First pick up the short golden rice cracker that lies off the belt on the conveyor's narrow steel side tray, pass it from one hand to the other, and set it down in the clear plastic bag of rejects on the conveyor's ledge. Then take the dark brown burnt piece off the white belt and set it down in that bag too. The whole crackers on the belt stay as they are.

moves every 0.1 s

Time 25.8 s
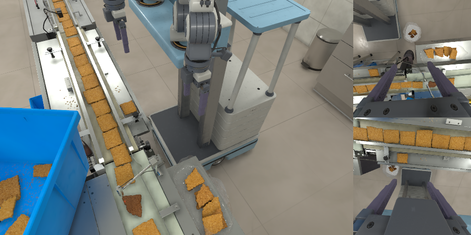C551 R453631442500600500455500589080e467527502 L517635372500600500545500411080e515524428

hold
R500509496
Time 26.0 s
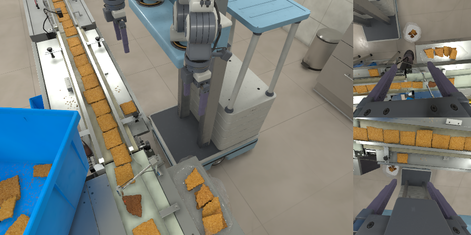C551 R454631442500600500455500589080e467527502 L517635372500600500545500411080e515524428

R499522490
R498539482
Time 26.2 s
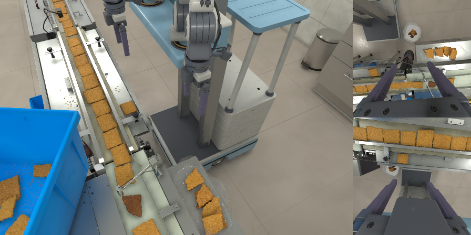C551 R453635440500600500455500589080e466528500 L517635372500600500545500411080e515524428

R498550477
R498557474
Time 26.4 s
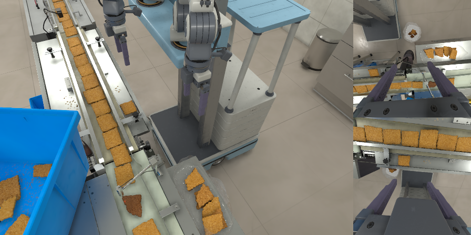C551 R453644436500600500455500589080e465531493 L517635372500600500545500411080e515524428

R498559474
R498560474
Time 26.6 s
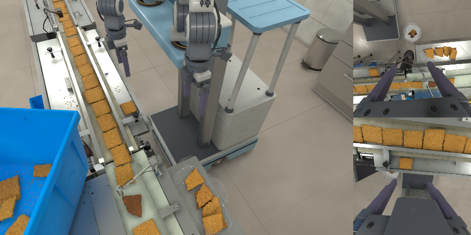C551 R452654432500600501455499589080e463537485 L517635372500600500545500411080e515524428

R498561476
R498561479
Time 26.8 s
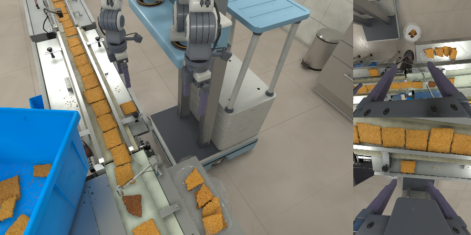C551 R452664428500600501455499589080e462543476 L517635372500600500545500411080e515524428

R499559482
R499555486
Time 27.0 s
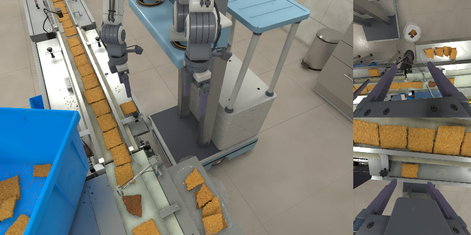C551 R452674425500600501455499589080e461550470 L517635372500600500545500411080e515524428

R500550490
R499543493
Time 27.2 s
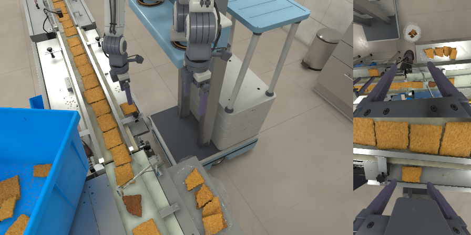C551 R452683423500600501455500589080e460557465 L517635372500600500545500411080e515524428

R500536495
R499525496
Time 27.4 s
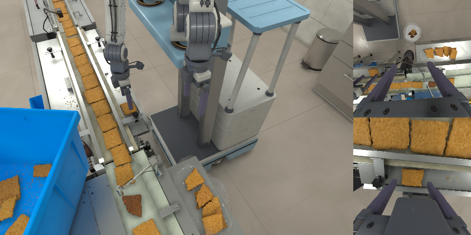C551 R452689422500600500455500589080e459562461 L517635372500600500545500411080e515524428

R500514498
hold
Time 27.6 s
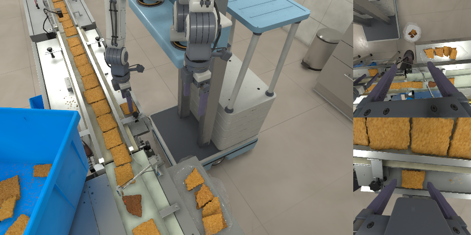C551 R452691422500600500455500589080e459565460 L517635372500600500545500411080e515524428

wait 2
R500500501
R499502501
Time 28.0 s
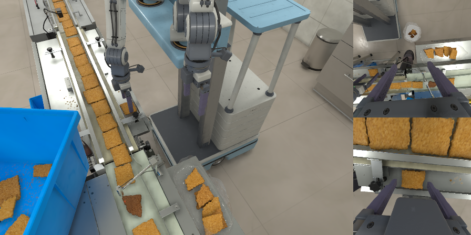C551 R452691422500600500455500589080e459565460 L517635372500600500545500411080e515524428

R499505501
R498507501
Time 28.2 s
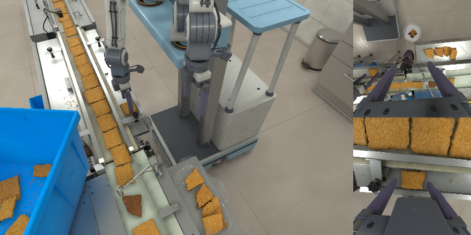C551 R451692422500600500455500589080e459565460 L517635372500600500545500411080e515524428

R499507501
R498507501
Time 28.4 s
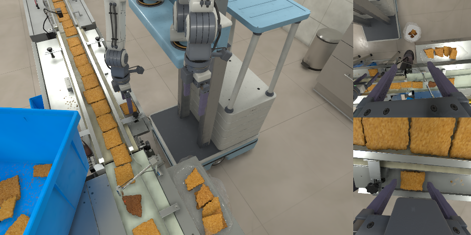C551 R451693422500600500455500589080e459566459 L517635372500600500545500411080e515524428

R499507501
R499507500500501500500
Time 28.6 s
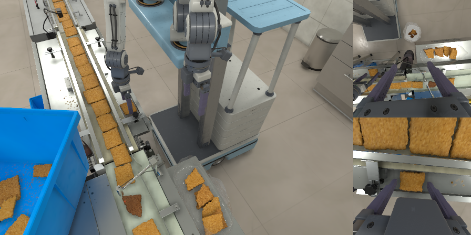C551 R451694422500600500455500589080e458567459 L517635372500600500545500411080e515524428

R500507500
R500507500
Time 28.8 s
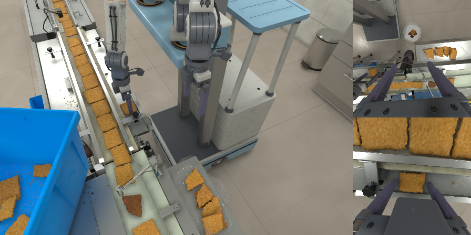C551 R451696422500600500456500590080e458568458 L517635372500600500545500411080e515524428

R500507500
R500507500
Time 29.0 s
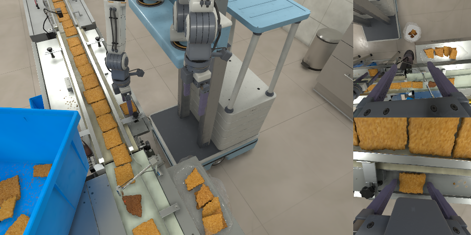C551 R451697422500600500456500590080e458569458 L517635372500600500545500411080e515524428

R500506500
R500505500
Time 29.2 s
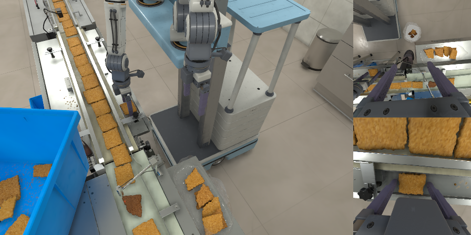C551 R451698422500600500456500590080e458570458 L517635372500600500545500411080e515524428

R500504500
R500504500
R500500500
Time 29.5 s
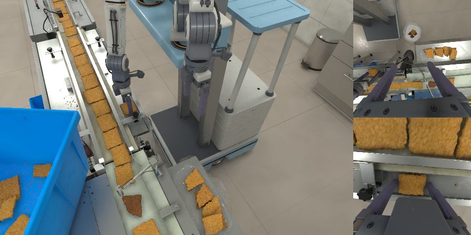C551 R451698422500600500456500590080e458570457 L517635372500600500545500411080e515524428

hold
hold
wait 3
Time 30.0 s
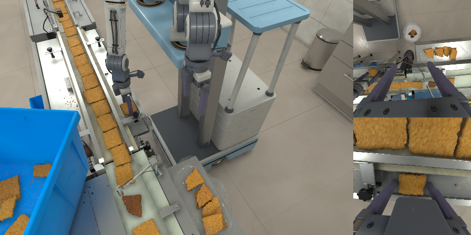C551 R451698422500600500456500590080e458570457 L517635372500600500545500411080e515524428

R500500500500500500495
hold
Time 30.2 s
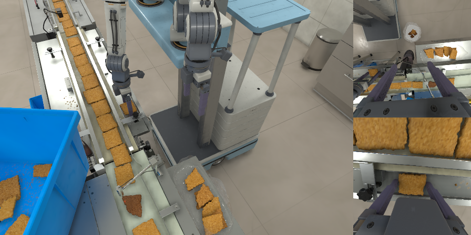C551 R451698422500600500456500590075e458570457 L517635372500600500545500411080e515524428

R500499500500500500495
hold
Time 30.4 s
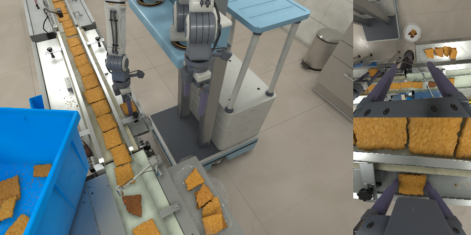C551 R451698422500600500456500590070e458570457 L517635372500600500545500411080e515524428

R500499500500500500495
hold
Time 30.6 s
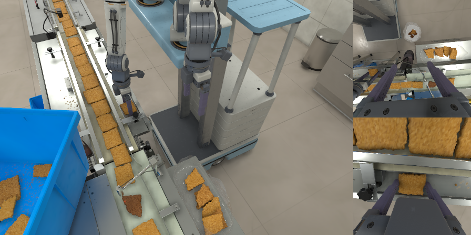C551 R451698422500600500456500590068e458570457 L517635372500600500545500411080e515524428

R500500500500500500495
hold
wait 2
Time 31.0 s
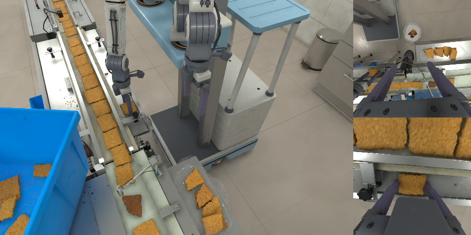C551 R451698422500600500456500590068e458570457 L517635372500600500545500411080e515524428

R500487500 L499501500503497500492
R500474500 L499502500506493500500
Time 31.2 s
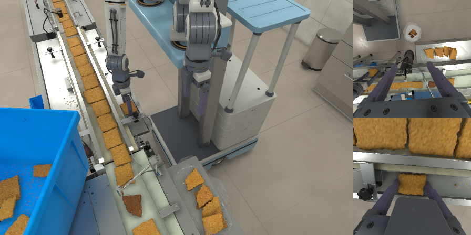C551 R451698422500600500456500590068e458570458 L517635372500600501545501411072e515524428

R500457500 L498503501510488499500
R500447500 L497504501513485499500
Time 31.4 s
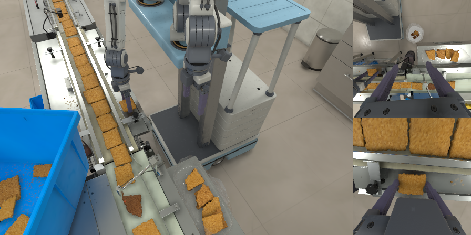C551 R451691422500600500456500590068e458565460 L517636372500600506551505414072e515525425

R502439498499499498500 L496505501515484499500
R505438495496499496500 L495505501516483500500
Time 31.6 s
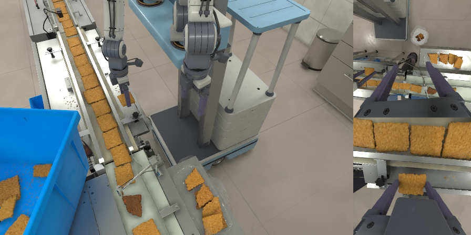C551 R451681422500600499456501590068e459558464 L516636372500599514559511420072e515527420

R509451490492498492500 L495505501516482500500
R513466485488497489500 L495504501516482499500
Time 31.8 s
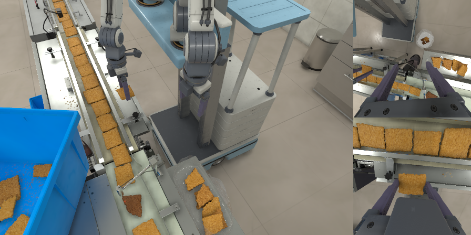C551 R452671421504600495455506589068e460551469 L515637373498597523567519428072e515529415

R516482481486495486500 L495504500515482499500
R517489478484495485500 L495504500515482499500
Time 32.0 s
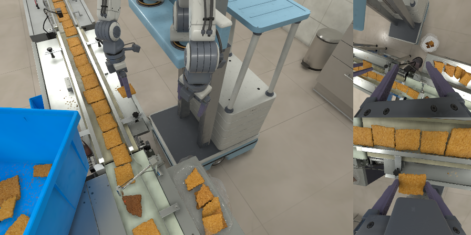C551 R454668418509599490454513588068e459549472 L515638373497595530572523435072e516531409

R517493478484495485500 L495504500515482499500
R516493478483496485500 L494504500516482499500
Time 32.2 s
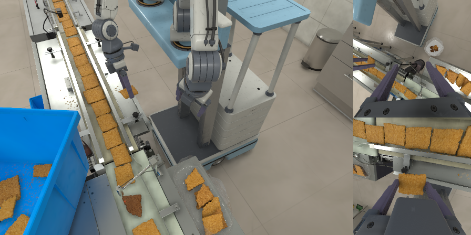C551 R458666414520596479453528584068e457549472 L514639373493592539580529448072e516534405

R516493478483496485500 L494504500516483500500
R516492479483496485500 L494503500516482500500
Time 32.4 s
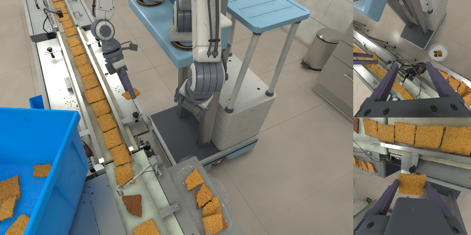C551 R460665410529591471454540579068e455549472 L513639373489588547585533459072e517537400

R517492479483496485500 L494503500516482500500
R517492479483496485500 L494503499516482499500
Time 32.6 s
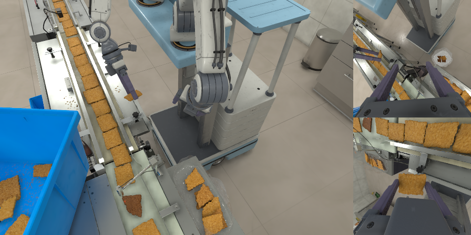C551 R463664407537585463456551574068e453551472 L512640373484583553589536472072e518541396

R517491479483496485500 L493503499516483499500
R516491479483495485500 L494503498516483499500
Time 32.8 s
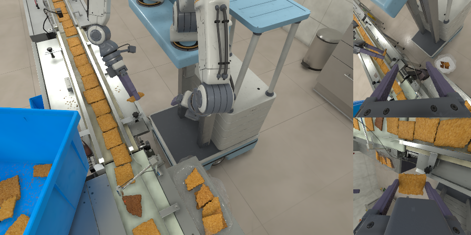C551 R466663403545578456459562568068e451553470 L511640372478578559592537485072e519545392

R516490479483495485500 L494503498515482500500
R516491480483496485500 L494503498515482500500
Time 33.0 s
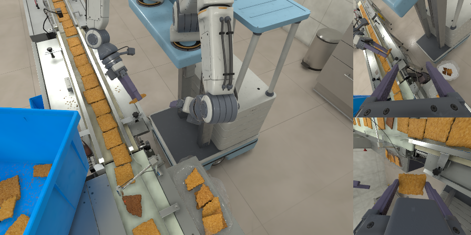C551 R469661400553569451463571560068e449556469 L510641372473572563593538497072e521548388

R516491480483496485500 L493503499516482500500
R515490480483496485500 L493503498516482499500
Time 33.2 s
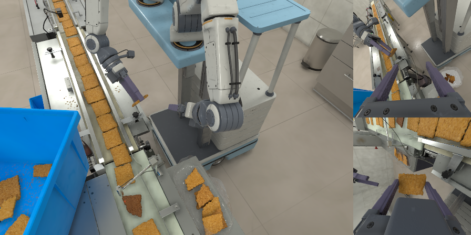C551 R472660396560559446468580552068e448559467 L508641372466566566592537511072e523552385

R515490481483496485500 L493503498516482499500
R515490482483496485500 L493503497516482499500
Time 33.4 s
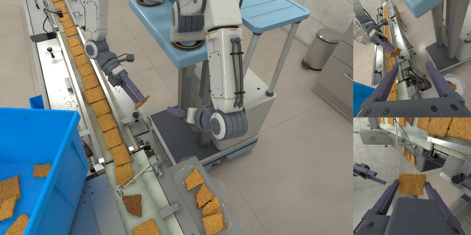C551 R474658393566548442474587543068e446564464 L507642371459560568591535524072e525555383

R516490482484496485500 L493503497516482499500
R515490482484496485500 L493503496515482500500
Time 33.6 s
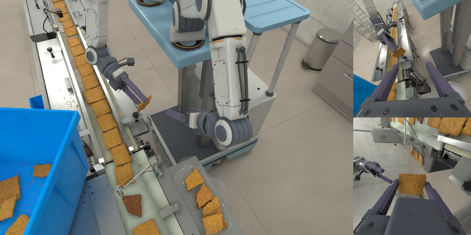C551 R477656390571537439481592533068e445569462 L506642371452554569588531536072e527559381

R515490482484495485500 L493502496515482500500
R515490483483495485500 L493502496515482500500
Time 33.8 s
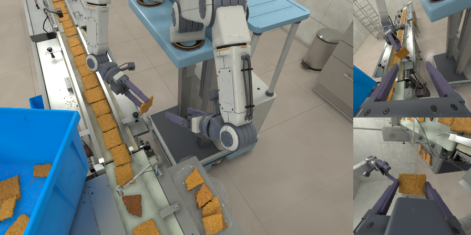C551 R479655387575525439488596524068e445575459 L505643370445548568583527548072e529562379

R514490483483496485500 L493502496516482499500
R514490484483496485500 L493503496516482499500
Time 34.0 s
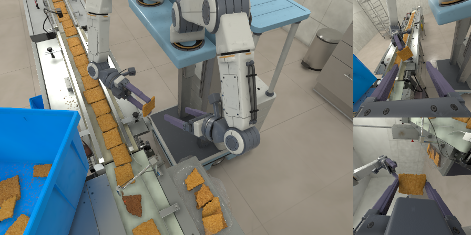C551 R482653384578512439496599514068e445582457 L504643369438542566578522559072e531564378

R513490485484496486500 L492503497516483499500
R513491486485496486500 L490504498515484500500
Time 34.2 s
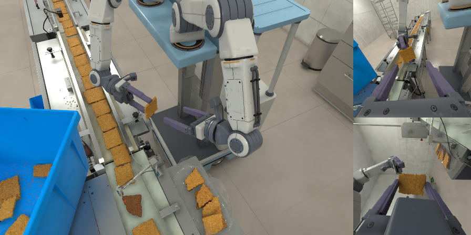C551 R484651381580499441504600505068e446589455 L502644369432537563571515568072e533567377

R512492488487497487500 L485505502513485500500
R510493489488497489500 L481506507512486500500
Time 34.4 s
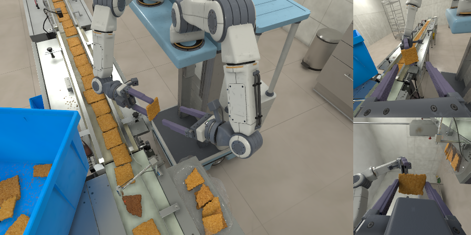C551 R486650379581491442510599498068e447596453 L501644369428533561567511574072e534569377

R508493490490498491500 L478506510510488499500
R506495492492498493500 L479506512508491499500
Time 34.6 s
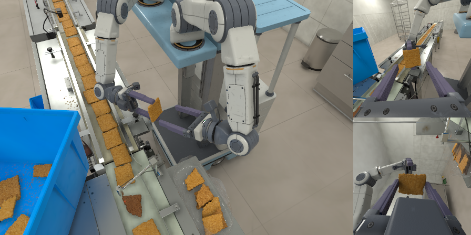C551 R488649377581480445517598490068e448602452 L497646370422528556559504581072e535569377

R504497495495499495500 L485504509505494499500
L492502505502497500500
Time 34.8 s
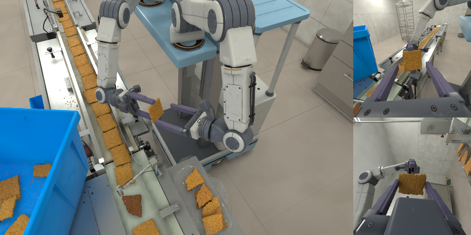C551 R488648376581475447521597487068e449606452 L493647372420526554556500583072e534568377

hold
R500499500
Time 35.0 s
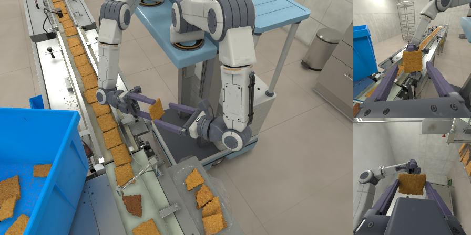C551 R489648375581474447522597486068e450606452 L493647373419526553555500584072e534568377

hold
hold
L493502505500500500495
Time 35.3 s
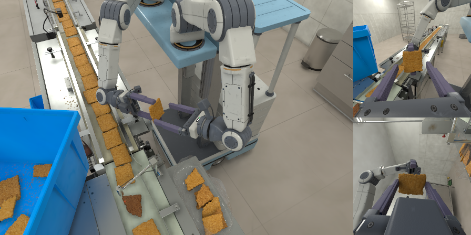C551 R489648375581474447522597486068e450606452 L493647373419526553555500584072e534568377

L487504510
L483505513
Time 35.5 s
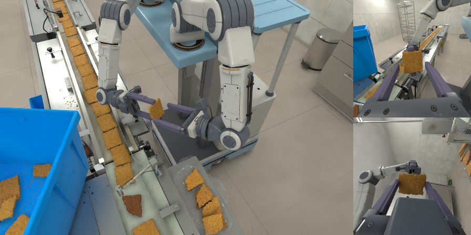C551 R489648375581474447522597486068e450606452 L491647374419526553555500584067e533568377

L485505512
R500500500 L490504508
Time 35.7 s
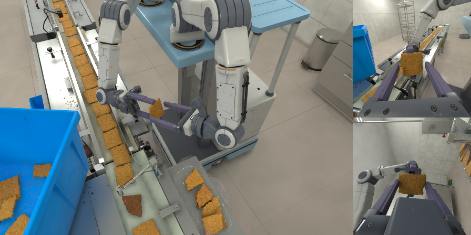C551 R489648376581474447522597486068e450606452 L488648376419526553555500584067e532567377

L495502504
hold
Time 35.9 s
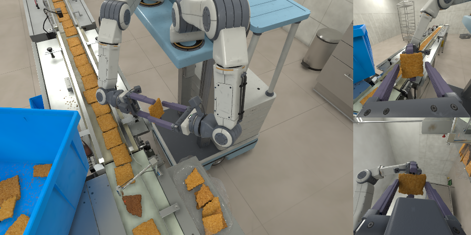C551 R489648375581474447522597486068e450606452 L487649377419526553555500584067e531567377

hold
hold
L500500500500500500495
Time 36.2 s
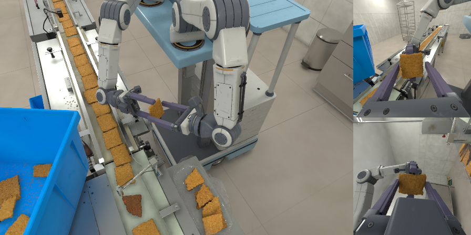C551 R488648375581474447522597486068e450606452 L487649377419526553555500584067e531567377

hold
L500500500500500500495
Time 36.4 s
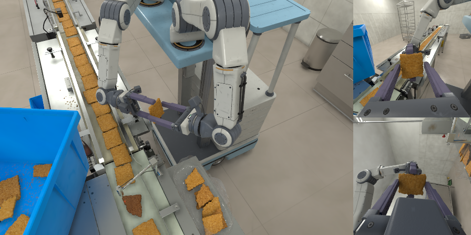C551 R488648375581474447522597486068e450606452 L487649377419526553555500584062e531567377

hold
L500500501500500500495
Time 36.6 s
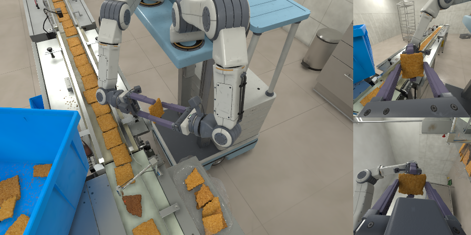C551 R489648376581474447522597486068e450606452 L487649377419526553555500584058e531567377

hold
L500499501500500500495
hold
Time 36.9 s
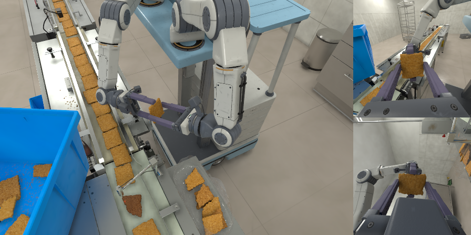C551 R489648376581474447522597486068e450606452 L487649377419526553555500584057e531567377

hold
R500500500500500500512
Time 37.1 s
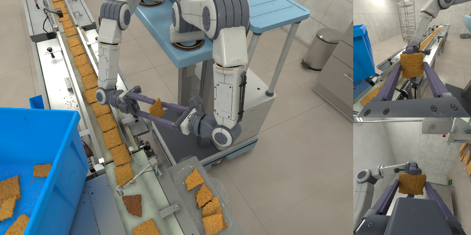C551 R489648376581474447522597486068e450606452 L487649377419526553554500584057e531567377

hold
hold
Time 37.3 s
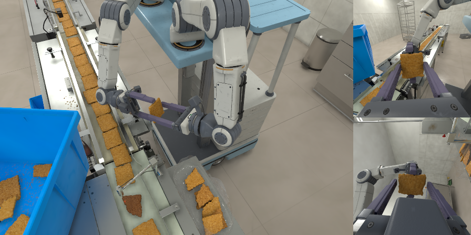C551 R488648376581474447522597486080e450606452 L487649377419526553555500584057e531567377

R500500500 L500500500
R494502505 L506499495500500499500
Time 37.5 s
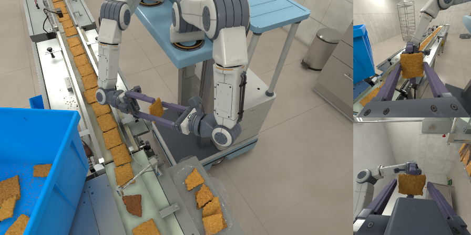C551 R488648376581474447522597486080e450606452 L487649377419526553555500584057e531567377

R483505513501501500500 L517497488500499498500
R471507525503501503500 L523498482500496494500
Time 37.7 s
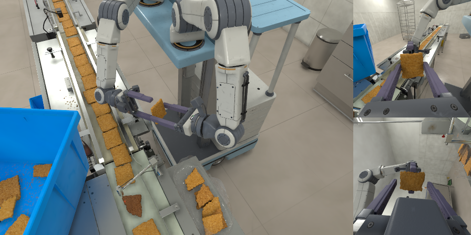C551 R485649378581475447522597487080e448606452 L490648375419527552554499584057e532567377

R465505538507502506500 L522503481500493489500
R463502549511503510500 L516508482499490485500
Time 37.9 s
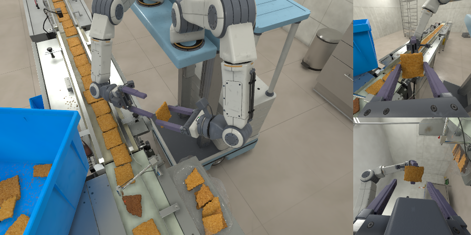C551 R479650384581480445518598490080e443602454 L493649372419532549550496586057e534566378

R465499557514503513500 L513512482499488482500
R468497561516503515500 L511513483499487481500
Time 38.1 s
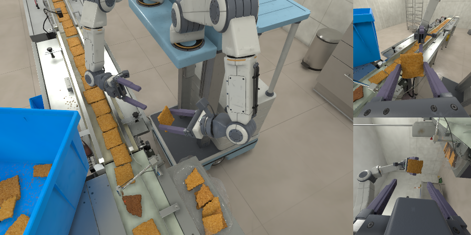C551 R473650394580491441510599498080e437592458 L495651369420541543543492590057e535564380

R469496563517503516500 L511514483499487480500
R470496563517504516500 L511514483499488481500
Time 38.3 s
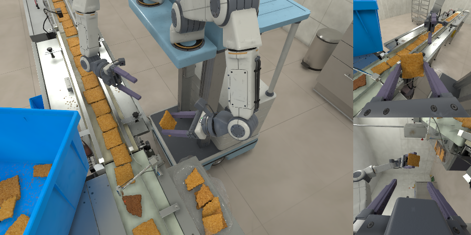C551 R469649402580501439504600506080e432581463 L497653367421548538537488592057e535561381

R469496564517504516500 L512513483499488481500
R468497564517504516500 L513513484499488481500
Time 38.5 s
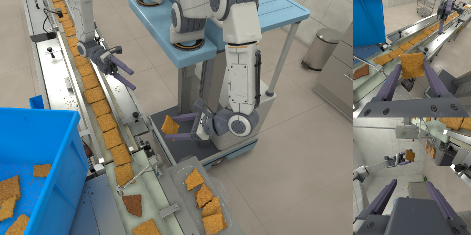C551 R463649415576517438493598518080e429570470 L499655363425559531527484595057e535558383

R468497564518503516500 L513513484498488480500
R467497564518503516500 L513513484498488480500
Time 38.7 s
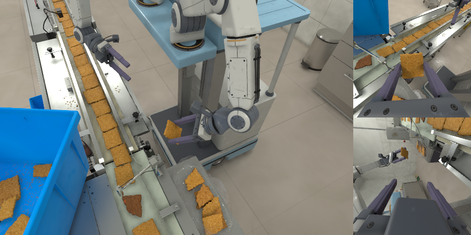C551 R458648426573530438485595528080e426561479 L501658360431568525519483597057e534556385

R467496563518504516500 L513513483499488481500
R466496564518504516500 L513512483499487481500
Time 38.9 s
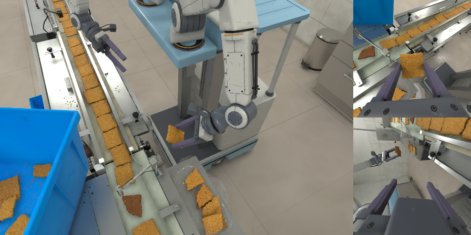C551 R454648434569539440479591536080e426552487 L503659358436573521512482598057e532553386

R466496564518504516500 L513513484499487481500
R466496565518504516500 L514512484499487480500
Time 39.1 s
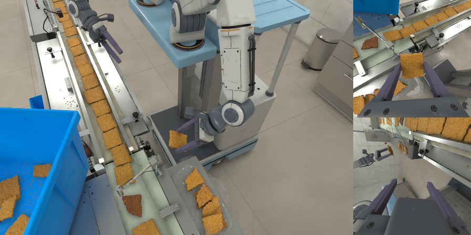C551 R447647447562554443471583548080e427545496 L506662354445582515500482598057e531551387

R466496565518504516500 L514512485499488480500
R465496565518504516500 L514512485499488480500
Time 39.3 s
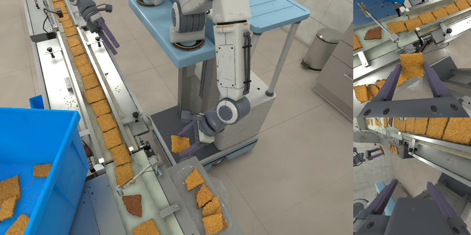C551 R441646458555565448465575556080e430539505 L508664352454588511491483598057e529550388

R465495565518504516500 L514512485499488481500
R464495566518504516500 L515511484499488481500
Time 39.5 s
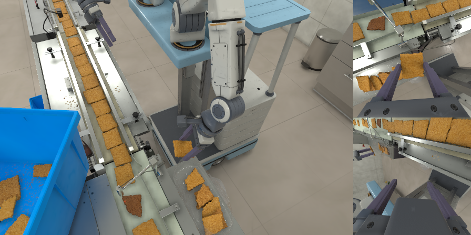C551 R436645469548574454460566564080e435534512 L510666349463593508482485597057e526549388

R464495566518504516500 L515511484499488481500
R464495566518504516500 L515510484498488480500
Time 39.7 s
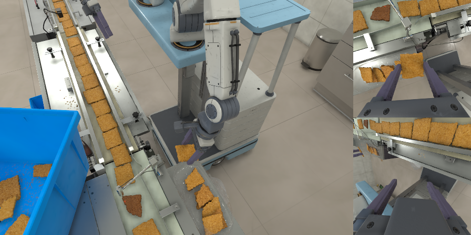C551 R430644480540583460457555571080e440530518 L513668347473596505474488596057e524549388

R464494566518505516500 L515511485498488480500
R464493566518505516500 L515517485498488481500
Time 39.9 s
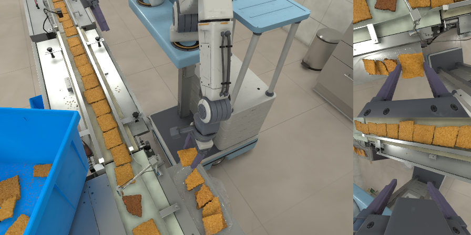C551 R424643491531589468455544578080e444527523 L516670344484599502466492594057e522549388

R464493567518505516500 L514528486499488482500
R465493565518504516500 L511541489499490486500
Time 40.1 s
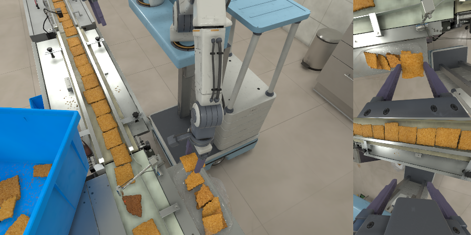C551 R418642503522595476453532583080e449525526 L518675342494600501459497591057e519551385

R466493562517504515500 L507549493499494491500
R469493556516504514500 L503550497499497495500
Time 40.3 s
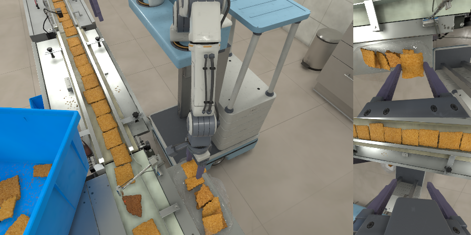C551 R413641513514598485453520586080e453524528 L519684341499600501456499590057e518557381

R472493549514503512500 L501547499
R477494542512503510500 L500540500
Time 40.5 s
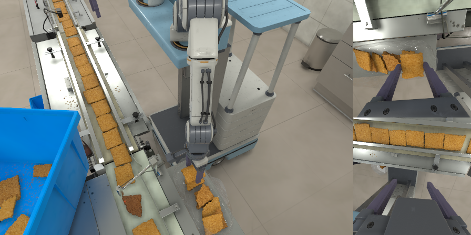C551 R409640521507599492454510588080e455524530 L519692340500600500456500590057e517563377

R481495534510502508500 L500533500
R486496525507502506500 L500523500
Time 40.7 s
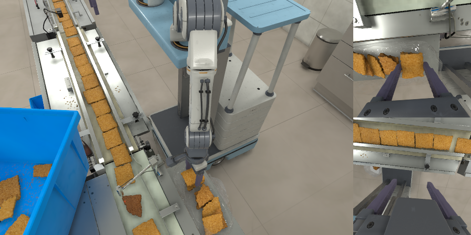C551 R406639527503600498455503589080e456523530 L519697340501600500456500590057e517567375

L500513500
hold
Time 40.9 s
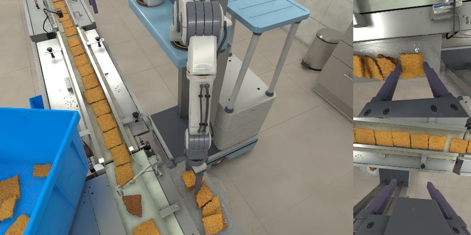C551 R405639529501600499455501590080e456523531 L519699340501600500456500590057e517570374

hold
hold
hold
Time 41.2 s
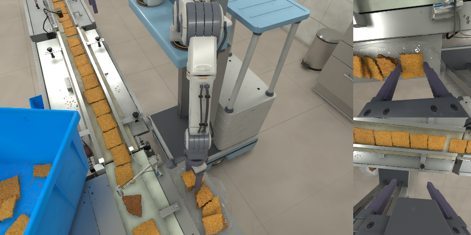C551 R405639529501600500455500590080e456523531 L519699340500600500456500590057e517570373

hold
L500501500
L500502500
L500503500
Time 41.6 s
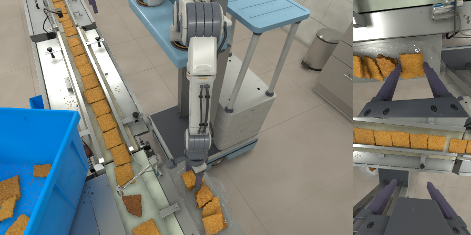C551 R405639529500600500455500590080e456523531 L519700340500600500456500590057e518570373

L500504500
L500504500
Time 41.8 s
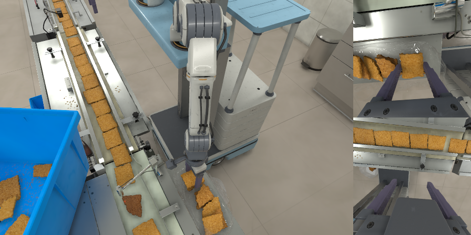C551 R405639529500600500455500590080e456523531 L519700340500600500456500590057e518571373

L500504500
L500503500
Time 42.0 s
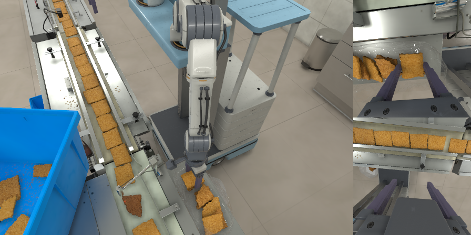C551 R405639529500600500455500590080e456523531 L519701340500600500456500590057e518571373

L500503500
L500503500
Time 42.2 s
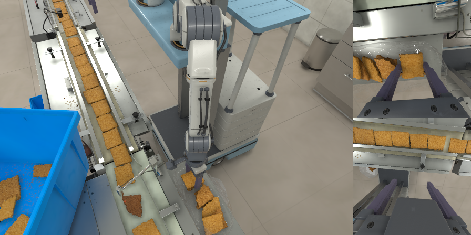C551 R405639529500600500455500590080e456523531 L519701340501600500456500590057e518572373

L500505500
L500500500
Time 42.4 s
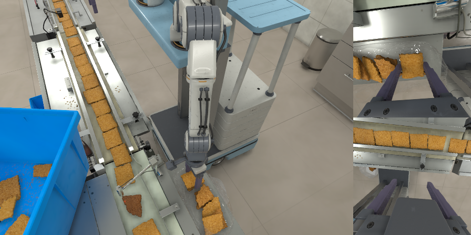C551 R405639529500600500455500590080e456523531 L519701340501600500456500590057e517572373

hold
hold
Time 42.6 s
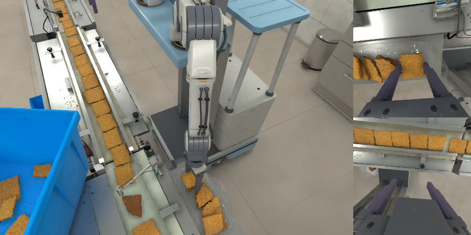C551 R405639529501600500455500590080e456523531 L519701340501600500456500590057e517572373

L500500501
hold
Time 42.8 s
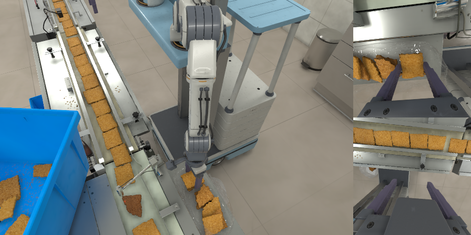C551 R405639529501600500455500590080e456523531 L519701340501600500456500590057e518572373

hold
L500500500500500500516
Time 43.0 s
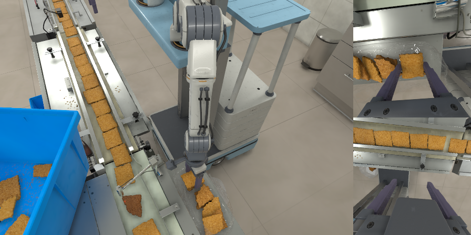C551 R405639529501600500455500590080e456523531 L519701340501600500456500590057e518572373

hold
hold
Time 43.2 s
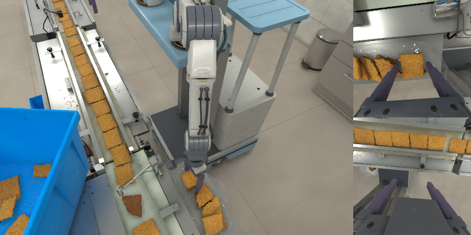C551 R405639529500600500455500590080e456523531 L519701340501600500456500590073e518572373

L500500500
L500499500
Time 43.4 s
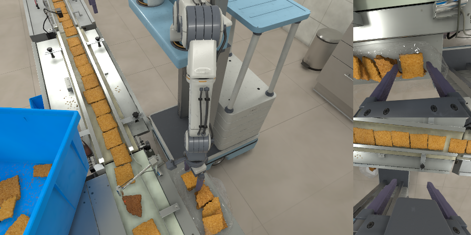C551 R405639529500600500455500590080e456523531 L519701340501600500456500590073e518572373

L500487500
L500471500
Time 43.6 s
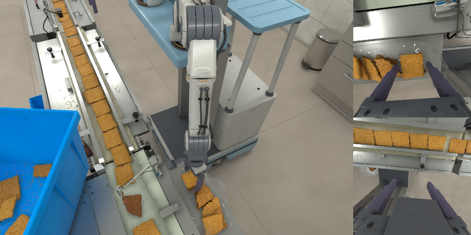C551 R405639529500600500455500590080e456523531 L519701340501600500456500590073e518571373

L498453498500501501500
L494444496500504501500
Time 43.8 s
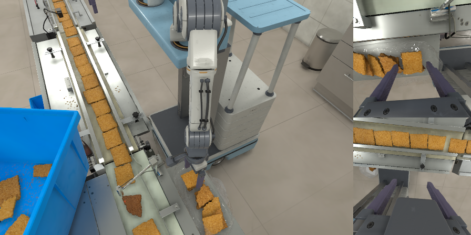C551 R405639529500600500455500590080e456523531 L519696340501600500456500590073e517565376

L484452489500509501500
L473468481501515502500
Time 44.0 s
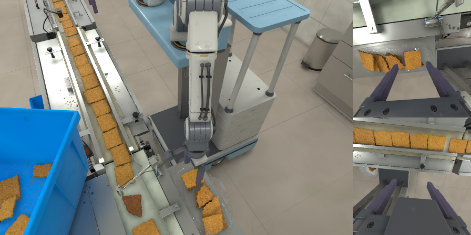C551 R405639529500600500455500590080e456523531 L517684339500600500459500591073e516559379

L464486474501520503500
L461496471500522503500
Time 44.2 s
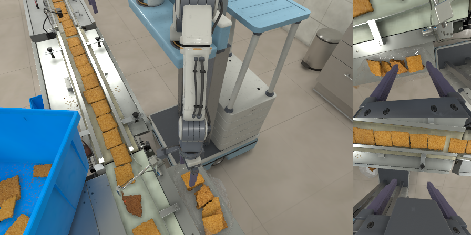C551 R405639529501600500455500590080e456523531 L512681335498600500469499595073e513559380

L460502471500523503500
L460504471500523503500
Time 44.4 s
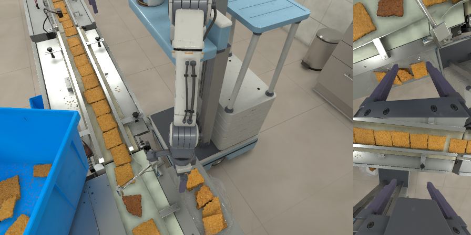C551 R405639529501600500455500590080e456523531 L505681330497600501482499598073e510562378

L460504471500523504500
L460504471500522504500
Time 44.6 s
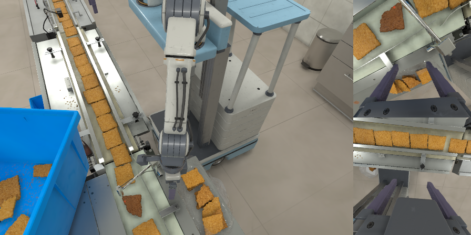C551 R405639529500600500455500590080e456523531 L498682325495600502496498600073e507566376

L460504471500522504500
L460504471500522504500
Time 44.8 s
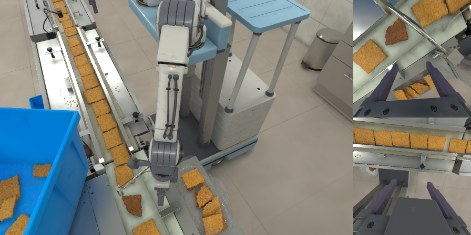C551 R405639529500600500455500590080e457523531 L493682322494600502506498600073e504571374

L462503473499522504500
L464501477499521503500
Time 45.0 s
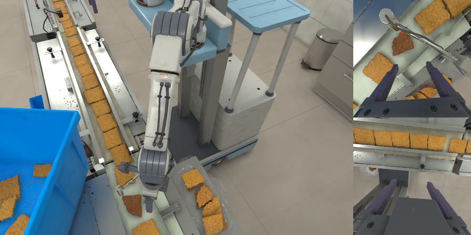C551 R405639529500600500455500590080e457523531 L484683316491600504522498598073e501576372

L469498487499519503500
L473495497500516503500
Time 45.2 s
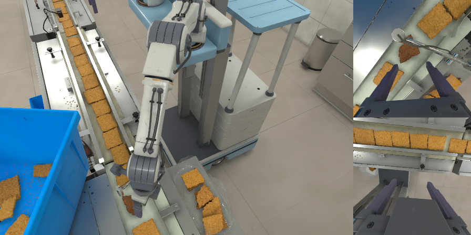C551 R405639529500600500455500590080e457523531 L480683313491599504531499595073e498581371

L480500503500512503500
L485508506500508502500
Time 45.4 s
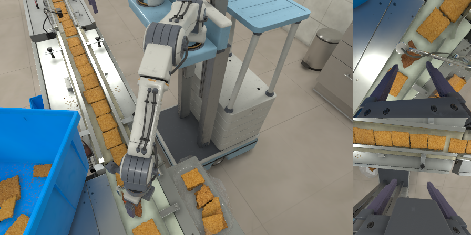C551 R405639529500600500455500590080e456523531 L475682313489599505541500591073e496582371

L492511504
L496508503500502501500
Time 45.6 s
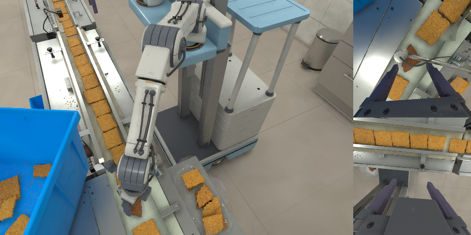C551 R405639529500600500455500590080e456523531 L473684314489599506544500590073e495583371

hold
hold
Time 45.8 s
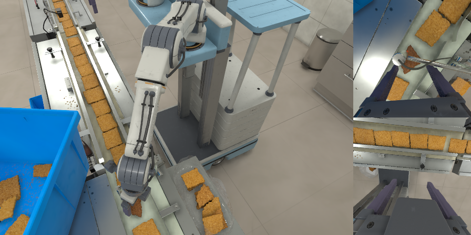C551 R405639529501600500455500590080e456523531 L473685314488599506545500590073e495583371

hold
hold
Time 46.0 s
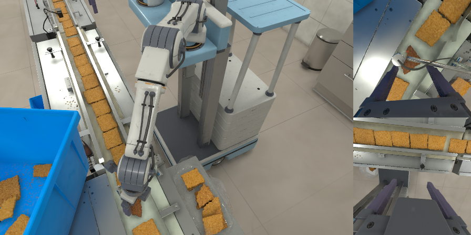C551 R405639529501600500455500590080e456523531 L473685314488599506545500589073e495583371

hold
hold
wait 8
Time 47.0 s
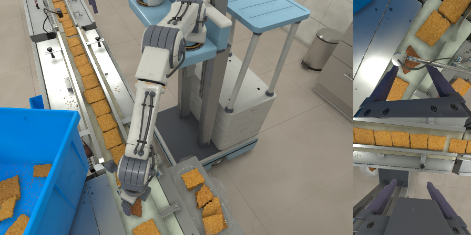C551 R405639529501600500455500590080e456523531 L473685314488599506545500590073e495583371

hold
hold
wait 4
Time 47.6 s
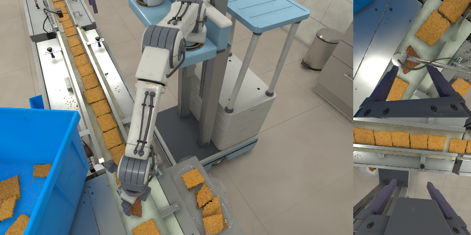C551 R405639529501600500455500590080e456523531 L473685314488599506545500590073e495583371

hold
hold
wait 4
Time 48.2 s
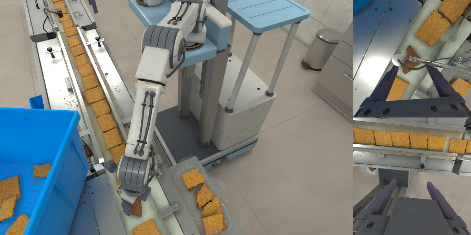C551 R405639529501600500455500590080e456523531 L473685314488599506545500590073e495583371

hold
hold
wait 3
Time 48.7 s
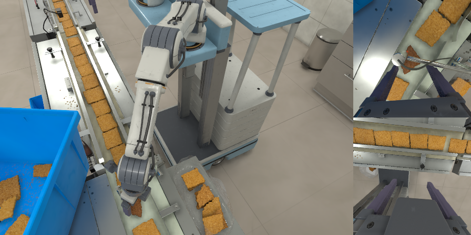C551 R405639529501600500455500590080e456523531 L473685314488599506545500590073e495583371

hold
hold
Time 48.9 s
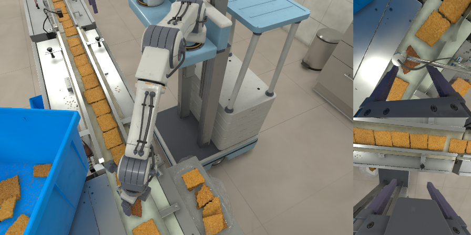C551 R405639529501600500455500590080e456523531 L473685314488599506545500590073e495583371

hold
hold
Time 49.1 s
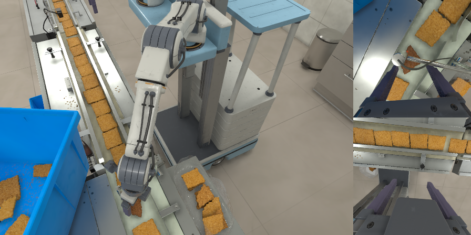C551 R405639529501600500455500590080e456523531 L473685314488599506545500590073e495583371

hold
hold
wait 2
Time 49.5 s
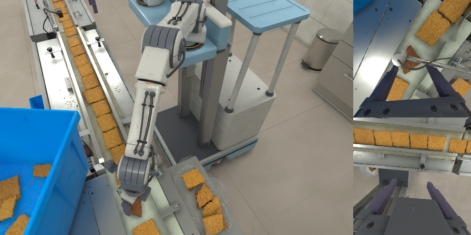C551 R405639529501600500455500590080e456523531 L473685314488599506545500590073e495583371

hold
hold
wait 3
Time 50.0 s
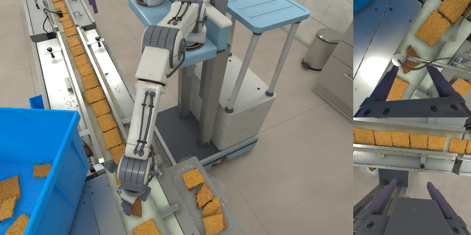C551 R405639529501600500455500590080e456523531 L473685314488599506545500590073e495583371

hold
hold
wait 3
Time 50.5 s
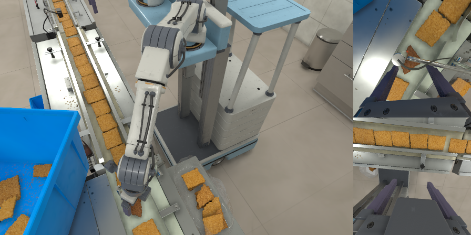C551 R405639529501600500455500590080e456523531 L473685314488599506545500590073e495583371

hold
hold
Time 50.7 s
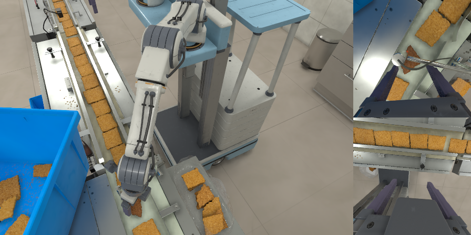C551 R405639529501600500455500590080e456523531 L473685314488599506545500590073e495583371

hold
hold
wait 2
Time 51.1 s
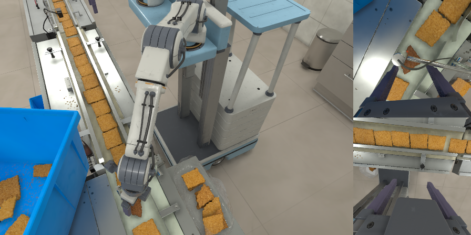C551 R405639529501600500455500590080e456523531 L473685314488599506545500590073e495583371

hold
hold
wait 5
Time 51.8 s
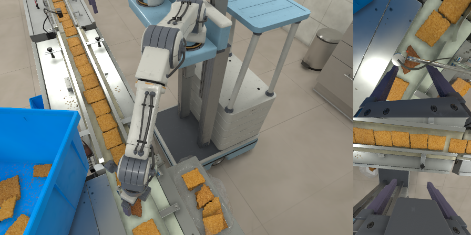C551 R405639529501600500455500590080e456523531 L473685314488599506545500590073e495583371

hold
hold
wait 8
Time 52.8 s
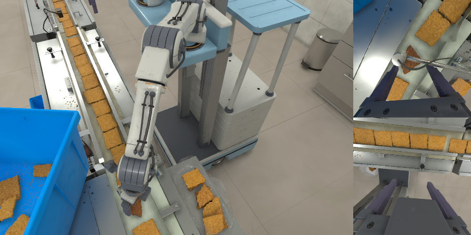C551 R405639529501600500455500590080e456523531 L473685314488599506545500590073e495583371

hold
hold
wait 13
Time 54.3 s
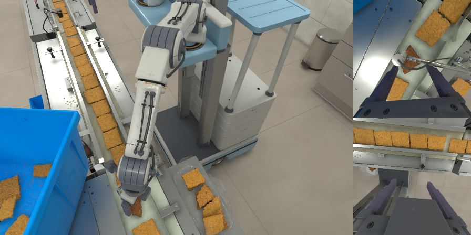C551 R405639529501600500455500590080e456523531 L473685314488599506545500590073e495583371

hold
L499501500500501500500
L498502500500503499500
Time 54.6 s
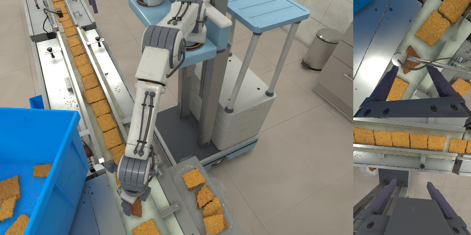C551 R405639529501600500455500590080e456523531 L473685314488599506545500589073e495583371

L497503500500504499500
L497504501500505498500
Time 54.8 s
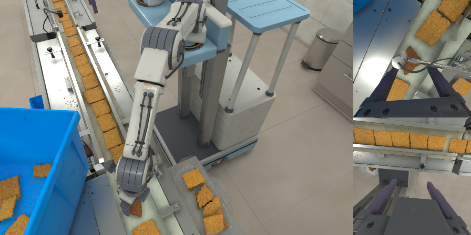C551 R405639529501600500455500590080e456523531 L472685314489599506547500588073e495584371

L497504501500505499500
L497504501499505499500
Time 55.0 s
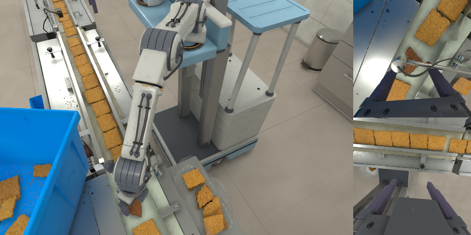C551 R405639529500600500455500590080e456523531 L472686314490599506549499587073e494585371

L498505501499504499500
L499506501
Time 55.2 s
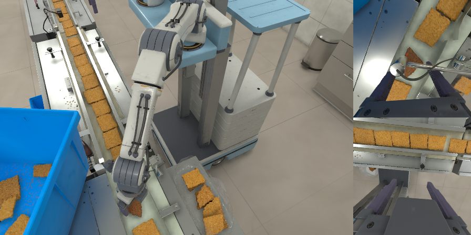C551 R405639529500600500455500590080e456523531 L471687315491599506552500585073e494585371

L499507501
L499507500
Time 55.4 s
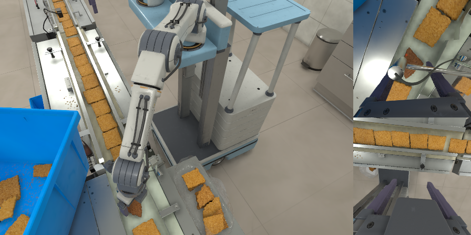C551 R405639529500600500455500590080e456523531 L471688315491599506552500585073e493586371

L499507500
L499507500
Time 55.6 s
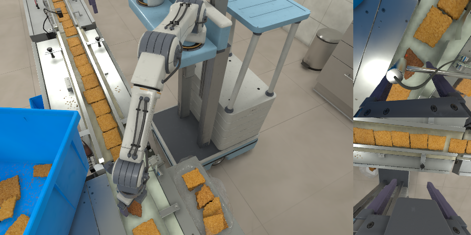C551 R405639529501600500455500590080e456523531 L471690315491599506552500585073e493587371

L500507500
L499506500
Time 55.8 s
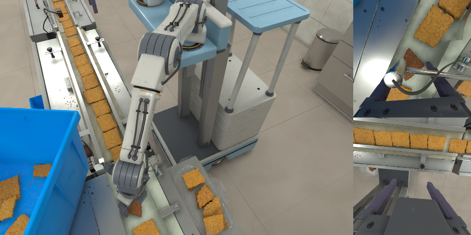C551 R405639529501600500455500590080e456523531 L471691315491599506552500585073e493588371

L500506501
L499505501
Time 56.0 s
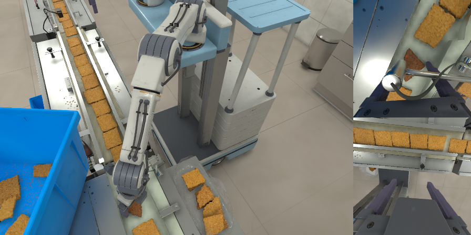C551 R405639529501600500455500590080e456523531 L471692315491599506552500585073e493588370

L500504501
L500504501
L500500500
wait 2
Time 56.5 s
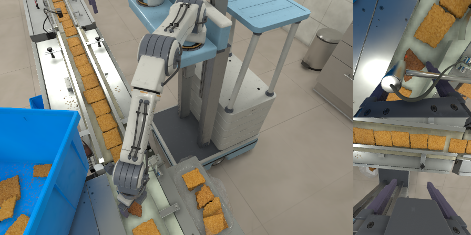C551 R405639529501600500455500590080e456523531 L471692315491599506552500585073e493588370

hold
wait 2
L500500500500500500495
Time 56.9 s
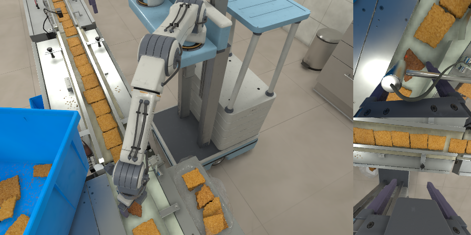C551 R405639529501600500455500590080e456523531 L471692315491599506552500585073e493589370

hold
L500499501501500500495
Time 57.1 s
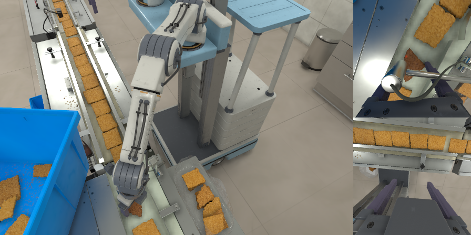C551 R405639529500600500455500590080e456523531 L471692315491599506552500585069e493589370

hold
L500499500500500500495
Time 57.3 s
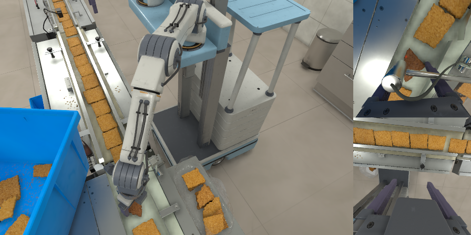C551 R405639529500600500455500590080e456523531 L471692315491599506552499585068e493589370

hold
hold
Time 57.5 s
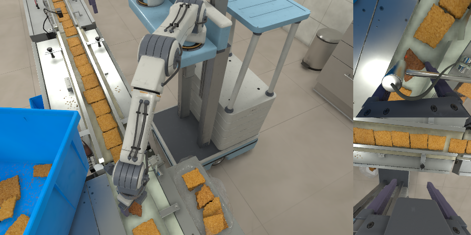C551 R405639529500600500455500590080e456523531 L471692315491599506552500585068e493589370

hold
L502491501
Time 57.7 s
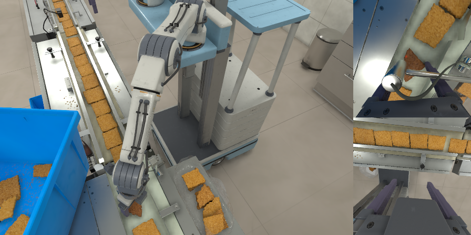C551 R405639529501600500455500590080e456523531 L471692315491599506552500585068e493588370

L505482503
L515475508500498500500
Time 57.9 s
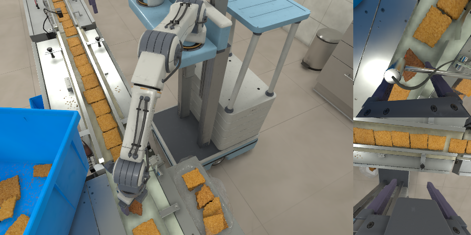C551 R405639529501600500455500590080e456523531 L471688315491599506552500585068e493586371

L527475514501495500500
L542480520501491500500
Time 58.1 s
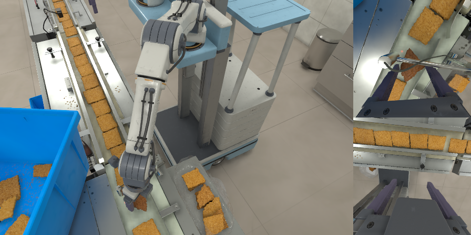C551 R405639529501600500455500590080e456523531 L476684318491599506549500587068e495580372

L552484526501488500500
L558486530500485500500
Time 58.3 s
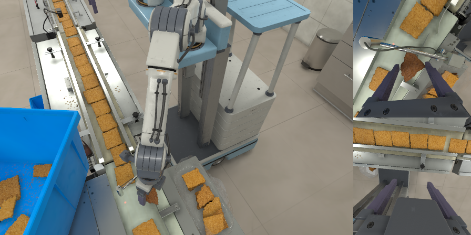C551 R405639529501600500455500590080e456523531 L486682322490599505543500590068e500573373

L560487533500482500500
L560488533500481499500
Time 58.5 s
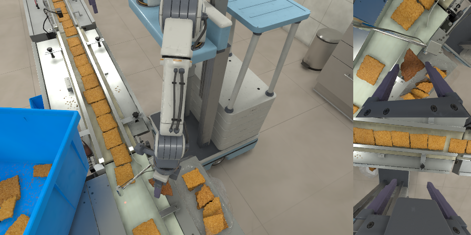C551 R405639529501600500455500590080e456523531 L496679327489599504533500594068e506566376

L560491533501481499500
L557495532501482499500
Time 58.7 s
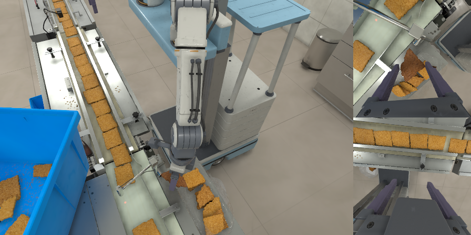C551 R405639529501600500455500590080e456523531 L506678333489599503522500597068e512560379

L553502529501484500500
L541516522500488500500
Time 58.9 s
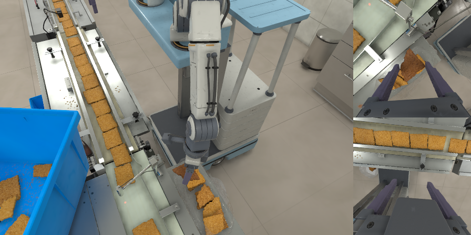C551 R405639529501600500455500590080e456523531 L515678337489599502513499599068e518557381

L527529515500492500500
L514537508
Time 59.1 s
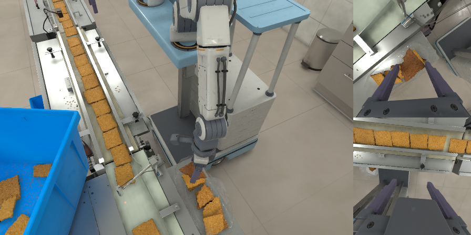C551 R405639529501600500455500590080e456523531 L519684340489599502509499600068e521558380

L506537504
L502532501
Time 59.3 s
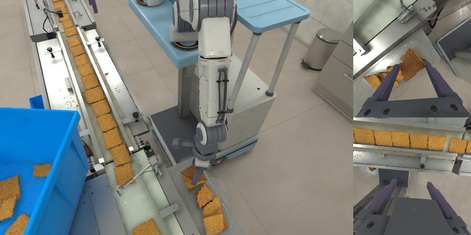C551 R405639529501600500455500590080e456523531 L520690340489599502508499600068e523563378

L500526500
L500517500
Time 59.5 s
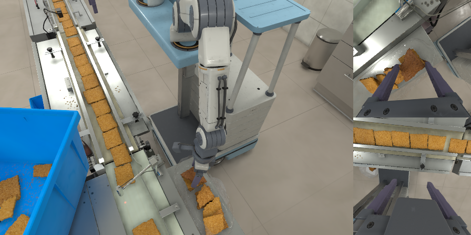C551 R405639529501600500455500590080e456523531 L520694340489599501508499600068e523566376

hold
hold
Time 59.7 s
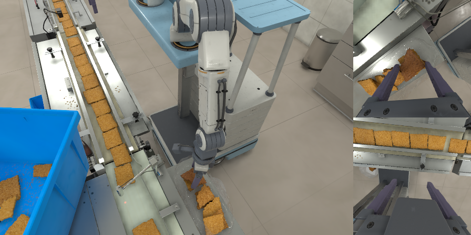C551 R405639529500600500455500590080e456523531 L520696340489599501508500600068e523568375

hold
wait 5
L500501500
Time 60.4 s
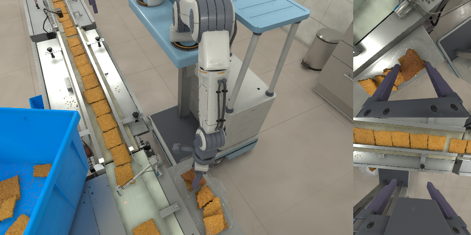C551 R405639529501600500455500590080e456523531 L520696340489599501508500600068e523568375

L500502500
L500503500
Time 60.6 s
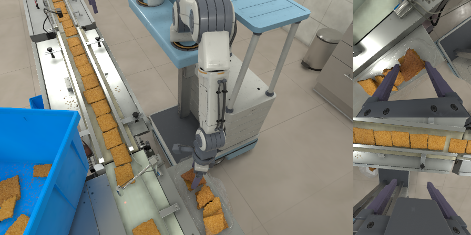C551 R405639529501600500455500590080e456523531 L520696340489599501508500600068e523568375

L500504500
L500504500
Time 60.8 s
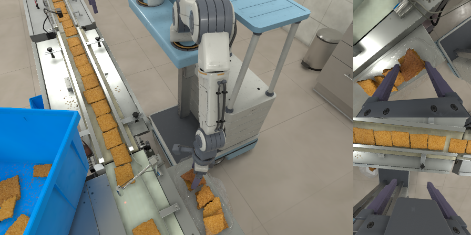C551 R405639529501600500455500590080e456523531 L520697340489599501508500600068e523569374

L500504500
L500504500
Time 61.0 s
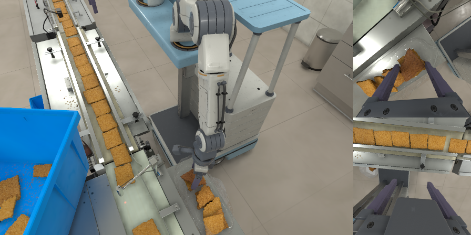C551 R405639529501600500455500590080e456523531 L520697340489599501508500600068e523569374

L500504500
L500503500
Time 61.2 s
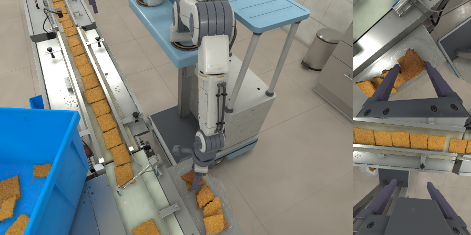C551 R405639529501600500455500590080e456523531 L520698340489599501508500600068e523570374

L500503500
L500503500
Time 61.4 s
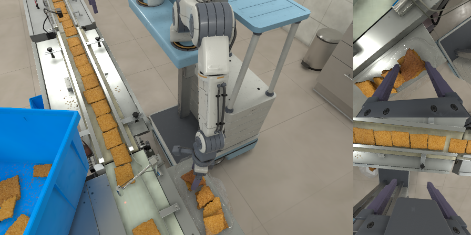C551 R405639529501600500455500590080e456523531 L520698340489599501508500600068e523570374

L500504500
L500500500
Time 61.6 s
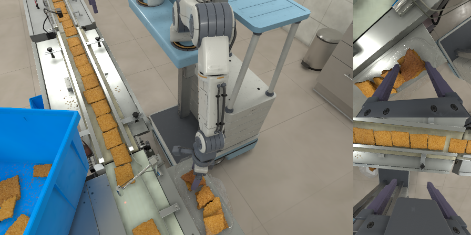C551 R405639529500600500455500590080e456523531 L520699340489599501508500600068e523570374

hold
hold
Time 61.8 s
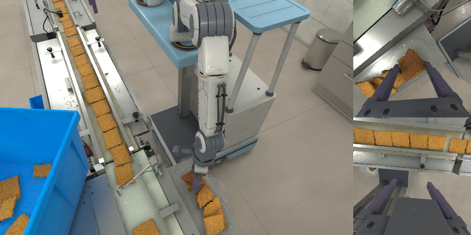C551 R405639529501600500455500590080e456523531 L520698340489599501508500600068e523570374

hold
hold
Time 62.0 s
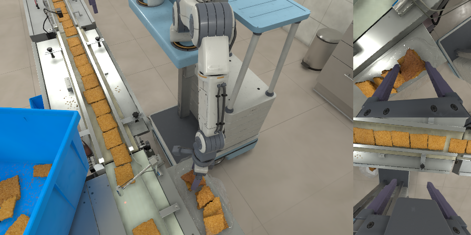C551 R405639529501600500455500590080e456523531 L520698340489599501508500600068e523570374

hold
hold
L500500500500500500512
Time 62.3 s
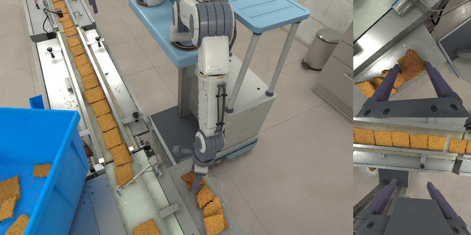C551 R405639529501600500455500590080e456523531 L520698340489599501508500600068e523570374

hold
hold
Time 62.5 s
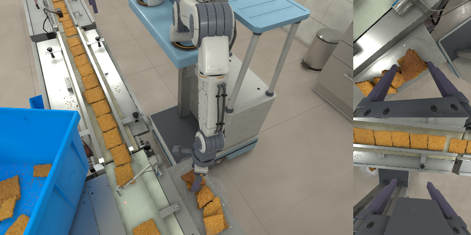C551 R405639529500600500455500590080e456523531 L520698340489599501508500600080e523570374

hold
L500495500
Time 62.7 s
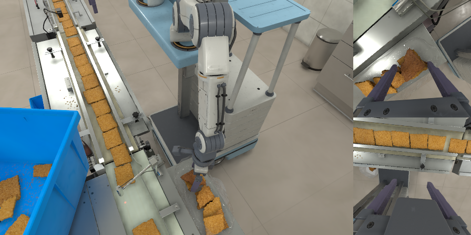C551 R405639529500600500455500590080e456523531 L520698340489599501508500600080e523570374

L501482500
L502467500
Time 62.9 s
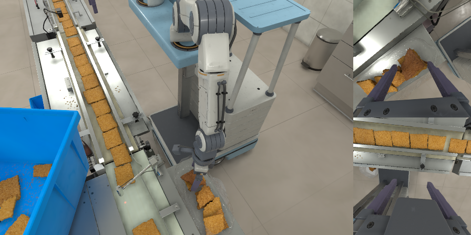C551 R405639529501600500455500590080e456523531 L520695340489599501508500600080e523569374

L504452499
L507444498
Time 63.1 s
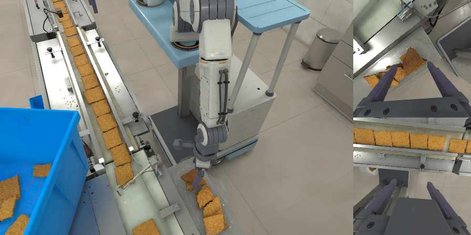C551 R405639529500600500455500590080e456523531 L521687340489599501508500600080e523564377

L512441496
L517442494
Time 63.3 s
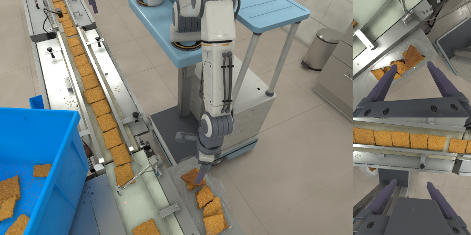C551 R405639529500600500455500590080e456523531 L523677339489599501508500600080e523557382

L522447491
L525452489
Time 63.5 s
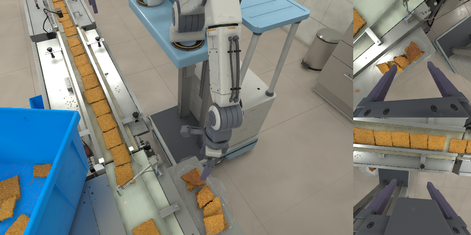C551 R405639529501600500455500590080e456523531 L527668337489599501508500600080e525552386

L525459489
L523464490
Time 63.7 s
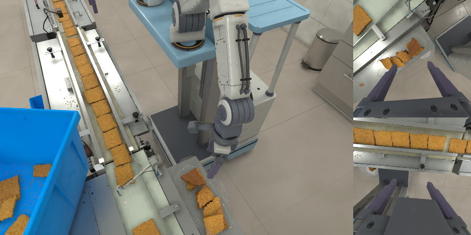C551 R405639529501600500455500590080e456523531 L530663336489599501508500600080e526549388

L519470492
L515476493
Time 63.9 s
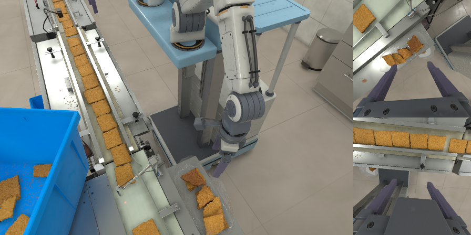C551 R405639529501600500455500590080e456523531 L534656334489599501508500600080e528548390

L509486496
hold
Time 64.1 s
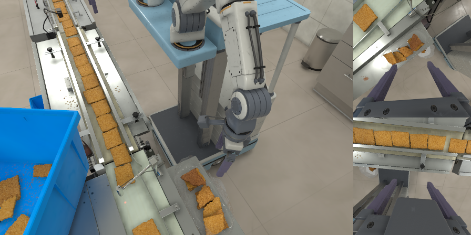C551 R405639529501600500455500590080e456523531 L535654333489599501508500600080e528547390

hold
hold
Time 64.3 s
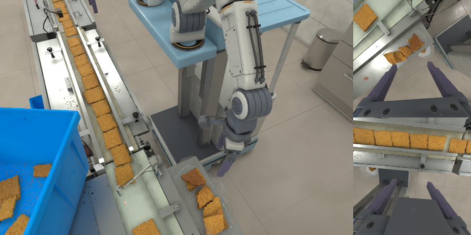C551 R405639529501600500455500590080e456523531 L536654333489599501508500600080e529547390

hold
L500500500
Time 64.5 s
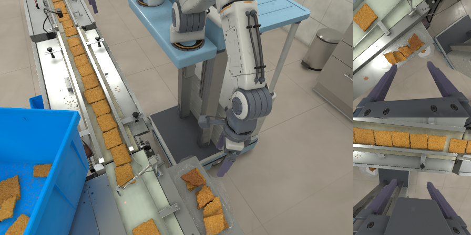C551 R405639529501600500455500590080e456523531 L536654333489599501508500600080e529547390

hold
hold
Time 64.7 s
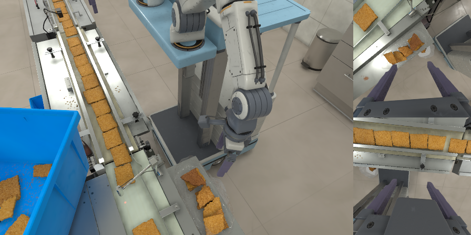C551 R405639529500600500455500590080e456523531 L536654333489599501508500600080e529547390

hold
hold
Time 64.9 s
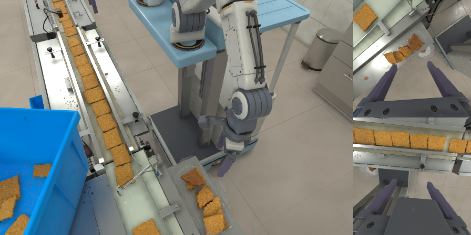C551 R405639529500600500455500590080e456523531 L536654333489599501508500600080e529547390

done
